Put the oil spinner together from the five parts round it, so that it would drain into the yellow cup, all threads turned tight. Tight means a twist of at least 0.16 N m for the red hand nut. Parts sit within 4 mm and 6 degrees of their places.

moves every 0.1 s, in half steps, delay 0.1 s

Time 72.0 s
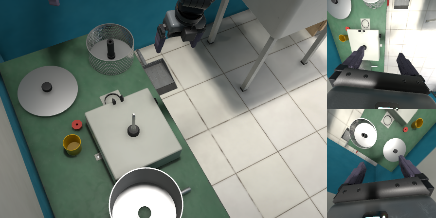C562 R443694448509599486473488404094e433577515 L526694404489599506595509531094e590641462

hold
B502502504
B506508514
B512517527
B518525540
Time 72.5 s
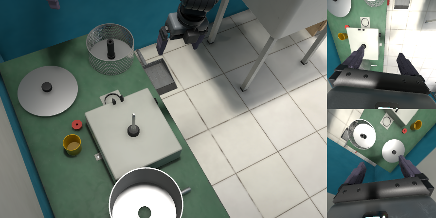C562 R444694442509599486476488404094e433577511 L528694401488599506594509533094e591641461

B523532551
B526538560
B529542567
B530545571
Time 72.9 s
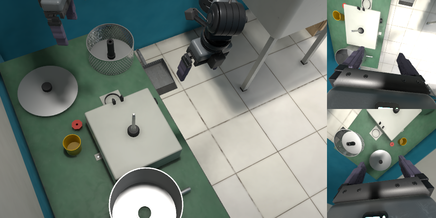C562 R453694407511599487492488401094e431577477 L543694381487599504587509548094e594641452

B531546572
B530545571
B529543568
B526539562
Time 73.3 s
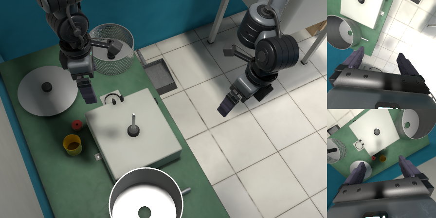C562 R474694364514599490515488402094e437577428 L568694358487599501574509566094e602641439

B523533553
B518526542
B513519530
B508511518
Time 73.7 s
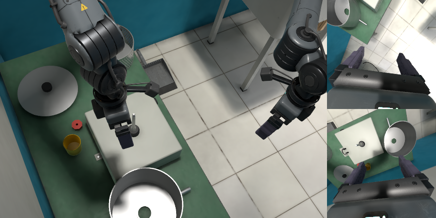C562 R495694338515599493529488405094e449577392 L588694347487599499563509577094e610641431

hold
hold
hold
hold
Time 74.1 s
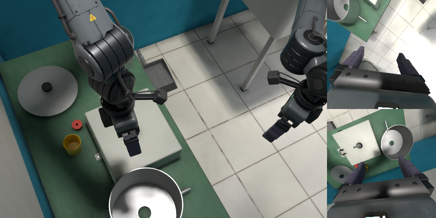C562 R497694336515599493531488406094e452577386 L590694346487599499562509578094e611641430

hold
hold
R487510509498512499479 L493488488492492500500
R470522518495526496500 L485476473484482499500
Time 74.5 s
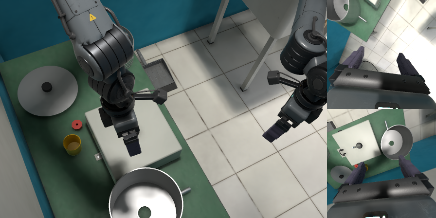C562 R497694336515599492530488405094e452577386 L590693345487599498561510579094e611641430

R454532529491540493500 L475466462477474502500
R447538533490548491500 L470456452472470503500
R444542536491550487500 L467450447470466504500
R444542536490552485500 L470448446467466507500
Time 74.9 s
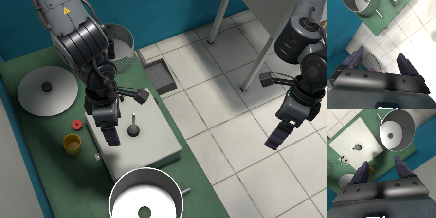C562 R487702342516597482498482402073e441583395 L585685336489597477544526586094e613641429

R442540536489552487500 L469448448466466509500
R440540537490550485500 L467450449468468510500
R447540533490548483500 L472448446468470512500e441498517
R443540534491546481500 L469452454468472512500e436494530
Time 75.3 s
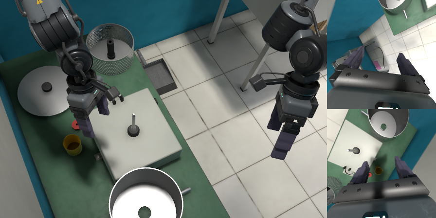C562 R473712351518592466454477414073e428593416 L577672322492585448515553584094e608642427

R442540536490546478500 L474456459470476510500e462496516
R444540536490546476500 L478458460474480511500e494500498
R445540534490546476500 L483470470480484511500e513504489
R443540534491546474500 L488482482488490507500e518504488
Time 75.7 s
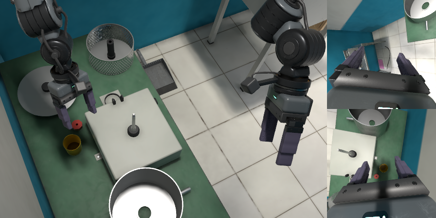C562 R461720358519587455427482435073e424599429 L573664315495574433499567574094e603642428

R446540537491544473500 L496492493493496502500e512502495
R447536535491540474500
R457530527491532479500
R467520520494524484500 L500500500
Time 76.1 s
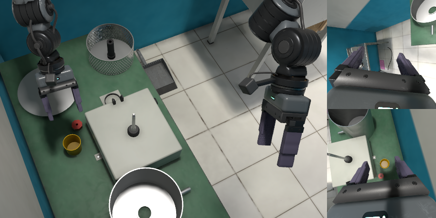C562 R449728365519580443407495462073e425607442 L572662313496571429495571571094e605642427

R485510508496512491500
hold
hold
R502500501
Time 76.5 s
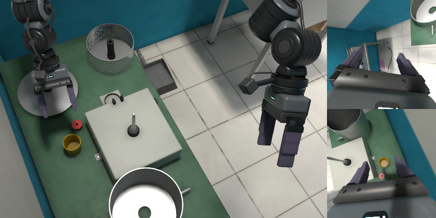C562 R446730367519578440405500470073e426610445 L572662313496571429495571571094e605642427

hold
hold
R500504500 L500502500
R500514500e501512498 L500512500e500514500
R500526500e498526499 L500526500e500528500
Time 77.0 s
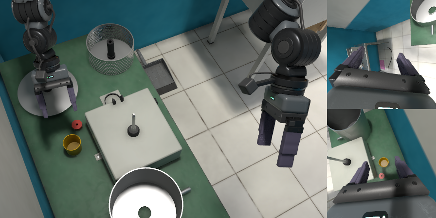C562 R446732367519578440405500470073e426611445 L572664313496571429495571571094e605643427

R500538500e500538500 L500538500e502538501
R500548500e505546497 L500548500e508538502
R502548501e505546497 L502548501e508538502
R500540500e500540500 L500542500e504538501
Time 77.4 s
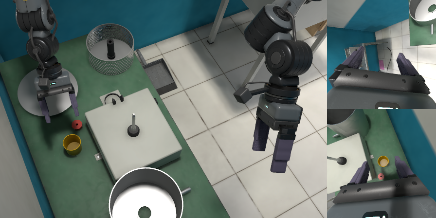C562 R446740367519578440405500470073e427618445 L572672313496571429495570571094e606649427

R498536499e498538499 L498538499e500540500
R498538499e498538499 L500538500e500540500
R500540500e500540500 L502538501e500540500
R500540500e500540500 L500540500e502540501
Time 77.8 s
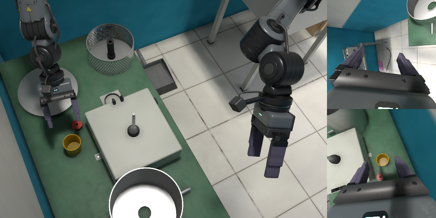C562 R446749367519578440405500470073e427627444 L572681313496571429495571571094e607658427

R500538500e499538502 L500538500e500540500
R500538500e498538501 L500538500e498540499
R500540500e500540500 L500540500e498540499
R500538500e500538500 L500538500e498540499
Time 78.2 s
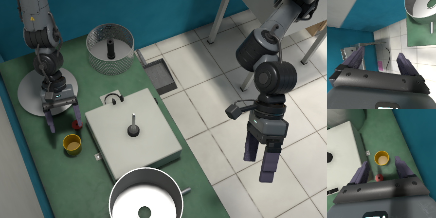C562 R446759367519578440405500470073e427638444 L572691313496571429495571571094e607669427

R500532500e495532503 L500530500e494540498
R500518500e493522504 L500518500e490534497
hold
hold
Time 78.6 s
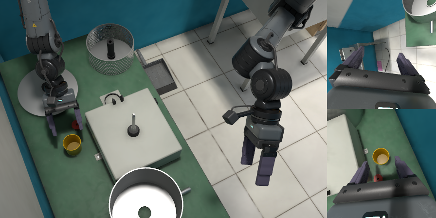C562 R446764367519578440405500470073e426643445 L572696313496571429495571571094e606676427

R500502500
hold
L500502500
R502508494
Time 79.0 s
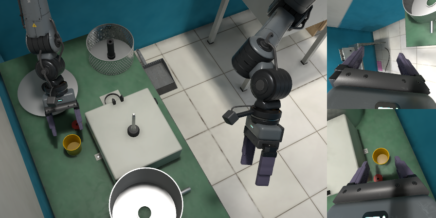C562 R446764367519578440405500470073e426643445 L572696313496571429495571571094e605676427

R505526481
R513540468
R514544465
R511540470
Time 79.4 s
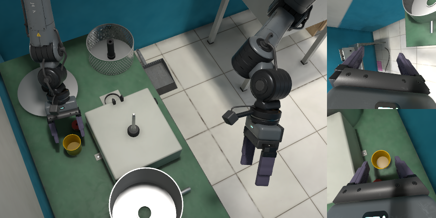C562 R448771361519578440405500470073e432650439 L572696313496571429495571571094e605676427

R507532477
R504520485
R502508492
R500502500
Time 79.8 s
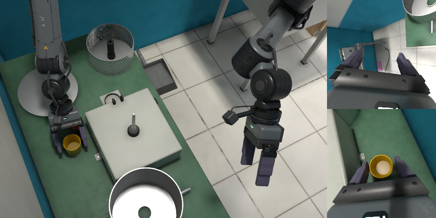C562 R450776358519578440405500470073e438654435 L572696313496571429495571571094e605676427

hold
hold
R500500500500500500495
hold
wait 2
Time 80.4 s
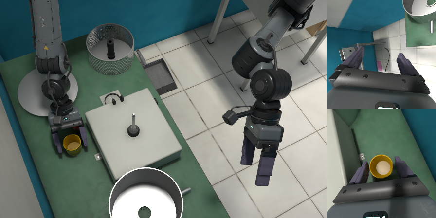C562 R450776358519578440405500470073e438654435 L572696313496571429495571571094e605676427

R501500498500500500495
hold
R500500500500500500495
hold
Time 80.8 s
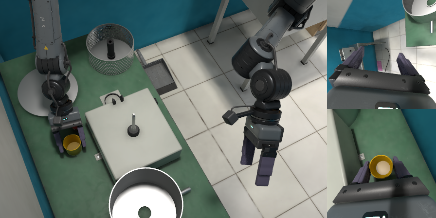C562 R450776358519578440405500470063e438654435 L572696313496571429495571571094e605676427

R500500500500500500495
hold
hold
R500500500500500500505
R500492500
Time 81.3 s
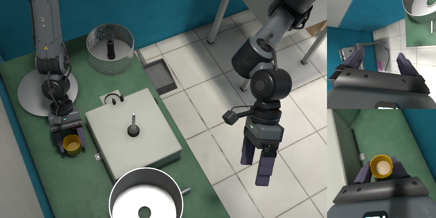C562 R450776358519578440405500470057e438654435 L572696313496571429495571571094e605676427

R500474500
R501450504
R506428514
R514416525500498500500
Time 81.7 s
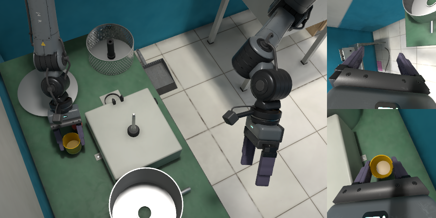C562 R450768358519578440405500470057e429646439 L572696313496571429495571571094e605676427

R525416538500494500500
R535426552500492500500
R545442567501492498500
R554458580501492498500
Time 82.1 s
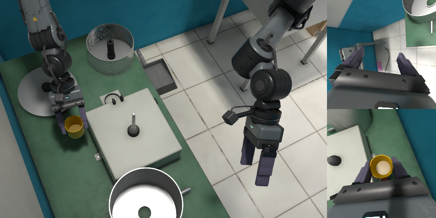C562 R455752366520578441406499467057e421636448 L572696313496571429495571571094e605676427

R557470587498490499500e486476550
R558478589498490499500
R556486589500490500500
R555500586501490498500
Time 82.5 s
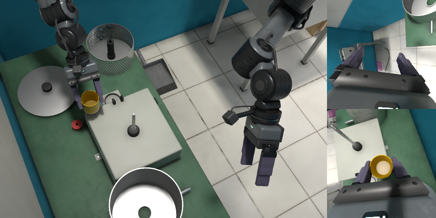C562 R468744388525578442408499460057e418630462 L572696313496571429495570571094e605676427

R551518577501492498500
R542538564500494500500
R527556543500496500500
R516568523500496500500
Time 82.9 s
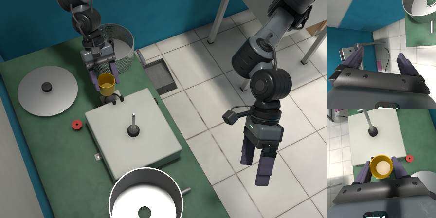C562 R478748402528578444411500455057e419633466 L572696313496571429495570571094e605676427

R507576510e529552471
R503574503e532550469
R500556500
R498534499
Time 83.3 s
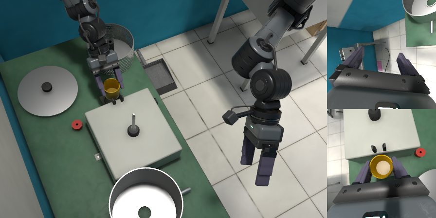C562 R480764405529578444412500453057e426644461 L572696313496571429495571571094e605676427

R498514499
hold
hold
hold
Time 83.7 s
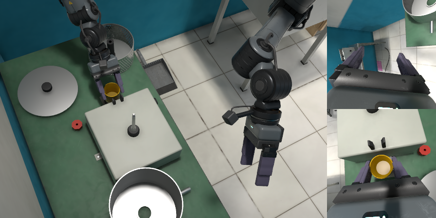C562 R480768405529578444411500453057e428647460 L572696313496571429495571571094e605676427

hold
R499500502
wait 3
R500514500
R500526500
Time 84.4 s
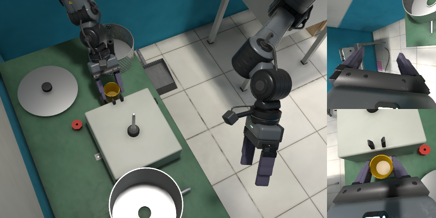C562 R480770406529578444411500453057e429648459 L572696313496571429495571571094e605676427

R502526501
R501520498
R500516500
R500512500
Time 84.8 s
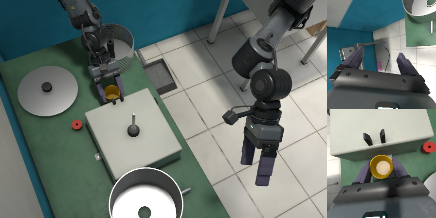C562 R480775406529578444412500453057e431652458 L572696313496571429495571571094e605676427

R500508500
hold
hold
R498504499500500500514
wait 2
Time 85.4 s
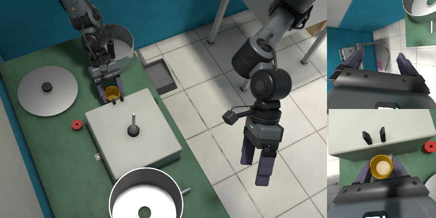C562 R480775406530577444412500453057e432652458 L572696313496571429495571571094e605676427

hold
hold
hold
R499496502
R495484511
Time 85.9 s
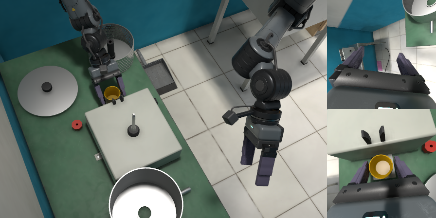C562 R480776405529578444412500453071e432653458 L572696313496571429495571571094e605676427

R488470521
R482458532
R481452536
R485460531
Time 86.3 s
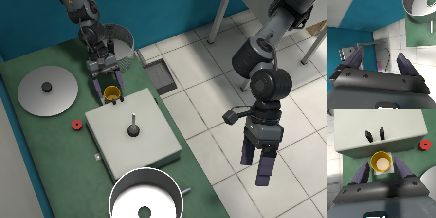C562 R478770410529578444411500453071e428647462 L572696313496571429495571571094e605676427

R490472520
R496484507
hold
hold
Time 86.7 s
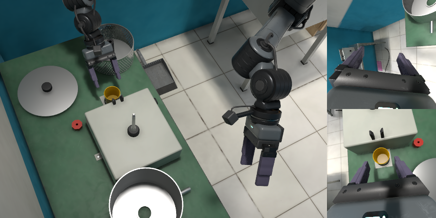C562 R475763415529578444411500453071e424641467 L572696313496571429495571571094e605676427

hold
R504486487502506501475
R509470467506514502500
R513454446508522500500
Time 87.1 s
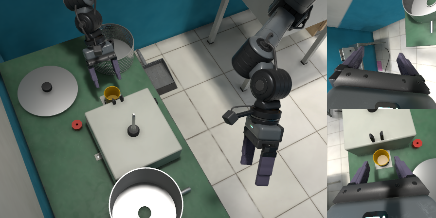C562 R476761413527578444410500456071e424640467 L572696313496571429495570571094e605676427

R515444432508526500500e488484482
R518440428508528500500e490488476
R519438426508530502500
R518436428508530502500
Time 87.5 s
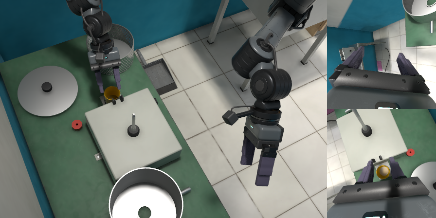C562 R479748398515582445403502476046e421637464 L572696313496571429495571571094e605676427

R519436426506530502500
R519438426504530501500
R519440426504530501500
R519450424504532501500
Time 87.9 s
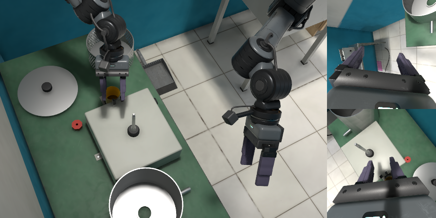C562 R484734382502585447400501499046e421638457 L572696313496571429495571571094e605676427

R519462418501534502500
R522482417499534504500
R521502419499534502500
R520518421498534501500
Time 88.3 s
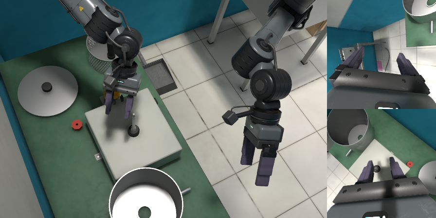C562 R488728364487585448403499524046e427645444 L572696313496571429495571571094e605676427

R520528421497534503500
R520534421495534505500
R522534421493534504500
R520532422493532504500
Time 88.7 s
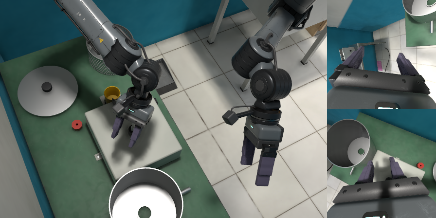C562 R493734346471583452413498549046e443657431 L572696313496571429495571571094e605676427

R519530426493530504500
R514524442493524504500
R509516461493514502500
R504508480496506501500
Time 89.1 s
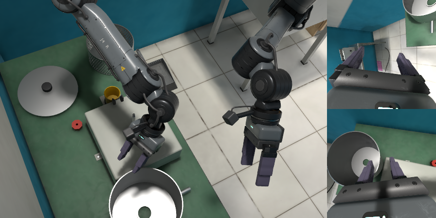C562 R497740331459579455425499566046e460661417 L572696313496571429495571571094e605676427

hold
R500500500500500500500
hold
R498504499
R491518489
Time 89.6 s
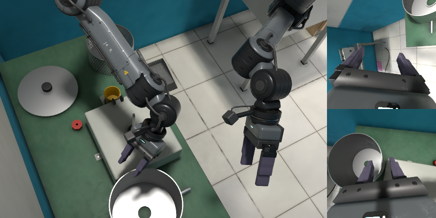C562 R497741330458579455426500568046e462661415 L572696313496571429495571571094e605676427

R481534478
R475546472
R473552471
R476546475
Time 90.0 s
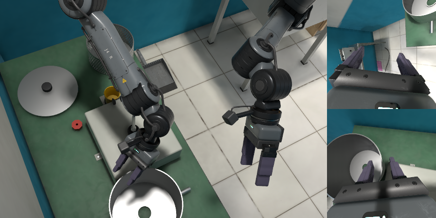C562 R492749325458579455426500568046e466661412 L572696313496571429495571571094e605676427

R479538478
R484530483
R489522488
hold
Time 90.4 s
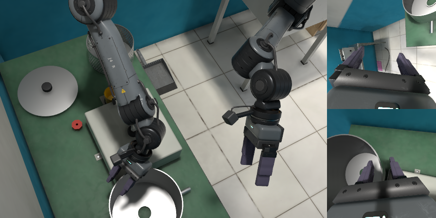C562 R488758320458579455426500568046e473661408 L572696313496571429495571571094e605676427

R498502499
R500500500
hold
R500500500500500500460
R500500500500500500460
R500500500500500500460
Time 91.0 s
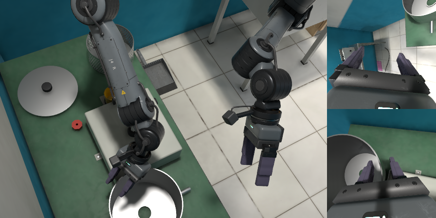C562 R488758320458579454426500567046e474661408 L572696313496571429495571571094e605676427

hold
R500500500500500500462
hold
hold
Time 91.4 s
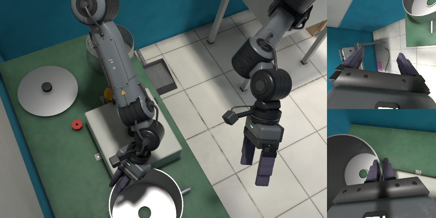C562 R488758320458579454426500567011e474661408 L572696313496571429495571571094e605676427

hold
R498498499501502498500
R500494500496504491500
R502486499495508482500
R502472499493508479500
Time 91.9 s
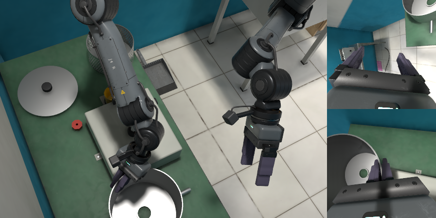C562 R488758320460579454427502568011e472661409 L572696313496571429495571571094e605676427

R503454497494506484500
R502432499495502488500
R501410496
R496394501495492495500
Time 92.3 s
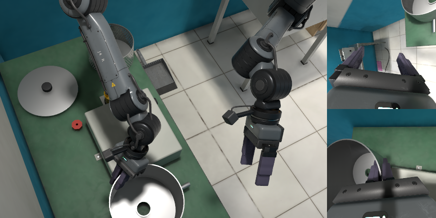C562 R488749320466582454430511571012e464661413 L572696313496571429495570571094e605676427

R492388506497484497500
R484392514497470497500
R478398521497458497500
R476404526497452497500
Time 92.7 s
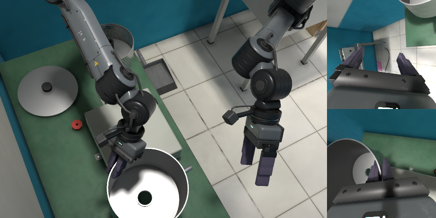C562 R486726322474583450421512561012e451659421 L572696313496571429495570571094e605676427

R478410525497448495500
R485418525497446495500
R489426526499446498500e451466532
R494444527499446498500
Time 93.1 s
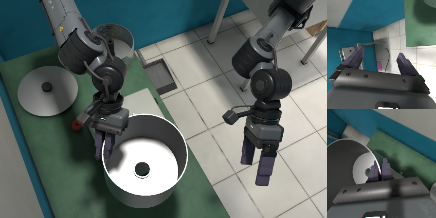C562 R481707328496582444404513526012e438653432 L572696313496571429495570571094e605676427

R498464529499444496500
R502480530499444496500
R508490531501446496500
R513494535501446496500
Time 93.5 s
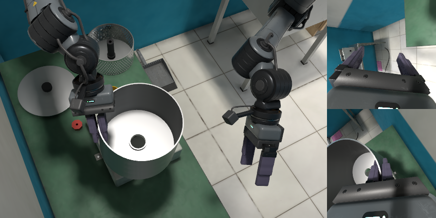C562 R480699335519582447402512483012e430646437 L572696313496571429495570571094e605676427

R516496538501448496500
R516496538501452496500
R516496532503458497500
R513498527503470497500
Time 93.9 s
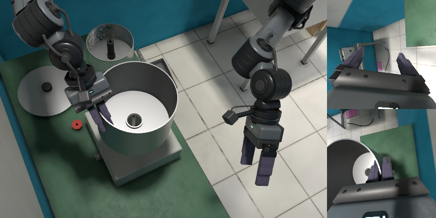C562 R484698343539582458417512446012e426642439 L572696313496571429495570571094e605676427

R509496519503480497500
R505498512503490497500
hold
R500498500505500495500
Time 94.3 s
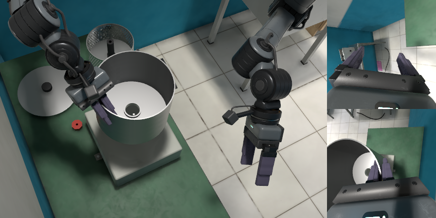C562 R486698347545582466428511432012e425640439 L572696313496571429495570571094e605676427

hold
R500496500505500495500
R499496502
hold
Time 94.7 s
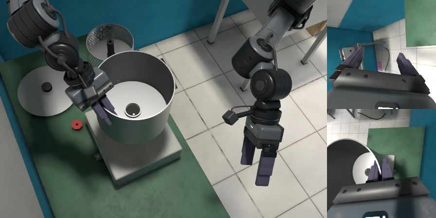C562 R486698347546582467428513432012e426640438 L572696313496571429495571571094e605676427

R499500502
R498516501505504495500
R497536503508506494500
R499548504
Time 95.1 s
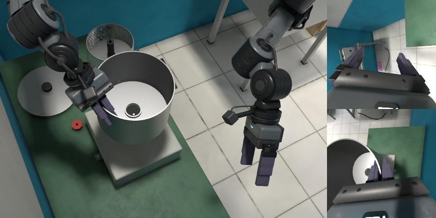C562 R485700347546582467427514433012e426641439 L572696313496571429495571571094e605676427

R499552502505500495500
R500556500
R500556500
R499554502
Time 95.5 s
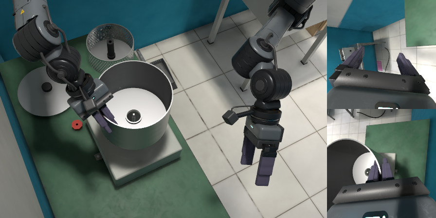C562 R485712347547582467426516434012e429645439 L572696313496571429495571571094e605676427

R498554501
R499554502
R499550502
R499540502
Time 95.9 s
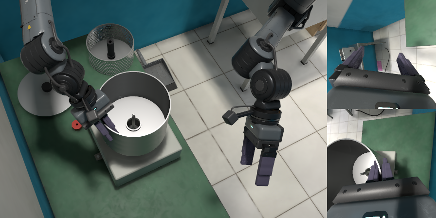C562 R485726347547582467426516434012e432649439 L572696313496571429495571571094e605676427

R499530502
R499520502
R500516500
R500514500
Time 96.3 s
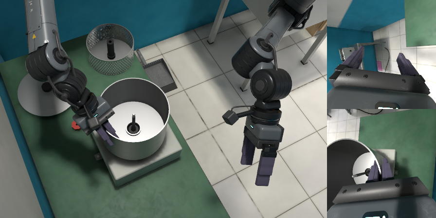C562 R485734347547582467426516434012e434652438 L572696313496571429495571571094e605676427

R499512502
R499506504
R499500502
hold
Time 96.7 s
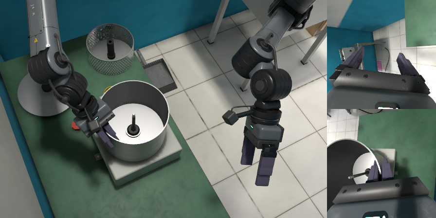C562 R485737347547582467427516434012e435653437 L572696313496571429495571571094e605676427

hold
R501502502500502500530
hold
R501502502
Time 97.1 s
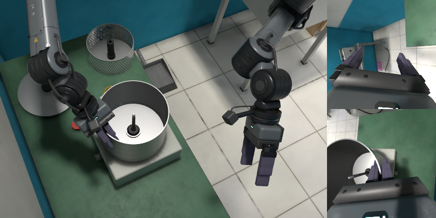C562 R485737347547582466426515434012e435653438 L572696313496571429495571571094e605676427

R501502502504500499500
hold
hold
R493490504
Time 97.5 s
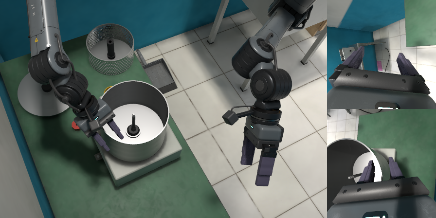C562 R485737347547582467426516434042e435653437 L572696313496571429495571571094e605676427

R482470512
R472450519
R464436525
R464438525
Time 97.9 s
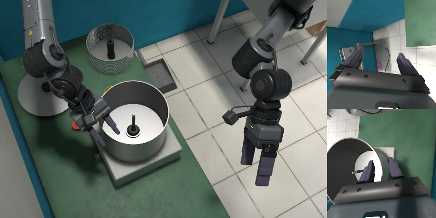C562 R482731350547582467426516435042e432650441 L572696313496571429495571571094e605676427

R471452521
R484470512
hold
R500498500
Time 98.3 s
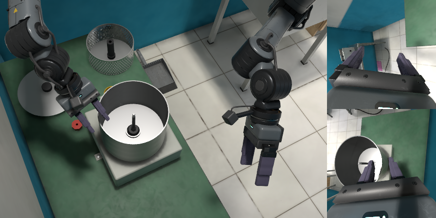C562 R475720354547582467426516434042e426644447 L572696313496571429495570571094e605676427

hold
hold
B497496500
B491487500
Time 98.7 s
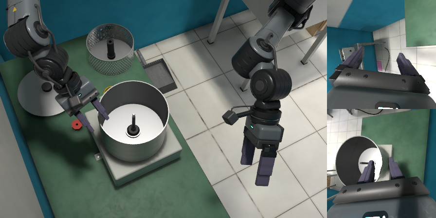C562 R475720354547582467426516434042e426644446 L572696313496571429495571571094e605676427

B483475501
B475464502
B470458502
B470457502
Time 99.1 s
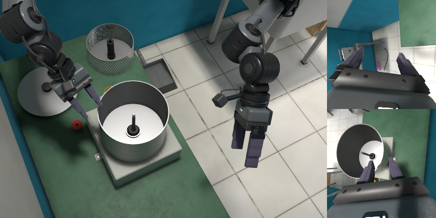C562 R469720367547582468427516434042e420644457 L566696327496571429495570571094e600676438

B473460502
B479469502
B487481501
hold
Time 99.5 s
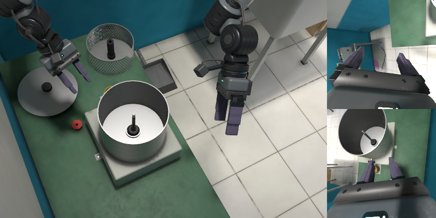C562 R460720385547582468427516434042e411644475 L557696345496571429495570571094e590676457

hold
R504508516498500499506 B500500500
R504520543498502501500
R505532572499502504500
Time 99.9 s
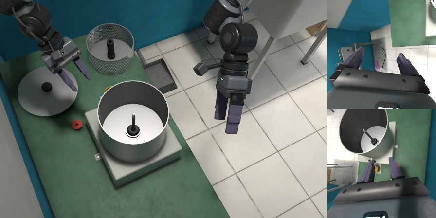C562 R461721388547582467427516434042e410644479 L557696345496570429495571571094e589676459

R511534578497502503500
R514536583495502503500
R512540591495502503500
R510540590496504505500
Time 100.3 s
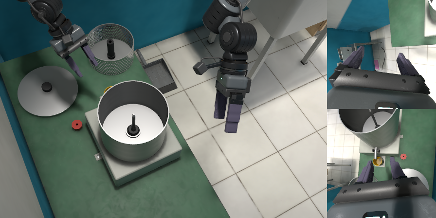C562 R463729406544582464425512435048e408643493 L557696345496571429495570571094e589676459

R510540588496504505500
R512540589495502503500
R512540589495502503500
R512538589497502503500
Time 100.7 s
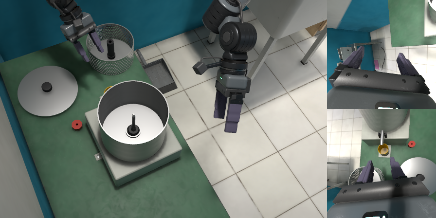C562 R465738426541582461424508436048e409639508 L557696345496571429495570571094e589676459

R510538588497504503500
R510540588495504503500
R510540588495502503500
R511538586496502505500
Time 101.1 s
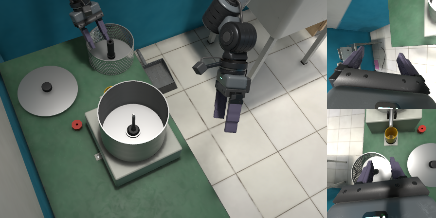C562 R468747446538582458422504438048e410636519 L557696345496571429495570571094e589676459

R511536580496502505500
R509528565497502503500
R506520545498502501500
R502510521
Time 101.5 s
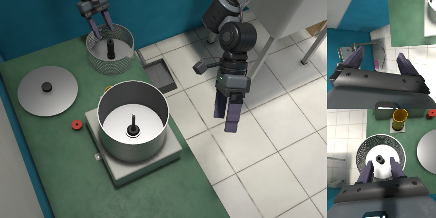C562 R470754463535582455421500439048e413635526 L557696345496571429495570571094e589676459

hold
hold
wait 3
R501500498
hold
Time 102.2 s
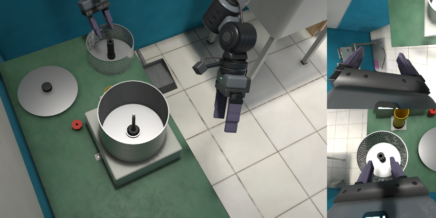C562 R470754463535582455421500439048e414635526 L557696345496571429495571571094e589676459

R501500498
hold
hold
R507514491
R513530483
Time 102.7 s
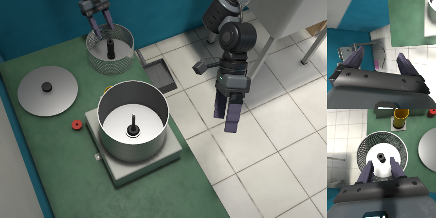C562 R470754463535582455421500439048e414636526 L557696345496571429495571571094e589676459

R519540476
R520544474
R517538478
R511528482
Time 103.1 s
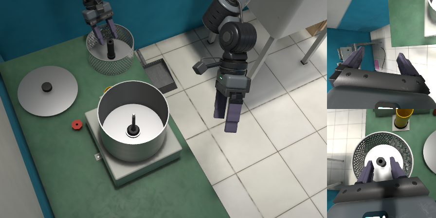C562 R473763458535582454421500439048e418644523 L557696345496571429495571571094e589676459

R508522488
R508518492
R505510495
hold
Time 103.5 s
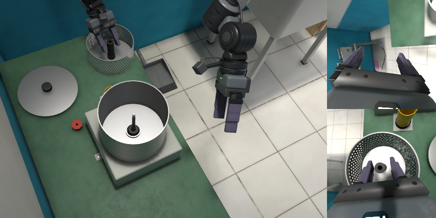C562 R476768455535582455421500439048e421650521 L557696345496571429495571571094e589676459

hold
hold
R500500500500500500460
R500500500500500500460
R500500500500500500460
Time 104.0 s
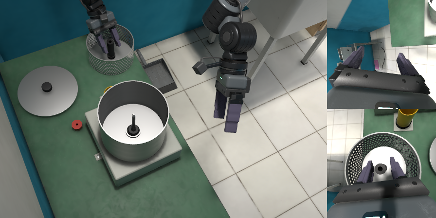C562 R476768455535582455421500439048e422650520 L557696345496571429495571571094e589676459

R500500500500500500460
R500500500500500500469
hold
R498496499
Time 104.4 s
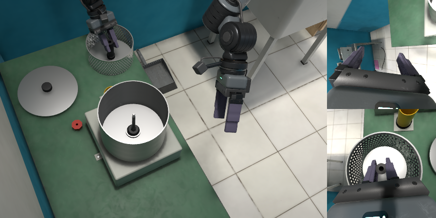C562 R476768455535582455421500439026e422650520 L557696345496571429495571571094e589676459

R499476496
R503452488
R509432469
R514418452
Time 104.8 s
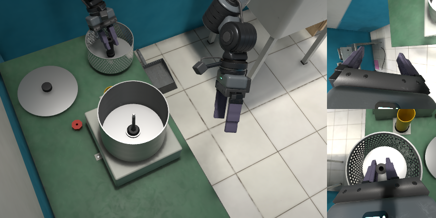C562 R477759452535582455421500439026e418646521 L557696345496571429495570571094e589676459

R515412440
R516412438
R517412440
R517412440
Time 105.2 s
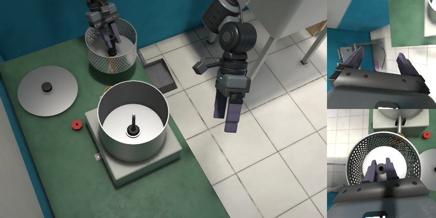C562 R480740439535582455421500439026e413641519 L557696345496571429495571571094e589676459

R517412440
R517412438
R517414438
R518416436
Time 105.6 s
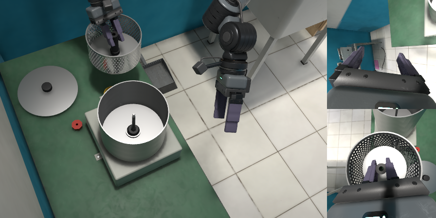C562 R484723427535582455421500439026e411640514 L557696345496571429495571571094e589676459

R520420429
R522432421
R526452410
R528472402
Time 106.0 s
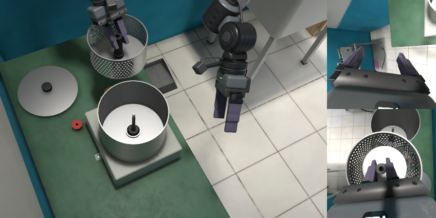C562 R488707411535582455421500439026e410644500 L557696345496571429495571571094e589676459

R529486398
R527496397
R529498398
R528498400
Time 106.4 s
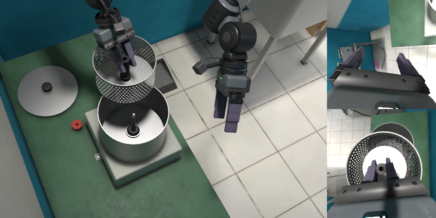C562 R495705388535582455421500439025e417653477 L557696345496571429495571571094e589676459

R527498406
R523498417
R516504442
R507508469
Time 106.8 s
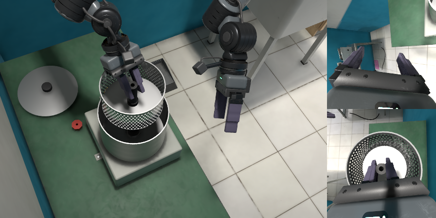C562 R501705368535582455421500439025e426655458 L557696345496571429495571571094e589676459

R501506490
hold
hold
hold
hold
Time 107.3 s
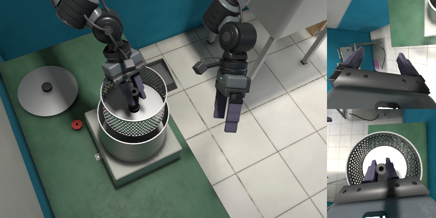C562 R501706366535582455421500439025e428655455 L557696345496571429495571571094e589676459

R501514498
R503528497502500501500
R502534499
R501532498
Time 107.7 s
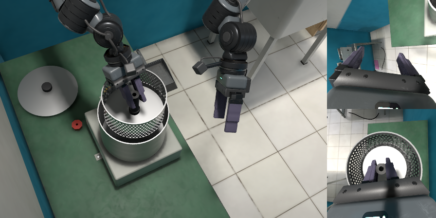C562 R502710366535582455421500439025e429656455 L557696345496571429495571571094e589676459

R498534499
R500532500
R499524502
R500518500
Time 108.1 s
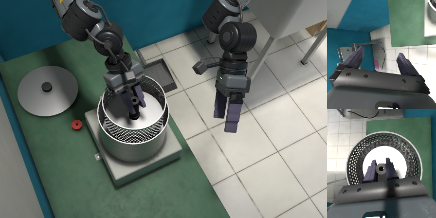C562 R502718366535582455421500439025e430658457 L557696345496571429495571571094e589676459

R498516499
R500512500
R500506500
hold
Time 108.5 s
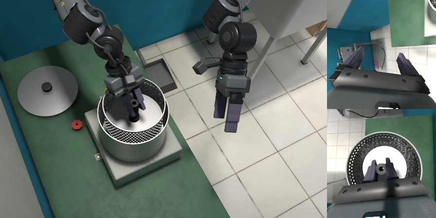C562 R502721366535582455421500439025e431658457 L557696345496571429495571571094e589676459

hold
R500518500500500500504
R500538500
R500548500
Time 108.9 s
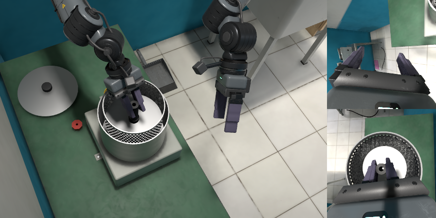C562 R501725366535583455421500439025e432659457 L557696345496571429495571571094e589676459

R500550500
R500550500
R499546502
R499534502
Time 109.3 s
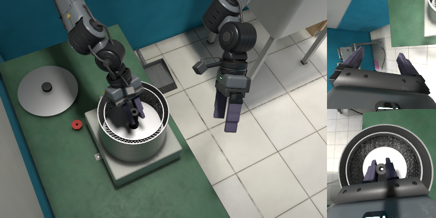C562 R502737366535582455421500439025e435662458 L557696345496571429495571571094e589676459

R498522499500502500500
R498510499500512500500
R496506499502526501500
R496506499502538501500
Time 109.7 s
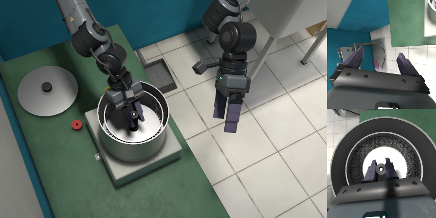C562 R501740365532582453417500444025e436663459 L557696345496571429495571571094e589676459

R495500496500548500504e525526528
R495498496500552500500
R494498498500554500500
R494496498498554499500
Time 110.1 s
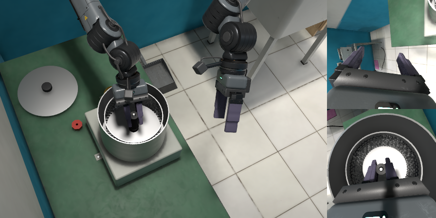C562 R500741365512583445402500478024e441668464 L557696345496571429495570571094e589676459

R494496500498554499500
R494496500500556500500
R495498503501554498504
R496498501500544500500
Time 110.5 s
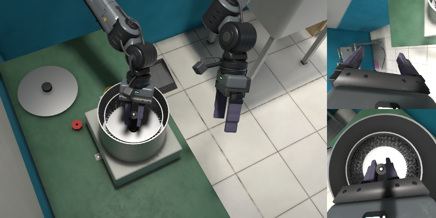C562 R498740365489582444402500519026e448670463 L557696345496571429495571571094e589676459

R498498501500532500500
R500500500501512498500
R502502499500494500500
R504502499500488500500
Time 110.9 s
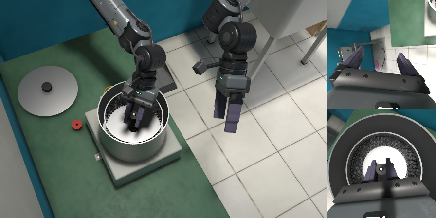C562 R498741365480583447406500535026e452671460 L557696345496571429495571571094e589676459

R504500499500486500500
R504500499501484498500
R502502499499484498500e494504515
R502502501498488499500
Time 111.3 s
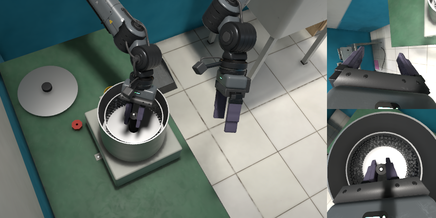C562 R498741365486583445403500524026e450671461 L557696345496571429495571571094e589676459

R502502501500490500500
R502500499
R502500501500498500500
hold
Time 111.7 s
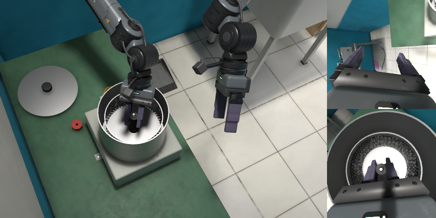C562 R498742365490582444402500518026e449671463 L557696345496571429495571571094e589676459

hold
R500502500500500500516
hold
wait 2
R500500500
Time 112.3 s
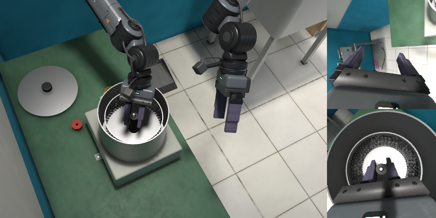C562 R499742365490582444402500518036e449671463 L557696345496571429495571571094e589676459

hold
R500490506
R503474518
R506456529
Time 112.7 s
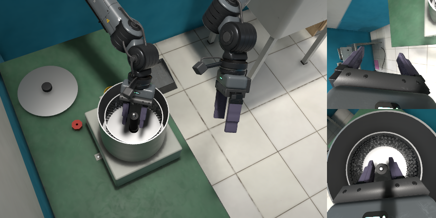C562 R499741365490582444402500518042e449671463 L557696345496571429495571571094e589676459

R506444539
R507438541
R507438541
R506444537
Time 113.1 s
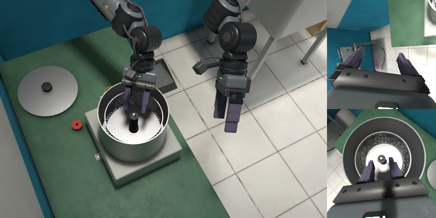C562 R500728375490582444402500518042e441669468 L557696345496571429495570571094e589676459

R504458528
R504476516
R502490507
hold
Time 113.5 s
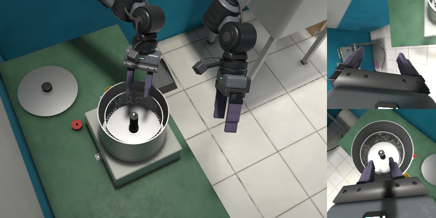C562 R501720380490582444402500518042e438667469 L557696345496571429495571571094e589676459

hold
hold
B503504500
B510514500
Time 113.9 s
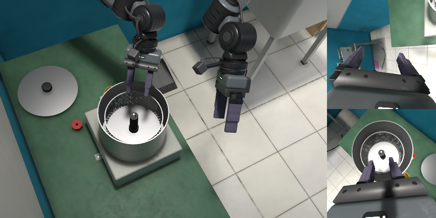C562 R501720380490582444402500518042e438667469 L557696345496571429495570571094e589676459

B518526500
B523533500
B521530500
B514520500
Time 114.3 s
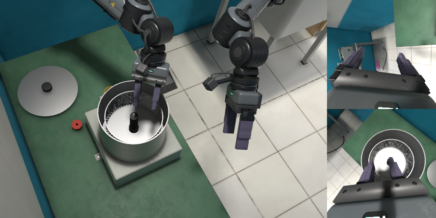C562 R508719367490582444402500518042e443667458 L564696332496570429495571571094e595676449

hold
hold
hold
hold
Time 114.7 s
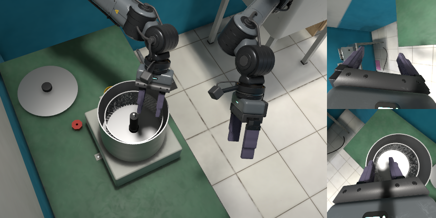C562 R509720364490583445402500518042e446667452 L565696329496571429495570571094e598676443

hold
hold
R488500505504506495512
R475498507505514489500
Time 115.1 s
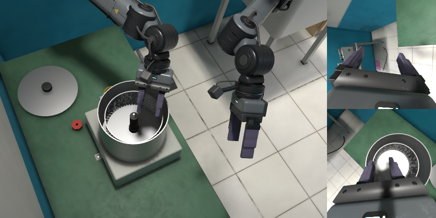C562 R509719364490583445402500519042e446667453 L565696329496571429495571571094e597676443

R461500512508520486500
R451498513511524484500
R448498514513528483500
R448498514513528483500
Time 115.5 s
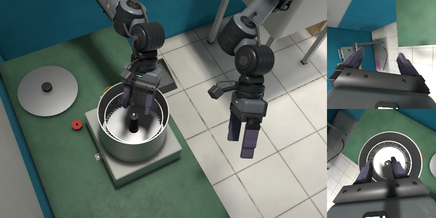C562 R500719367491588453407510535054e453673466 L565696329496571429495570571094e597676443

R446498514511528484500
R445498511510530486500
R445500511512530487500
R448500514514528487500
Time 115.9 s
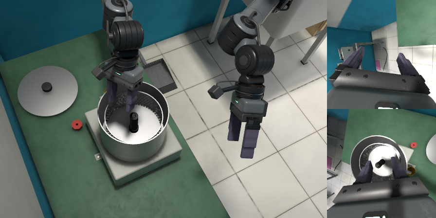C562 R488719370493593463418516555054e470679478 L565696329496571429495570571094e597676443

R450500515513528489500
R448502514511530491500
R446504514513530491500
R448508514513530489500
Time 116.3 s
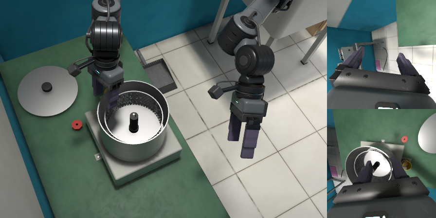C562 R477719373495596473434517574054e484680478 L565696329496571429495571571094e597676443

R449510512513530491500
R448518514512530493500
R448538514512530493500
R453560514514528494500
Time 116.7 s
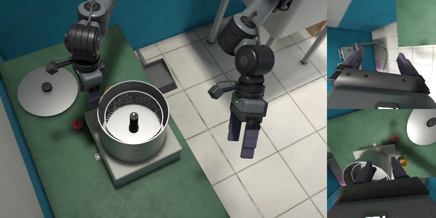C562 R464725377497599485457512590054e488681472 L565696329496571429495571571094e597676443

R461580512512524495500
R466594509509520496500
R470600510507518498500
R471600506506518500500e490498476
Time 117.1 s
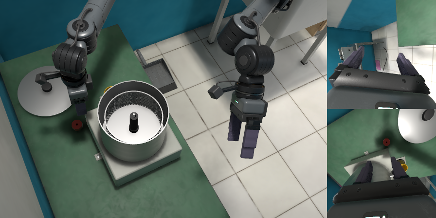C562 R457742379499600493471506596054e487681469 L565696329496571429495571571094e597676443

R471598506506516500500e488498468
R476592506507514498500
R479572507506512500500
R486550504504508501500
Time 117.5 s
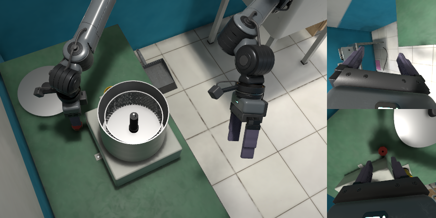C562 R451763380500600499483501599054e484680461 L565696329496571429495571571094e597676443

R493526502500504500500
hold
hold
R499522502
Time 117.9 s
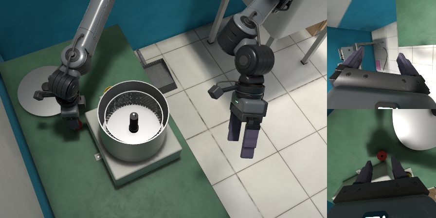C562 R449768381500600500486500599054e482679458 L565696329496571429495571571094e597676443

R498548501
R498554501500502500500
R498548501
R498540501
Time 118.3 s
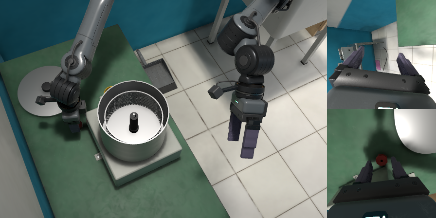C562 R449779381500600500487500599054e480678453 L565696329496571429495571571094e597676443

R498530501
R498516499
hold
hold
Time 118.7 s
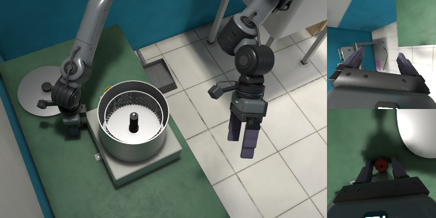C562 R448783381500600500487500599054e478677450 L565696329496571429495571571094e597676443

R501500502
R501500502500502500476
hold
hold
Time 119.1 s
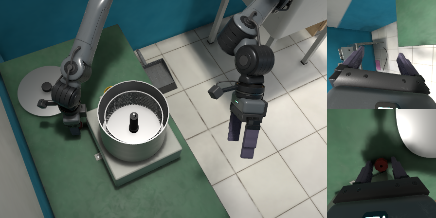C562 R449783381500600500488500599054e478677451 L565696329496571429495571571094e597676443

hold
hold
hold
hold
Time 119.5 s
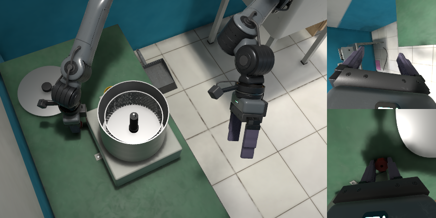C562 R449783381500600500488500599035e478677451 L565696329496571429495571571094e597676443

hold
R500496500500500500494
R500476500
R500450500e517508528
R500424500500498500500e523510538
R502406499e520510541
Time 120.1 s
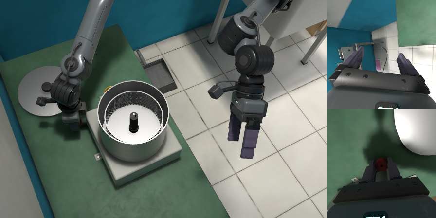C562 R449777381500600499488501599035e480678454 L565696329496571429495571571094e597676443

R507398498502494501500e512508537
R512394495502488501500
R521396493500480500500
R529398494501474498500
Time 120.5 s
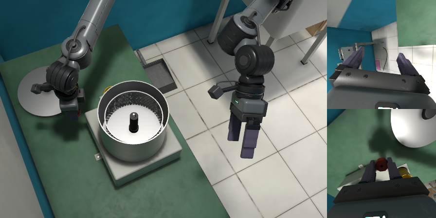C562 R450755381499600500483500598035e484680463 L565696329496571429495570571094e597676443

R533400493502472499500
R536402489502470501500
R539410488500466500500
R541422489501464498500
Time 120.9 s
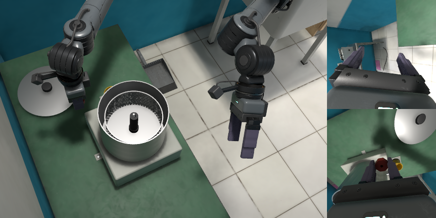C562 R457733379499600500463500593035e485680466 L565696329496571429495571571094e597676443

R541444489501462498500
R541468487500462500500
R543486489500464500500
R543494489500464500500
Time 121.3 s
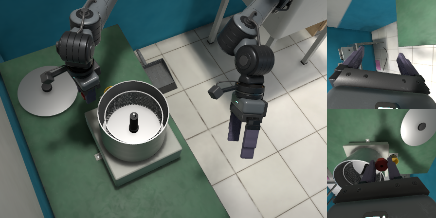C562 R466720377500600500438500578035e488680464 L565696329496571429495571571094e597676443

R543498489500464500500
R541500489500464500500e504498495
R541502489500464500500
R541504489500464500500
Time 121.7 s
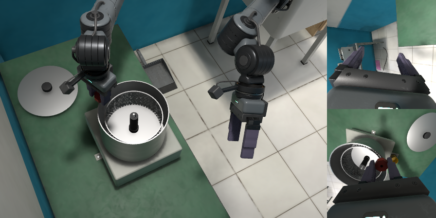C562 R476719374500600500419500558035e490680462 L565696329496571429495571571094e597676443

R543506487501464498500
R543508487501464498500
R543510489500464500500
R543512489500464500500
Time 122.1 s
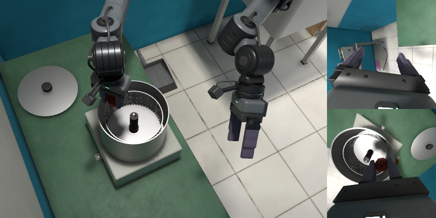C562 R485721372500600500406500533035e492680460 L565696329496571429495571571094e597676443

R543512489500464500500
R543512489498464499500
R536514491498468499500
R529514492500474500500
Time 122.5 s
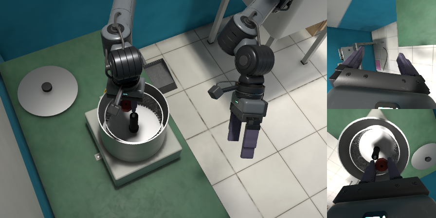C562 R496724369500600499400500502035e493679458 L565696329496571429495571571094e597676443

R520518495500484500500
R511522497501492498500
R502516501
R498504499500500500500
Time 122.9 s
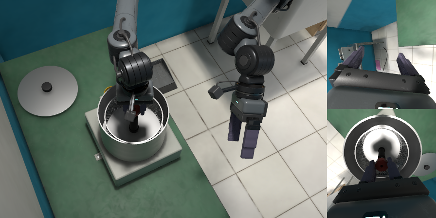C562 R499728368500600500400500491035e493679457 L565696329496571429495571571094e597676443

hold
hold
R499502498
R499504498
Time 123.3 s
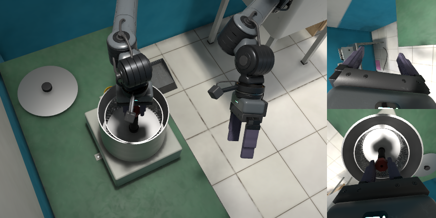C562 R499728368500600500400500491035e493679457 L565696329496571429495571571094e597676443

R499506498
R498506499
R500504500
R500504500
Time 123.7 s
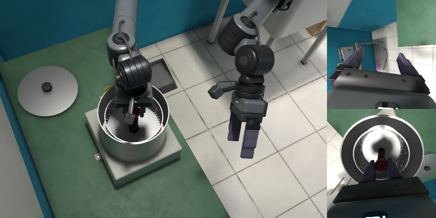C562 R499729368500600500400500491035e492679457 L565696329496571429495571571094e597676443

R500506500e502500494
R500506500e504500493
R500506500
R500504500
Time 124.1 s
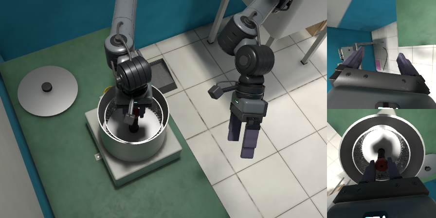C562 R499731368500600500400500491035e493679456 L565696329496571429495571571094e597676443

hold
hold
hold
R500504500
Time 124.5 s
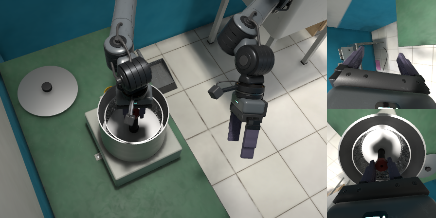C562 R499731368500600500400500491035e492679456 L565696329496571429495571571094e597676443

R500508500500508500500
R498504499500546500500
R496504501500588500500
R496504501500608500500
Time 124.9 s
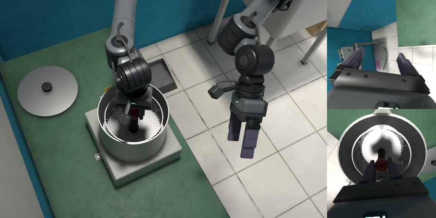C562 R499732368500600500401500515035e492679456 L565696329496571429495571571094e597676443

R496504501500612500500
R495504503500612500500
R495504503500612500500
R497504503500612500500
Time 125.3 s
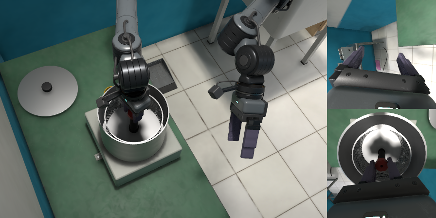C562 R498732368500600500455500589035e489680459 L565696329496571429495571571094e597676443

R497504503500612500500
R497504503500612500500
R499504504500612500500
R499504504500612500500
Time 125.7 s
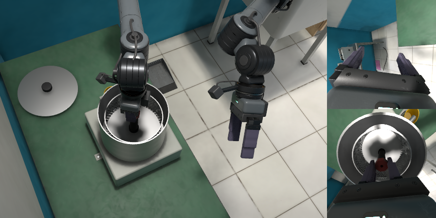C562 R498732369500600500527500596035e488680459 L565696329496571429495571571094e597676443

R499504504500612500500
R501504504500612500500e488496482
R501504502500612500500
R501504502500612500500
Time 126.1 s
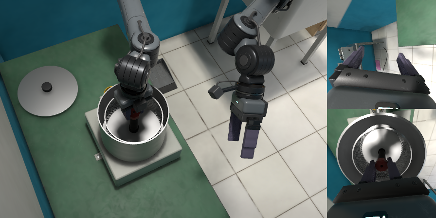C562 R499732370500600499590500544035e485679457 L565696329496571429495571571094e597676443

R501504502500612500500
R502504501500612500500
R502504501500612500500
R502502501500612500500
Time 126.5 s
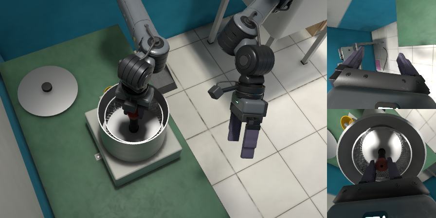C562 R499732370500600499592500462035e484678452 L565696329496571429495571571094e597676443

R502502499500612500500e502496484
R501502498501612498500e506498493
R501502498500610500500e507500498
R499502498500610500500e506500502
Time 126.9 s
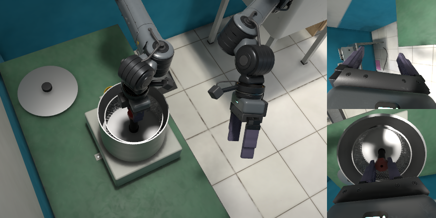C562 R500732369500600500532500405035e484677448 L565696329496571429495571571094e597676443

R499502498500610500500e506500500
R499502498500610500500e503500497
R499502498500602500500e502500499
R498496499500562500500
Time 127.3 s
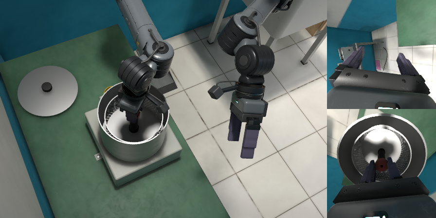C562 R500732368500600500451500413035e484677448 L565696329496571429495571571094e598676443

R500490500500522500500
R500488500500504500500
hold
R500490500
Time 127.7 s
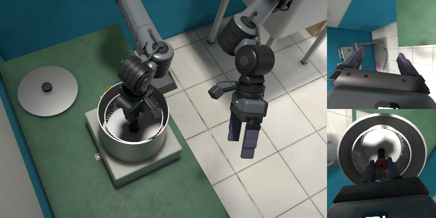C562 R500731368500600500435500424035e484677447 L565696329496571429495571571094e597676443

hold
R500492500500498500512
hold
hold
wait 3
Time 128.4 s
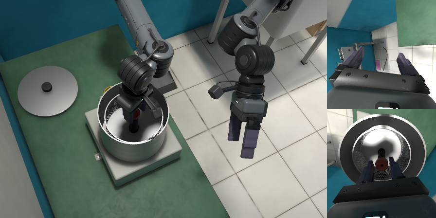C562 R500731368500600500436500423047e484677447 L565696329496571429495571571094e597676443

R500500500500492500500
R500502500500454500500
R499504502500412500500
R501506504500394500500
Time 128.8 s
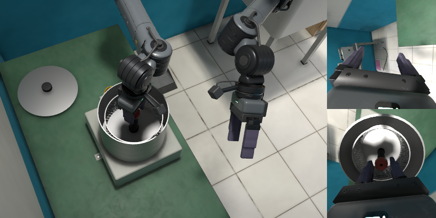C562 R500731369500600500466500406047e484677450 L565696329496571429495571571094e597676443

R499506504500390500500
R497504503500390500500
R498504501500392500500
R498506499500390500500
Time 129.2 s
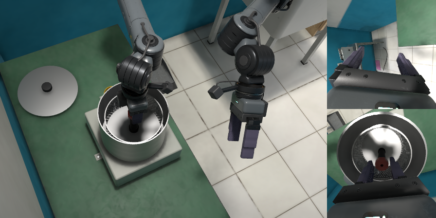C562 R499732369500600500548500412047e485679455 L565696329496571429495571571094e597676443

R500506500500390500500
R498504499500392500500
R498504499500392500500
R501504498500392500500
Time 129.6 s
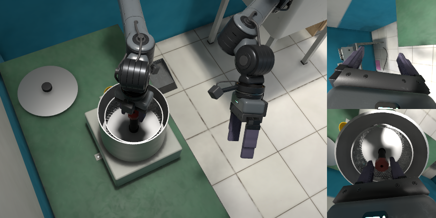C562 R499733369500600500595500467047e487679458 L565696329496571429495571571094e597676443

R501502498500390500500
R500500500500390500500
R500500500500392500500
R500500500500392500500
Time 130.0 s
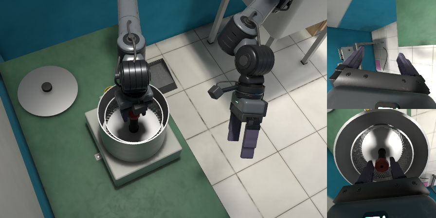C562 R499733369500600500582501558047e489679459 L565696329496571429495571571094e597676443

R500500500500390500500
R500500500500390500500
R500500500500392500500
R500500500500392500500
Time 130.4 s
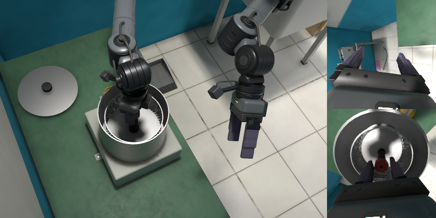C562 R499734369500600499521501598047e490679458 L565696329496571429495571571094e597676443

R500500500502390501500
R500500500502390501500
R501500498500392500500
R500500500500392500500
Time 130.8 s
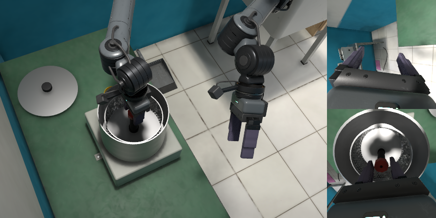C562 R499734369500600500441500581047e492678454 L565696329496571429495571571094e597676443

R500498500500390500500
R500500500500392500500e507496481
R500500500500400500500e503498490
R500500500502438501500
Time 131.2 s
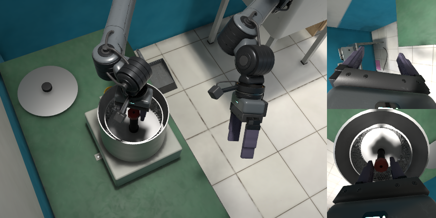C562 R499734369500600499401500510047e493677450 L565696329496571429495571571094e597676443

R500500500502478501500
hold
hold
hold
hold
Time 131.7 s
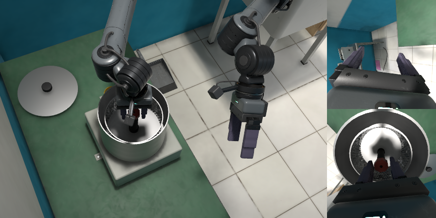C562 R499733369500600500400500492047e494677449 L565696329496571429495571571094e597676443

R500500500500502500483
hold
hold
hold
hold
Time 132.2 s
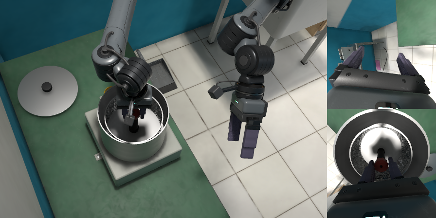C562 R499733369500600500400500492035e494677449 L565696329496571429495571571094e597676443

hold
R498500499500524500500
R498500499500570500494
R498500499500600500500
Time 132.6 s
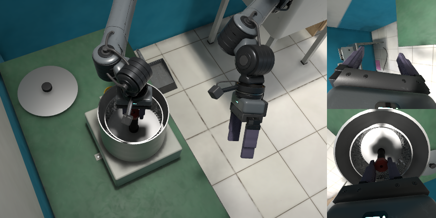C562 R499733369500600500401500517035e493677450 L565696329496571429495571571094e597676443

R498500499500608500500
R498500499500610500500
R498500499500610500500
R498500499500610500500
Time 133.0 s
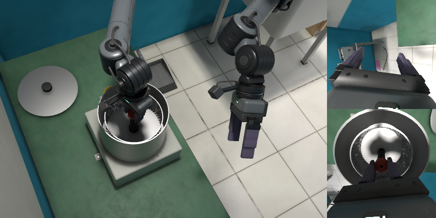C562 R499734369500600500439500579035e492678454 L565696329496571429495571571094e597676443

R498500499499610502500
R498500499499610502500
R498500499500610500500
R498500501500608500500
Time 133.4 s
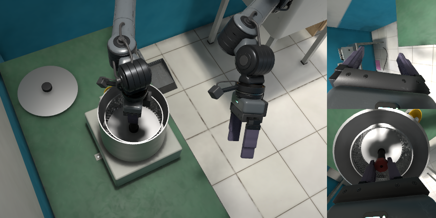C562 R499734369500600500519500598035e491679457 L565696329496571429495571571094e597676443

R498500501500608500500
R498500501500610500500
R498500499500610500500
R498500501500608500500
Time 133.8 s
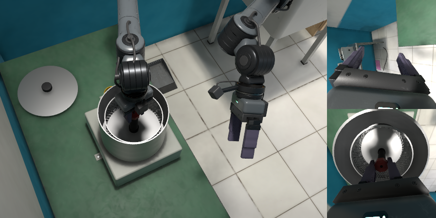C562 R499734369500600500586500551035e489680459 L565696329496571429495571571094e597676443

R498498501500610500500
R498498501500610500500
R498498501500610500500
R498498501500608500500
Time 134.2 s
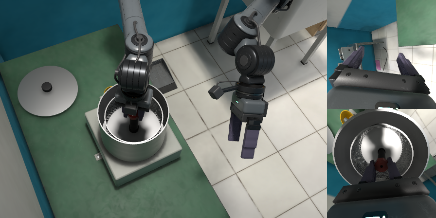C562 R499734369500600500595500470035e487679458 L565696329496571429495571571094e597676443

R498498501500608500500
R498498501500610500500
R498498501500610500500e495494474
R498498499500610500500
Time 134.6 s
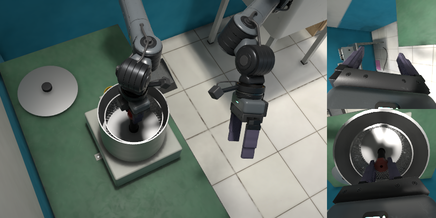C562 R499734369500600500541500409035e486679455 L565696329496571429495571571094e597676443

R500498500500610500500
R498498499500610500500
R498498501500608500500e497496482
R498498501500584500500
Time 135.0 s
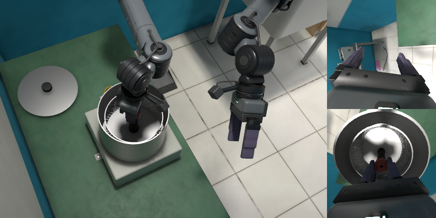C562 R499734369500600500459500409035e486677449 L565696329496571429495571571094e597676443

R498498501500540500500
hold
hold
R498498499500498500512
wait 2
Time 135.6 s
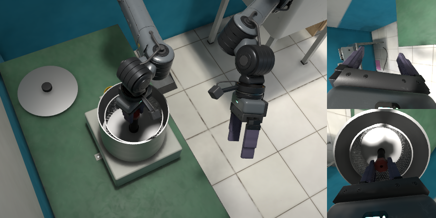C562 R499734369500600500435500424035e486677447 L565696329496571429495571571094e597676443

hold
hold
R502500501
R502500501500492500500
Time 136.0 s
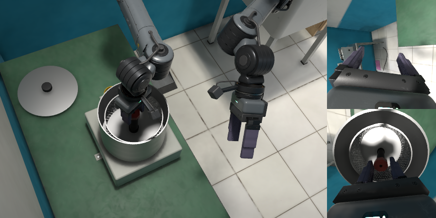C562 R499733369500600500435500424047e486677447 L565696329496571429495571571094e597676443

R499500502500454500500
R499500502500412500500
R500500500500394500500
R500500500500390500500
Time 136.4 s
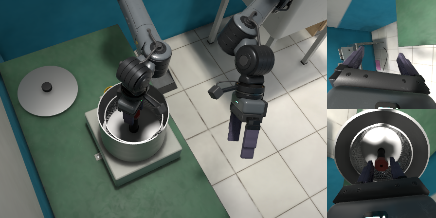C562 R499733369500600500465500406047e486678450 L565696329496571429495571571094e597676443

R500500500500390500500
R500500500500392500500
R500500500500390500500
R500500500500390500500
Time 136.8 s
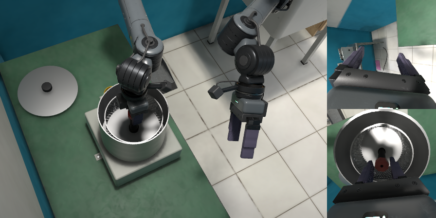C562 R499733369500600500547500412047e486679455 L565696329496571429495570571094e597676443

R500500500500392500500
R500500500500392500500
R500500500500390500500
R500500500500390500500
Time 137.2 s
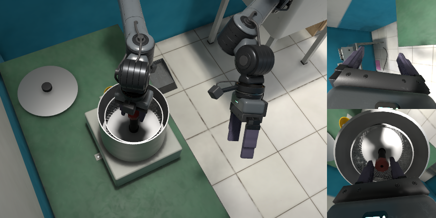C562 R499733369500600500597500477047e487679458 L565696329496571429495571571094e597676443

R500500500500392500500
R502500499500392500500
R501500498500390500500
R500500500500390500500
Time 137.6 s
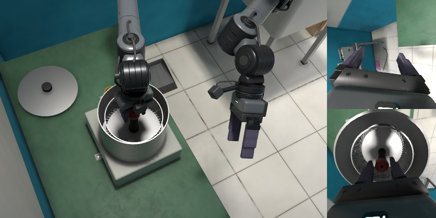C562 R499734369500600500582501558047e489680459 L565696329496571429495571571094e597676443

R499500502502392501500
R500500500502392501500
R501500498500390500500
R500500500500390500500
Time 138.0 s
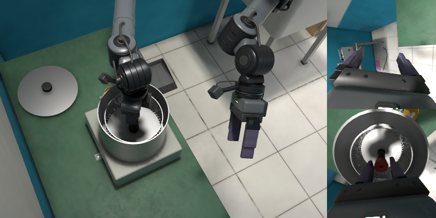C562 R499734369500600500511500599047e491679457 L565696329496571429495571571094e597676443

R500500500500390500500
R500500500500390500500
R500500500500392500500
R500500500502392501500
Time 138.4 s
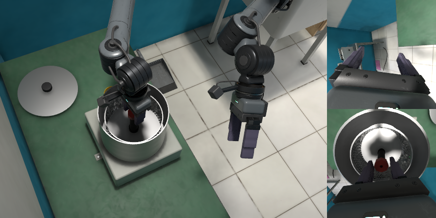C562 R499734369500600499433500574047e492678454 L565696329496571429495571571094e597676443

R500498500502390501500
R500500500500398500500e506496487
R500500500500438500500
hold
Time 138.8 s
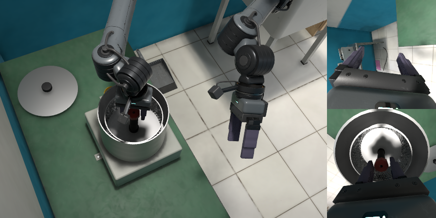C562 R499733369500600499400500501047e493677449 L565696329496571429495571571094e597676443

R501500498500498500500
hold
R500500500500500500483
hold
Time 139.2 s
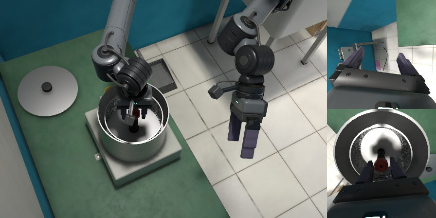C562 R499734369500600500400499492047e493677449 L565696329496571429495571571094e597676443

hold
hold
hold
hold
R498500501500508500494
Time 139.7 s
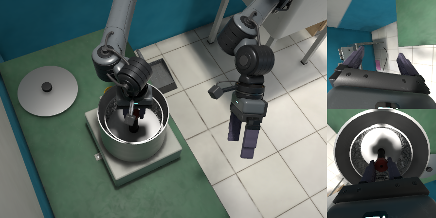C562 R499734369500600500400500492035e493677449 L565696329496571429495571571094e597676443

R498500501500548500500
R498500501500590500500
R499500502500606500500
R499500502500610500500
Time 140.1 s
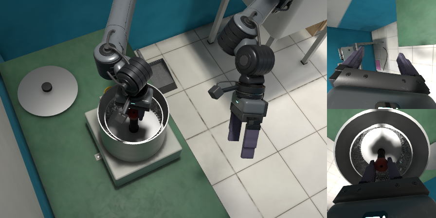C562 R499734369500600500404500527035e493678451 L565696329496571429495571571094e597676443

R499500502500612500500
R498500501500612500500
R498500499500610500500
R498500499500612500500
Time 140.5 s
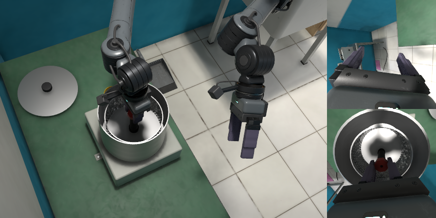C562 R499734369500600500465500594035e491679456 L565696329496571429495571571094e597676443

R500500500500612500500
R500500500500610500500
R498500499498608499500
R498498499498608499500
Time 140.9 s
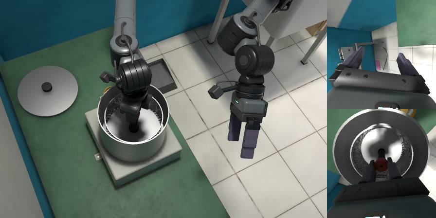C562 R499734369500600500539500592035e490679458 L565696329496571429495571571094e597676443

R498498499500610500500
R498498499500610500500
R498498499500610500500
R498498499500610500500
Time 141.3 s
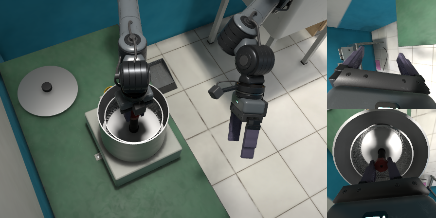C562 R499734369500600500595500532035e488680459 L565696329496571429495571571094e597676443

R498498499500608500500
R498498499500608500500
R498498499500610500500
R498498499500610500500
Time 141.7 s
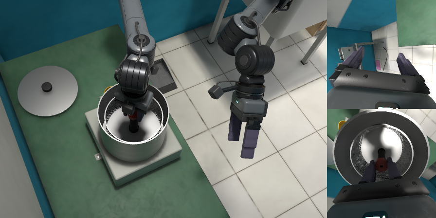C562 R499734369500600500587500451035e487679457 L565696329496571429495571571094e597676443

R498498499500610500500e494494477
R498498499500610500500
R498498499500610500500
R498498501500610500500
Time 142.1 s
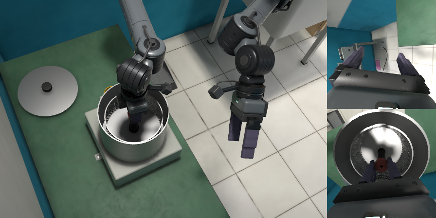C562 R499734369500600500510500401035e486678452 L565696329496571429495571571094e597676443

R498498501500608500500
R498498501500600500500e499494483
R498498501500562500500
R498498501500522500500
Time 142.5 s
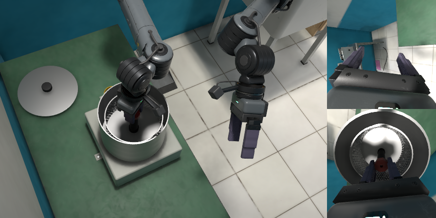C562 R499734369500600500443500418035e486677448 L565696329496571429495571571094e597676443

hold
hold
R498498501500498500512
hold
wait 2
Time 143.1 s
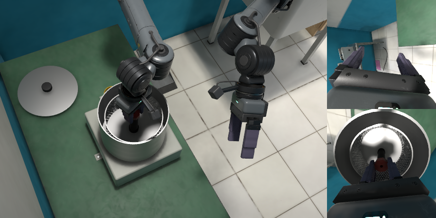C562 R499734369500600500434500425035e486677448 L565696329496571429495571571094e597676443

hold
hold
R502500499500474500500
R502500501500428500500
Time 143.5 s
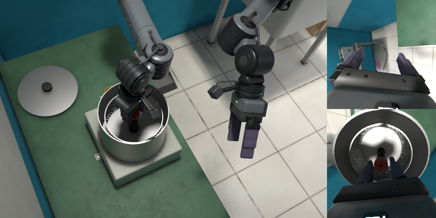C562 R499733369500600500437500422047e486677448 L565696329496571429495571571094e597676443

R499500502500398500500
R499500502500392500500
R501500498500392500500
R500500500500390500500
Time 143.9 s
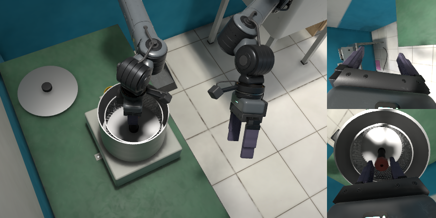C562 R499733369500600500518500402047e486678453 L565696329496571429495571571094e597676443

R500500500500390500500
R500500500500392500500
R500500500500392500500
R500500500500390500500
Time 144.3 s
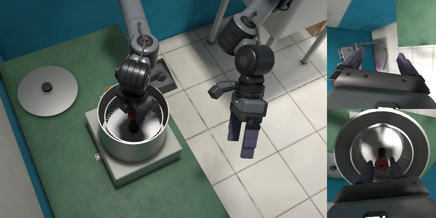C562 R499733369500600500579500439047e486679456 L565696329496571429495571571094e597676443

R500500500500390500500
R500500500500392500500
R500500500500392500500
R500500500501390498500
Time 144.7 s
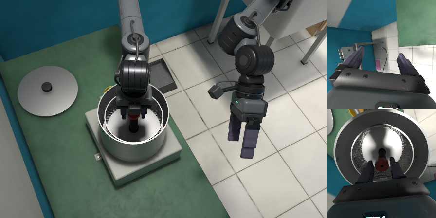C562 R499733369499600500598501519047e487679459 L565696329496571429495571571094e597676443

R502500501501390498500
R502500501500392500500
R500500500500392500500
R498500499500390500500
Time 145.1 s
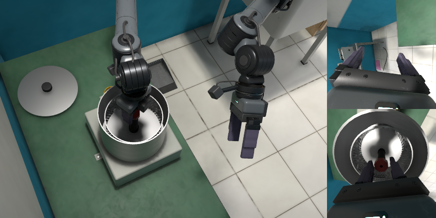C562 R499734369500600500551500586047e490679459 L565696329496571429495571571094e597676443

R501500498500390500500
R500500500500392500500
R500500500500392500500
R500500500500390500500
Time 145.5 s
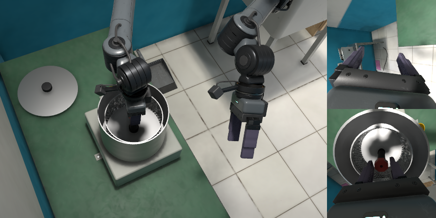C562 R499734369500600500469500595047e491679456 L565696329496571429495571571094e597676443

R500500500500390500500
R500500500500392500500
R500498500500392500500
R500500500502390501500e505494481
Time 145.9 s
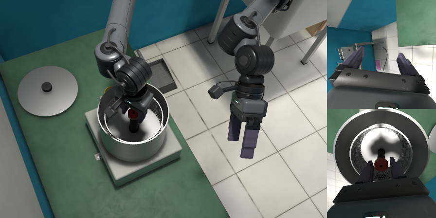C562 R499734369500600499408500540047e493678452 L565696329496571429495571571094e597676443

R501500498500416500500
R500500500500460500500
hold
hold
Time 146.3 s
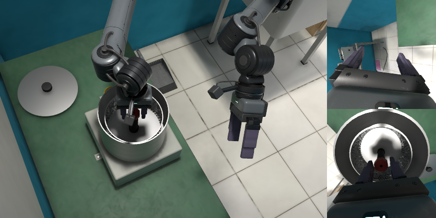C562 R499733369500600500400500491047e493677449 L565696329496571429495571571094e597676443

R500500500500502500483
hold
hold
hold
hold
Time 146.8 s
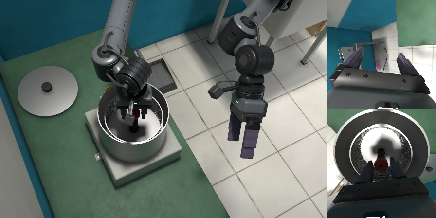C562 R499733369500600500400500492041e493677449 L565696329496571429495571571094e598676443

hold
R498500499500508500500
R498500499500548500494
R498500499500588500500
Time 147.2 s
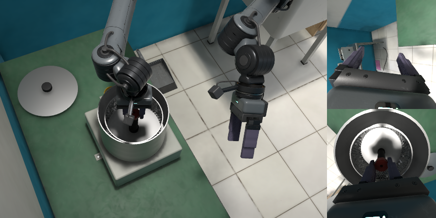C562 R499733369500600500400500499035e494677449 L565696329496571429495571571094e598676443

R498500499500606500500
R498500499500610500500
R498500499500610500500
R498500499500610500500
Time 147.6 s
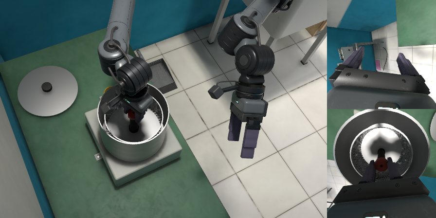C562 R499733369500600500430500572035e492678454 L565696329496571429495571571094e598676443

R498500499500610500500
R498500499500610500500
R498500499500610500500
R498500501500608500500
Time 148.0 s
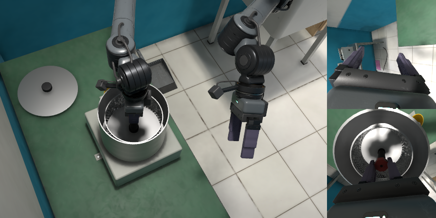C562 R499734369500600500508500600035e491679457 L565696329496571429495571571094e598676443

R498500501500608500500
R498500501500610500500
R498500499500610500500
R498500499500608500500
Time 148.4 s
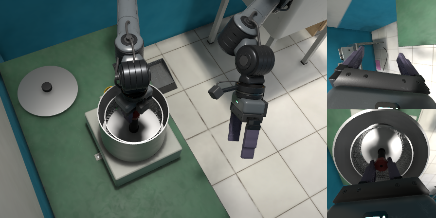C562 R499734369500600500580500560035e489679459 L565696329496571429495571571094e597676443

R498500501500608500500
R498500501500610500500
R498500501500610500500
R498500501500610500500
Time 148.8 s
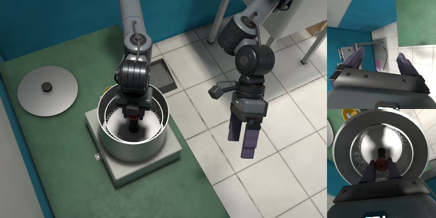C562 R499734369500600500595500470035e487679458 L565696329496571429495571571094e597676443

R498498501500610500500
R498498501500610500500
R498498501500608500500e493496473
R498498499500608500500
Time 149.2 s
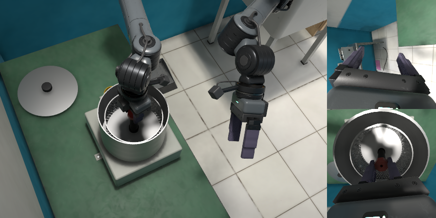C562 R499734369500600500550500413035e486679456 L565696329496571429495571571094e597676443

R498498499500610500500
R498498499500610500500
R498498501500610500500
R498498501500602500500e499496489
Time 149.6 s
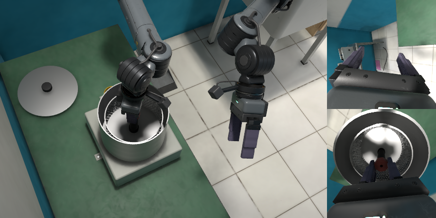C562 R499734369500600500459500409035e486677448 L565696329496571429495571571094e597676443

R498498501500562500500
R498498499500520500500
hold
hold
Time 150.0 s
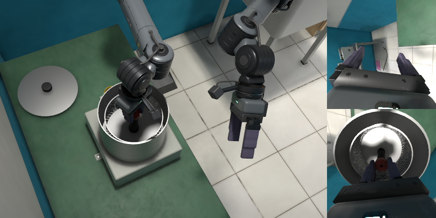C562 R499734369500600500435500424035e486677448 L565696329496571429495571571094e597676443

R498498501500498500512
hold
hold
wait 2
R502500499500500500500
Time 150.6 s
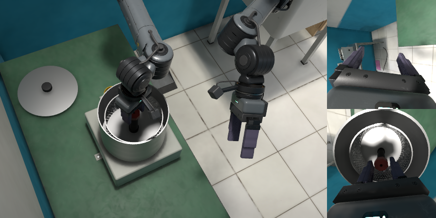C562 R499733369500600500435500424047e486677448 L565696329496571429495571571094e597676443

R502500499500492500500
R500500500500452500500
R499500502500412500500
R499500502500394500500
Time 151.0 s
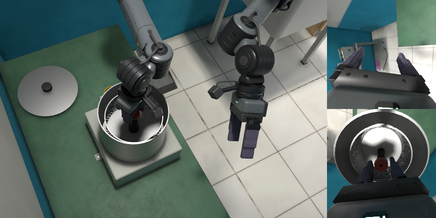C562 R499733369500600500448500415047e486677449 L565696329496571429495571571094e598676443

R500500500500390500500
R500500500500390500500
R500500500500392500500
R500500500500392500500
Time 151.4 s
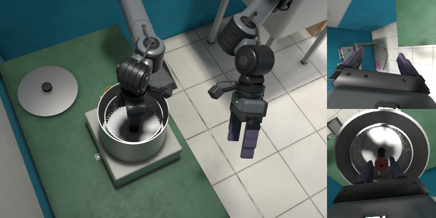C562 R499733369500600500538500408047e486679455 L565696329496571429495571571094e597676443

R500500500500390500500
R500500500500390500500
R500500500500392500500
R500500500500392500500
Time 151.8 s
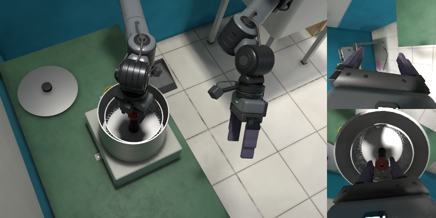C562 R499733369500600500590500457047e487679458 L565696329496571429495571571094e597676443

R500500500500390500500
R502500501500390500500
R502500501500390500500
R501500498500392500500
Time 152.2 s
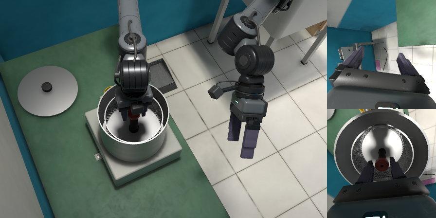C562 R499733369500600500592500539047e488679459 L565696329496571429495571571094e597676443

R499500498502392501500
R500500500502390501500
R500500500500390500500
R500500500500392500500
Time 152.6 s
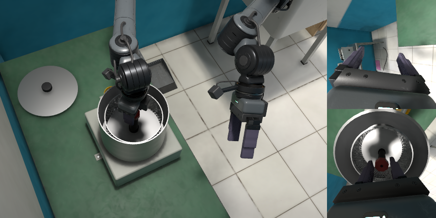C562 R499733369500600500531500595047e490679458 L565696329496571429495571571094e597676443

R500500500500390500500
R500500500500390500500
R500500500500392500500
R500500500502392501500
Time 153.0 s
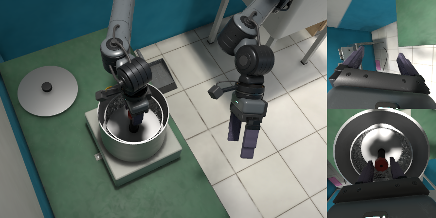C562 R499734369500600499450500586047e492679455 L565696329496571429495571571094e597676443

R500500500502390501500
R500500500500390500500
R500500500500400500500e505498491
R500500500500438500500
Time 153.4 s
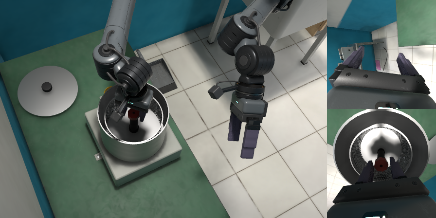C562 R499734369500600499401500510047e493677449 L565696329496571429495571571094e597676443

hold
R500500500500498500500
hold
R500500500500500500494
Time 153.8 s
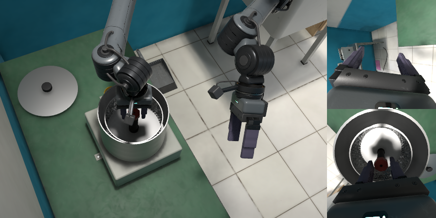C562 R499734369500600499400500492047e493677449 L565696329496571429495571571094e597676443

hold
hold
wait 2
R500500500500500500494
hold
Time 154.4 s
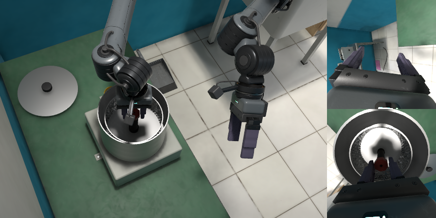C562 R499734369500600499400500492036e493677449 L565696329496571429495571571094e597676443

R498500499502500501494
hold
R498500499500500500494
R498500499500508500500
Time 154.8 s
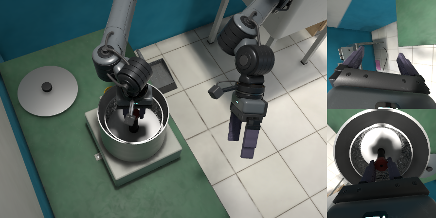C562 R499734369500600500400500492035e494677449 L565696329496571429495571571094e597676443

R498500499500546500500
R498500499500588500500
R498500499500608500500
R498500499498610499500
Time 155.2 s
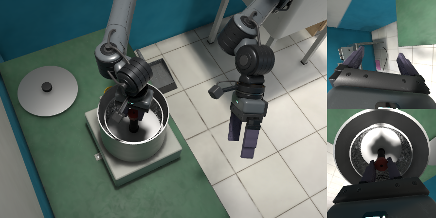C562 R499734369500600500407500537035e493678451 L565696329496571429495571571094e597676443

R498500499498610499500
R498500499500610500500
R498500499500610500500
R498498499500610500500
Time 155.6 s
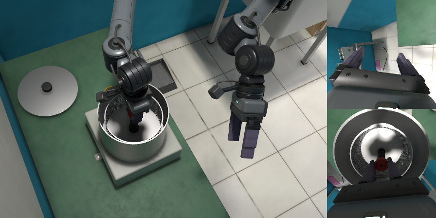C562 R499734369500600500466500594035e491679456 L565696329496571429495570571094e597676443

R498498499500610500500
R498498501500610500500
R498498501500608500500
R498498501500608500500
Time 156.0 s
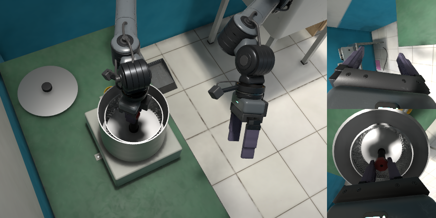C562 R499734369500600500548500588035e490680458 L565696329496571429495571571094e597676443

R498498501500610500500
R498498501500610500500
R498498501500610500500
R498498501500610500500
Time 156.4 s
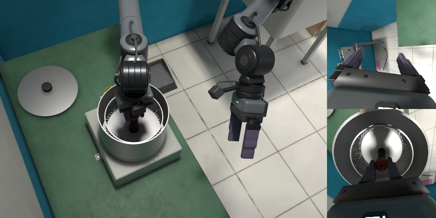C562 R499734369500600500598500522035e488680459 L565696329496571429495571571094e597676443

R498498501500608500500
R499498502500600500500
R499498502500562500500
R499498502500522500500
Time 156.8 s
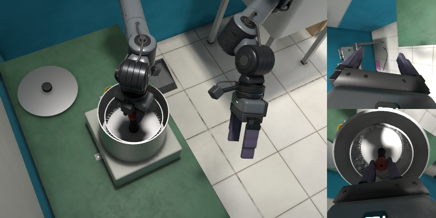C562 R499734369500600500586500448035e487679457 L565696329496571429495571571094e597676443

hold
hold
R499498502500540500500
R499498502500584500500
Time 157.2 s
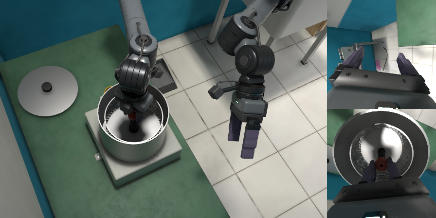C562 R499734369500600500580500440035e487679457 L565696329496571429495571571094e597676443

R499498502500600500500
R499498502500600500500e497492474
R499498502500602500500
R498498501500596500500
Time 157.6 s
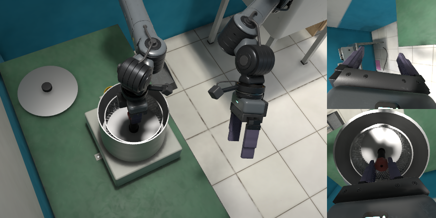C562 R499734369500600500518500402037e486678453 L565696329496571429495571571094e597676443

R496500501500560500494
R498500501500522500500
R499500502500504500494
hold
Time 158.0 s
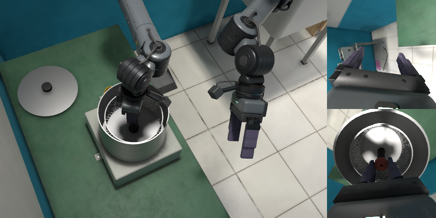C562 R499734369499600500482500402037e486677450 L565696329496571429495571571094e598676443

hold
hold
R500500500
hold
hold
R500500500500500500510
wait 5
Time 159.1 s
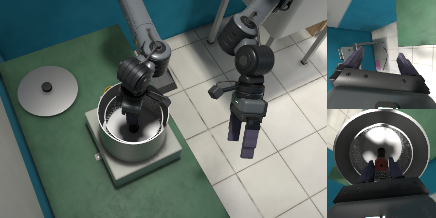C562 R499734369500600500482500402047e486677450 L565696329496571429495571571094e598676443

R500498500
R500484500
R500470500
R500458500
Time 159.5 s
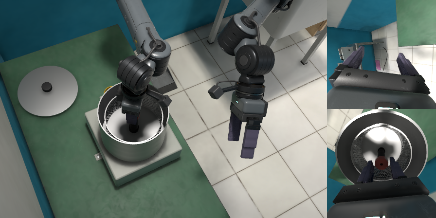C562 R499731369499600500482500402047e484677450 L565696329496571429495571571094e598676443

R500452500
R500460500
R500472500
R500486500
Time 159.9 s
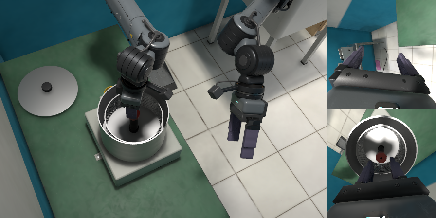C562 R499722369499600500482499402047e475676447 L565696329496571429495571571094e598676443

hold
R500500500
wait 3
R487500509499482502509
R474498518500464506500
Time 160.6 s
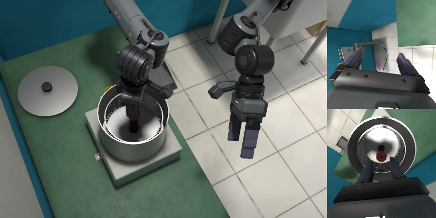C562 R499721369500600500482500402047e474675446 L565696329496571429495571571094e598676443

R459498528501446511500
R451496532503434513500
R447496535506428514500
R447496535508426515500
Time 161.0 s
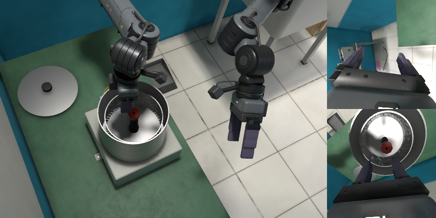C562 R491720374492600499520501402056e466676453 L565696329496571429495571571094e598676443

R447496535508426515500
R446498537510428515500
R446498537512428516500e458490540
R447498533515430515500e459488540
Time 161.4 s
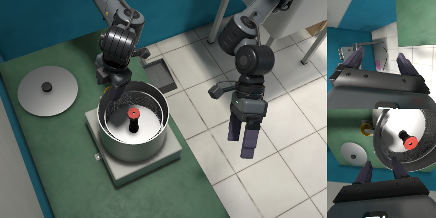C562 R479720382481598498569512429056e457674463 L565696329496571429495570571094e598676443

R449504533517430515500e467488543
R451512534517432515500e470488546
R451526534518434516500
R451540532520436516500
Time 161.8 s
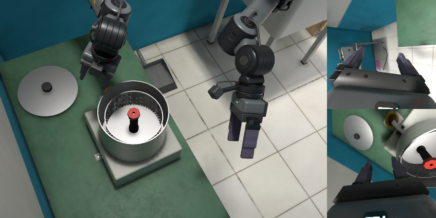C562 R466721391470595496594529483056e448671475 L565696329496571429495570571094e597676443

R451550532521438514500
R452554530521440514500
R454556531523442515500
R454556529523444515500
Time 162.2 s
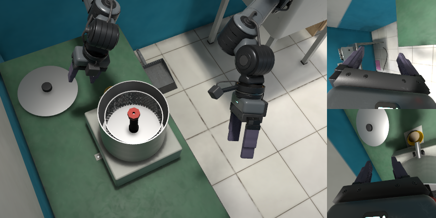C562 R456731397462592495588538528056e446670482 L565696329496571429495570571094e597676443

R456556529525444515500
R456556531527446516500
R454556531527446516500
R454556529529446514500
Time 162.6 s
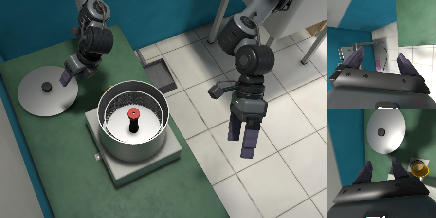C562 R445745404452587495558537573056e438664485 L565696329496571429495571571094e597676443

R454558531531444515500
R454558531532444518500
R451558532534446518500
R454556531535448516500
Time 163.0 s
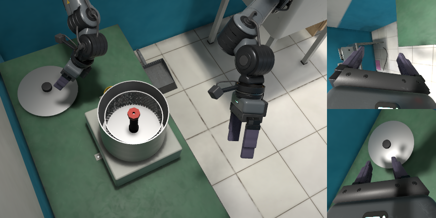C562 R436757410444583493522523595056e432660481 L565696329496571429495571571094e597676443

R464546525529458514500
R475532516520470510500
R488516507511484505500
hold
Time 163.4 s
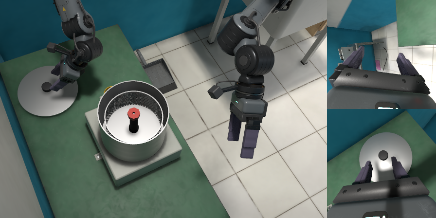C562 R427767416438578491488502599056e429658473 L565696329496571429495571571094e597676443

hold
hold
R486518498
R471538498
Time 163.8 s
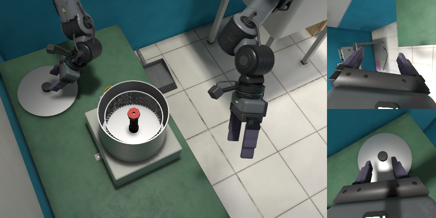C562 R425769416437577491487500599056e429658472 L565696329496571429495571571094e597676443

R468542495
R470538496
R476532497
R482522499
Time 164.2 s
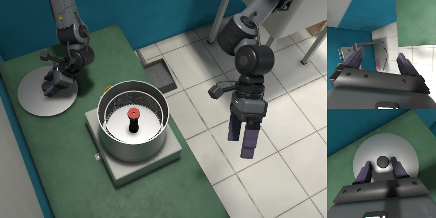C562 R419778415437577491487500599056e433662469 L565696329496571429495571571094e597676443

R492512498
hold
R500500500
hold
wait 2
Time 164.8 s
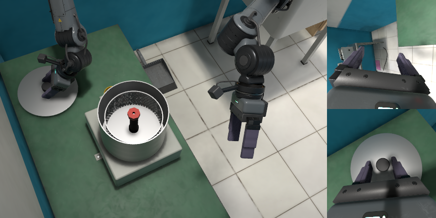C562 R418779415437577491487500599056e434662468 L565696329496571429495571571094e597676443

R500500500500500500460
R500500500500500500460
R500500500500500500460
R500500500500500500460
R500500500500500500460
hold
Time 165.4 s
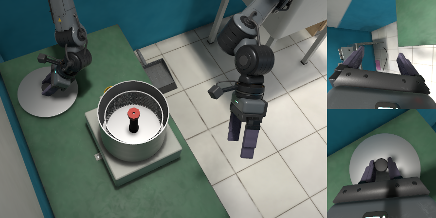C562 R418779415437577491487500599036e434662468 L565696329496571429495571571094e597676443

R502486499
R505464497500496500500
R512440489500488500500
R527420479500478500500
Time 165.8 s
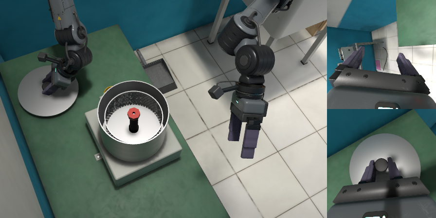C562 R419776415438578491485500599035e432660470 L565696329496571429495571571094e597676443

R542410470500470500500
R546410469500466500500
R546410471500466500500
R546410471500466500500
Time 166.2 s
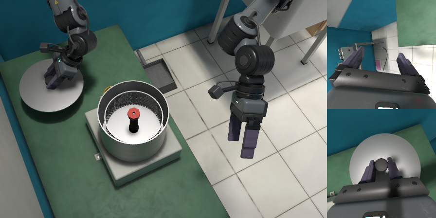C562 R427757409441578478465500594035e421649471 L565696329496571429495571571094e597676443

R546410471499466502500
R546410469499464502500
R548410470500464500500
R548410470500464500500e477450493
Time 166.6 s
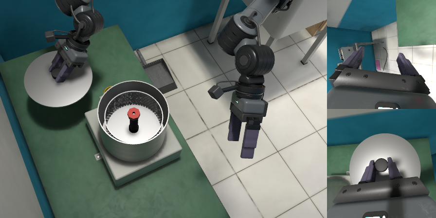C562 R437737403449578463441500580035e412636467 L565696329496571429495571571094e597676443

R550418469500462500500
R555432466500460500500
R558452462500458500500
R558476462500458500500
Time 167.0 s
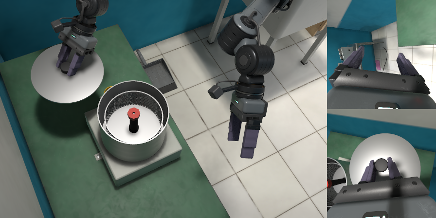C562 R450717395465578448417500556035e407625465 L565696329496571429495571571094e597676443

R560490465498458499500e503502482
R560494465498458499500e504506485
R560498465500456500500
R558498462500456500500
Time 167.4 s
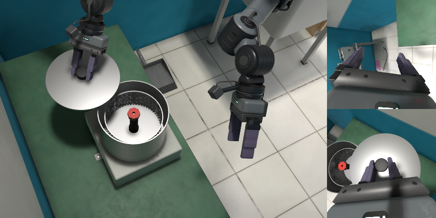C562 R462715388481578440405500530035e408625462 L565696329496571429495571571094e597676443

R557498466500458500500
R559498467500458500500
R559498467500458500500
R559498467500458500500
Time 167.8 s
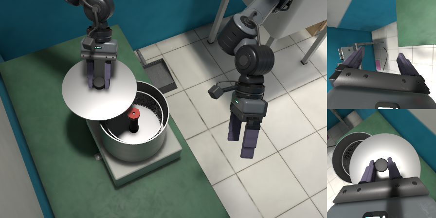C562 R475715381502578437400499497035e409624454 L565696329496571429495571571094e597676443

R559498467500456500500e510486449
R557498466500456500500
R557498468500458500500
R556498470501460498500
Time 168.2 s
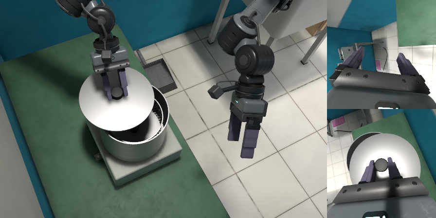C562 R489715373522578441407499464035e412622443 L565696329496571429495571571094e597676443

R546498476500466500500
R533496480500476500500
R520498489500486500500
R507498496500494500500
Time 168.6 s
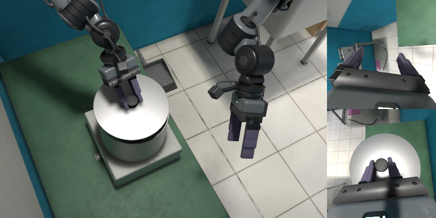C562 R499715367537578449419500441035e416621434 L565696329496571429495571571094e597676443

hold
hold
hold
R499512502505500504500
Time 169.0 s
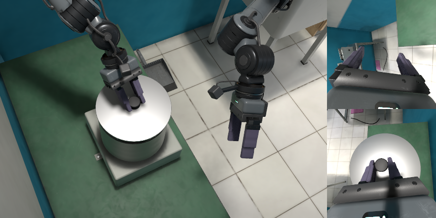C562 R500715367538578450421500439035e416621433 L565696329496571429495571571094e597676443

R497522503510500507500
R498520501507500506500
R498512499
R503508497
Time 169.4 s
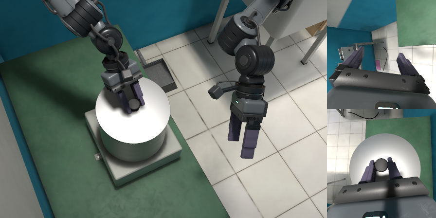C562 R500719367535582454421500439035e418621430 L565696329496571429495571571094e597676443

R507506491
R505508495495500495500
R500512500488500490500
R498510501
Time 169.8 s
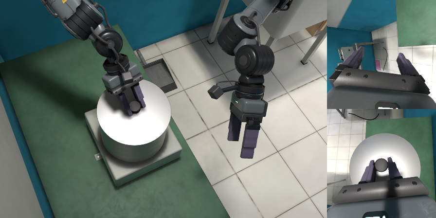C562 R501721367537580452421500439035e419623430 L565696329496571429495571571094e597676443

R497506503
hold
hold
R498502501500500500500
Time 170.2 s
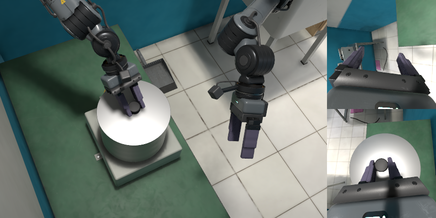C562 R500722367539577450421500439035e418625433 L565696329496571429495571571094e597676443

hold
R499504502500500500517
hold
hold
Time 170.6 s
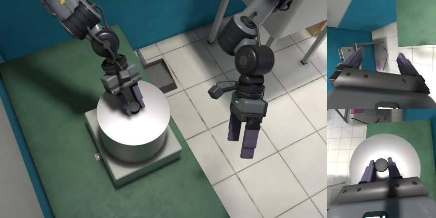C562 R500722367539577450421500439035e418625433 L565696329496571429495571571094e598676443

hold
R500500500
hold
R498496501
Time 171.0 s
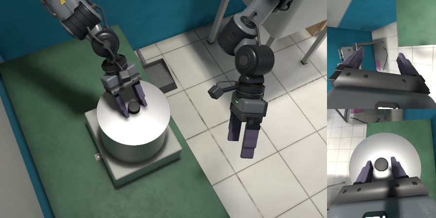C562 R500723367539577450421500439052e418626433 L565696329496571429495571571094e598676443

R493484510e490484506
R484468520
R475454530
R473444536
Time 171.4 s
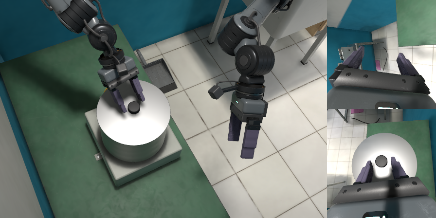C562 R498718370539577450421500439052e415622435 L565696329496571429495571571094e597676443

R473442538
R471440537
R470442539
R471446537
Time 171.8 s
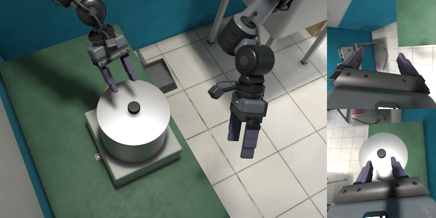C562 R490703380539577450421500439052e406611450 L565696329496571429495571571094e597676443

R477456529
R486468519
R493484509
R498496501
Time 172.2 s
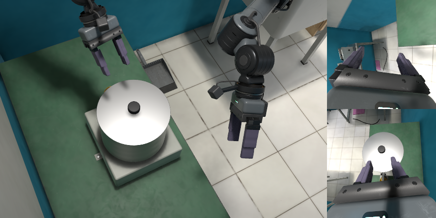C562 R487696385539577450421500439052e404607458 L565696329496571429495570571094e597676443

hold
hold
hold
hold
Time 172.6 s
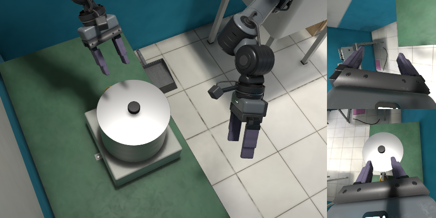C562 R487696385539577450421500439052e404606458 L565696329496571429495571571094e597676443

hold
hold
hold
hold
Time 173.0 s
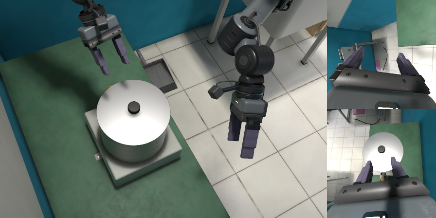C562 R487696385539577450421500439052e404606458 L565696329496571429495571571094e597676443

done
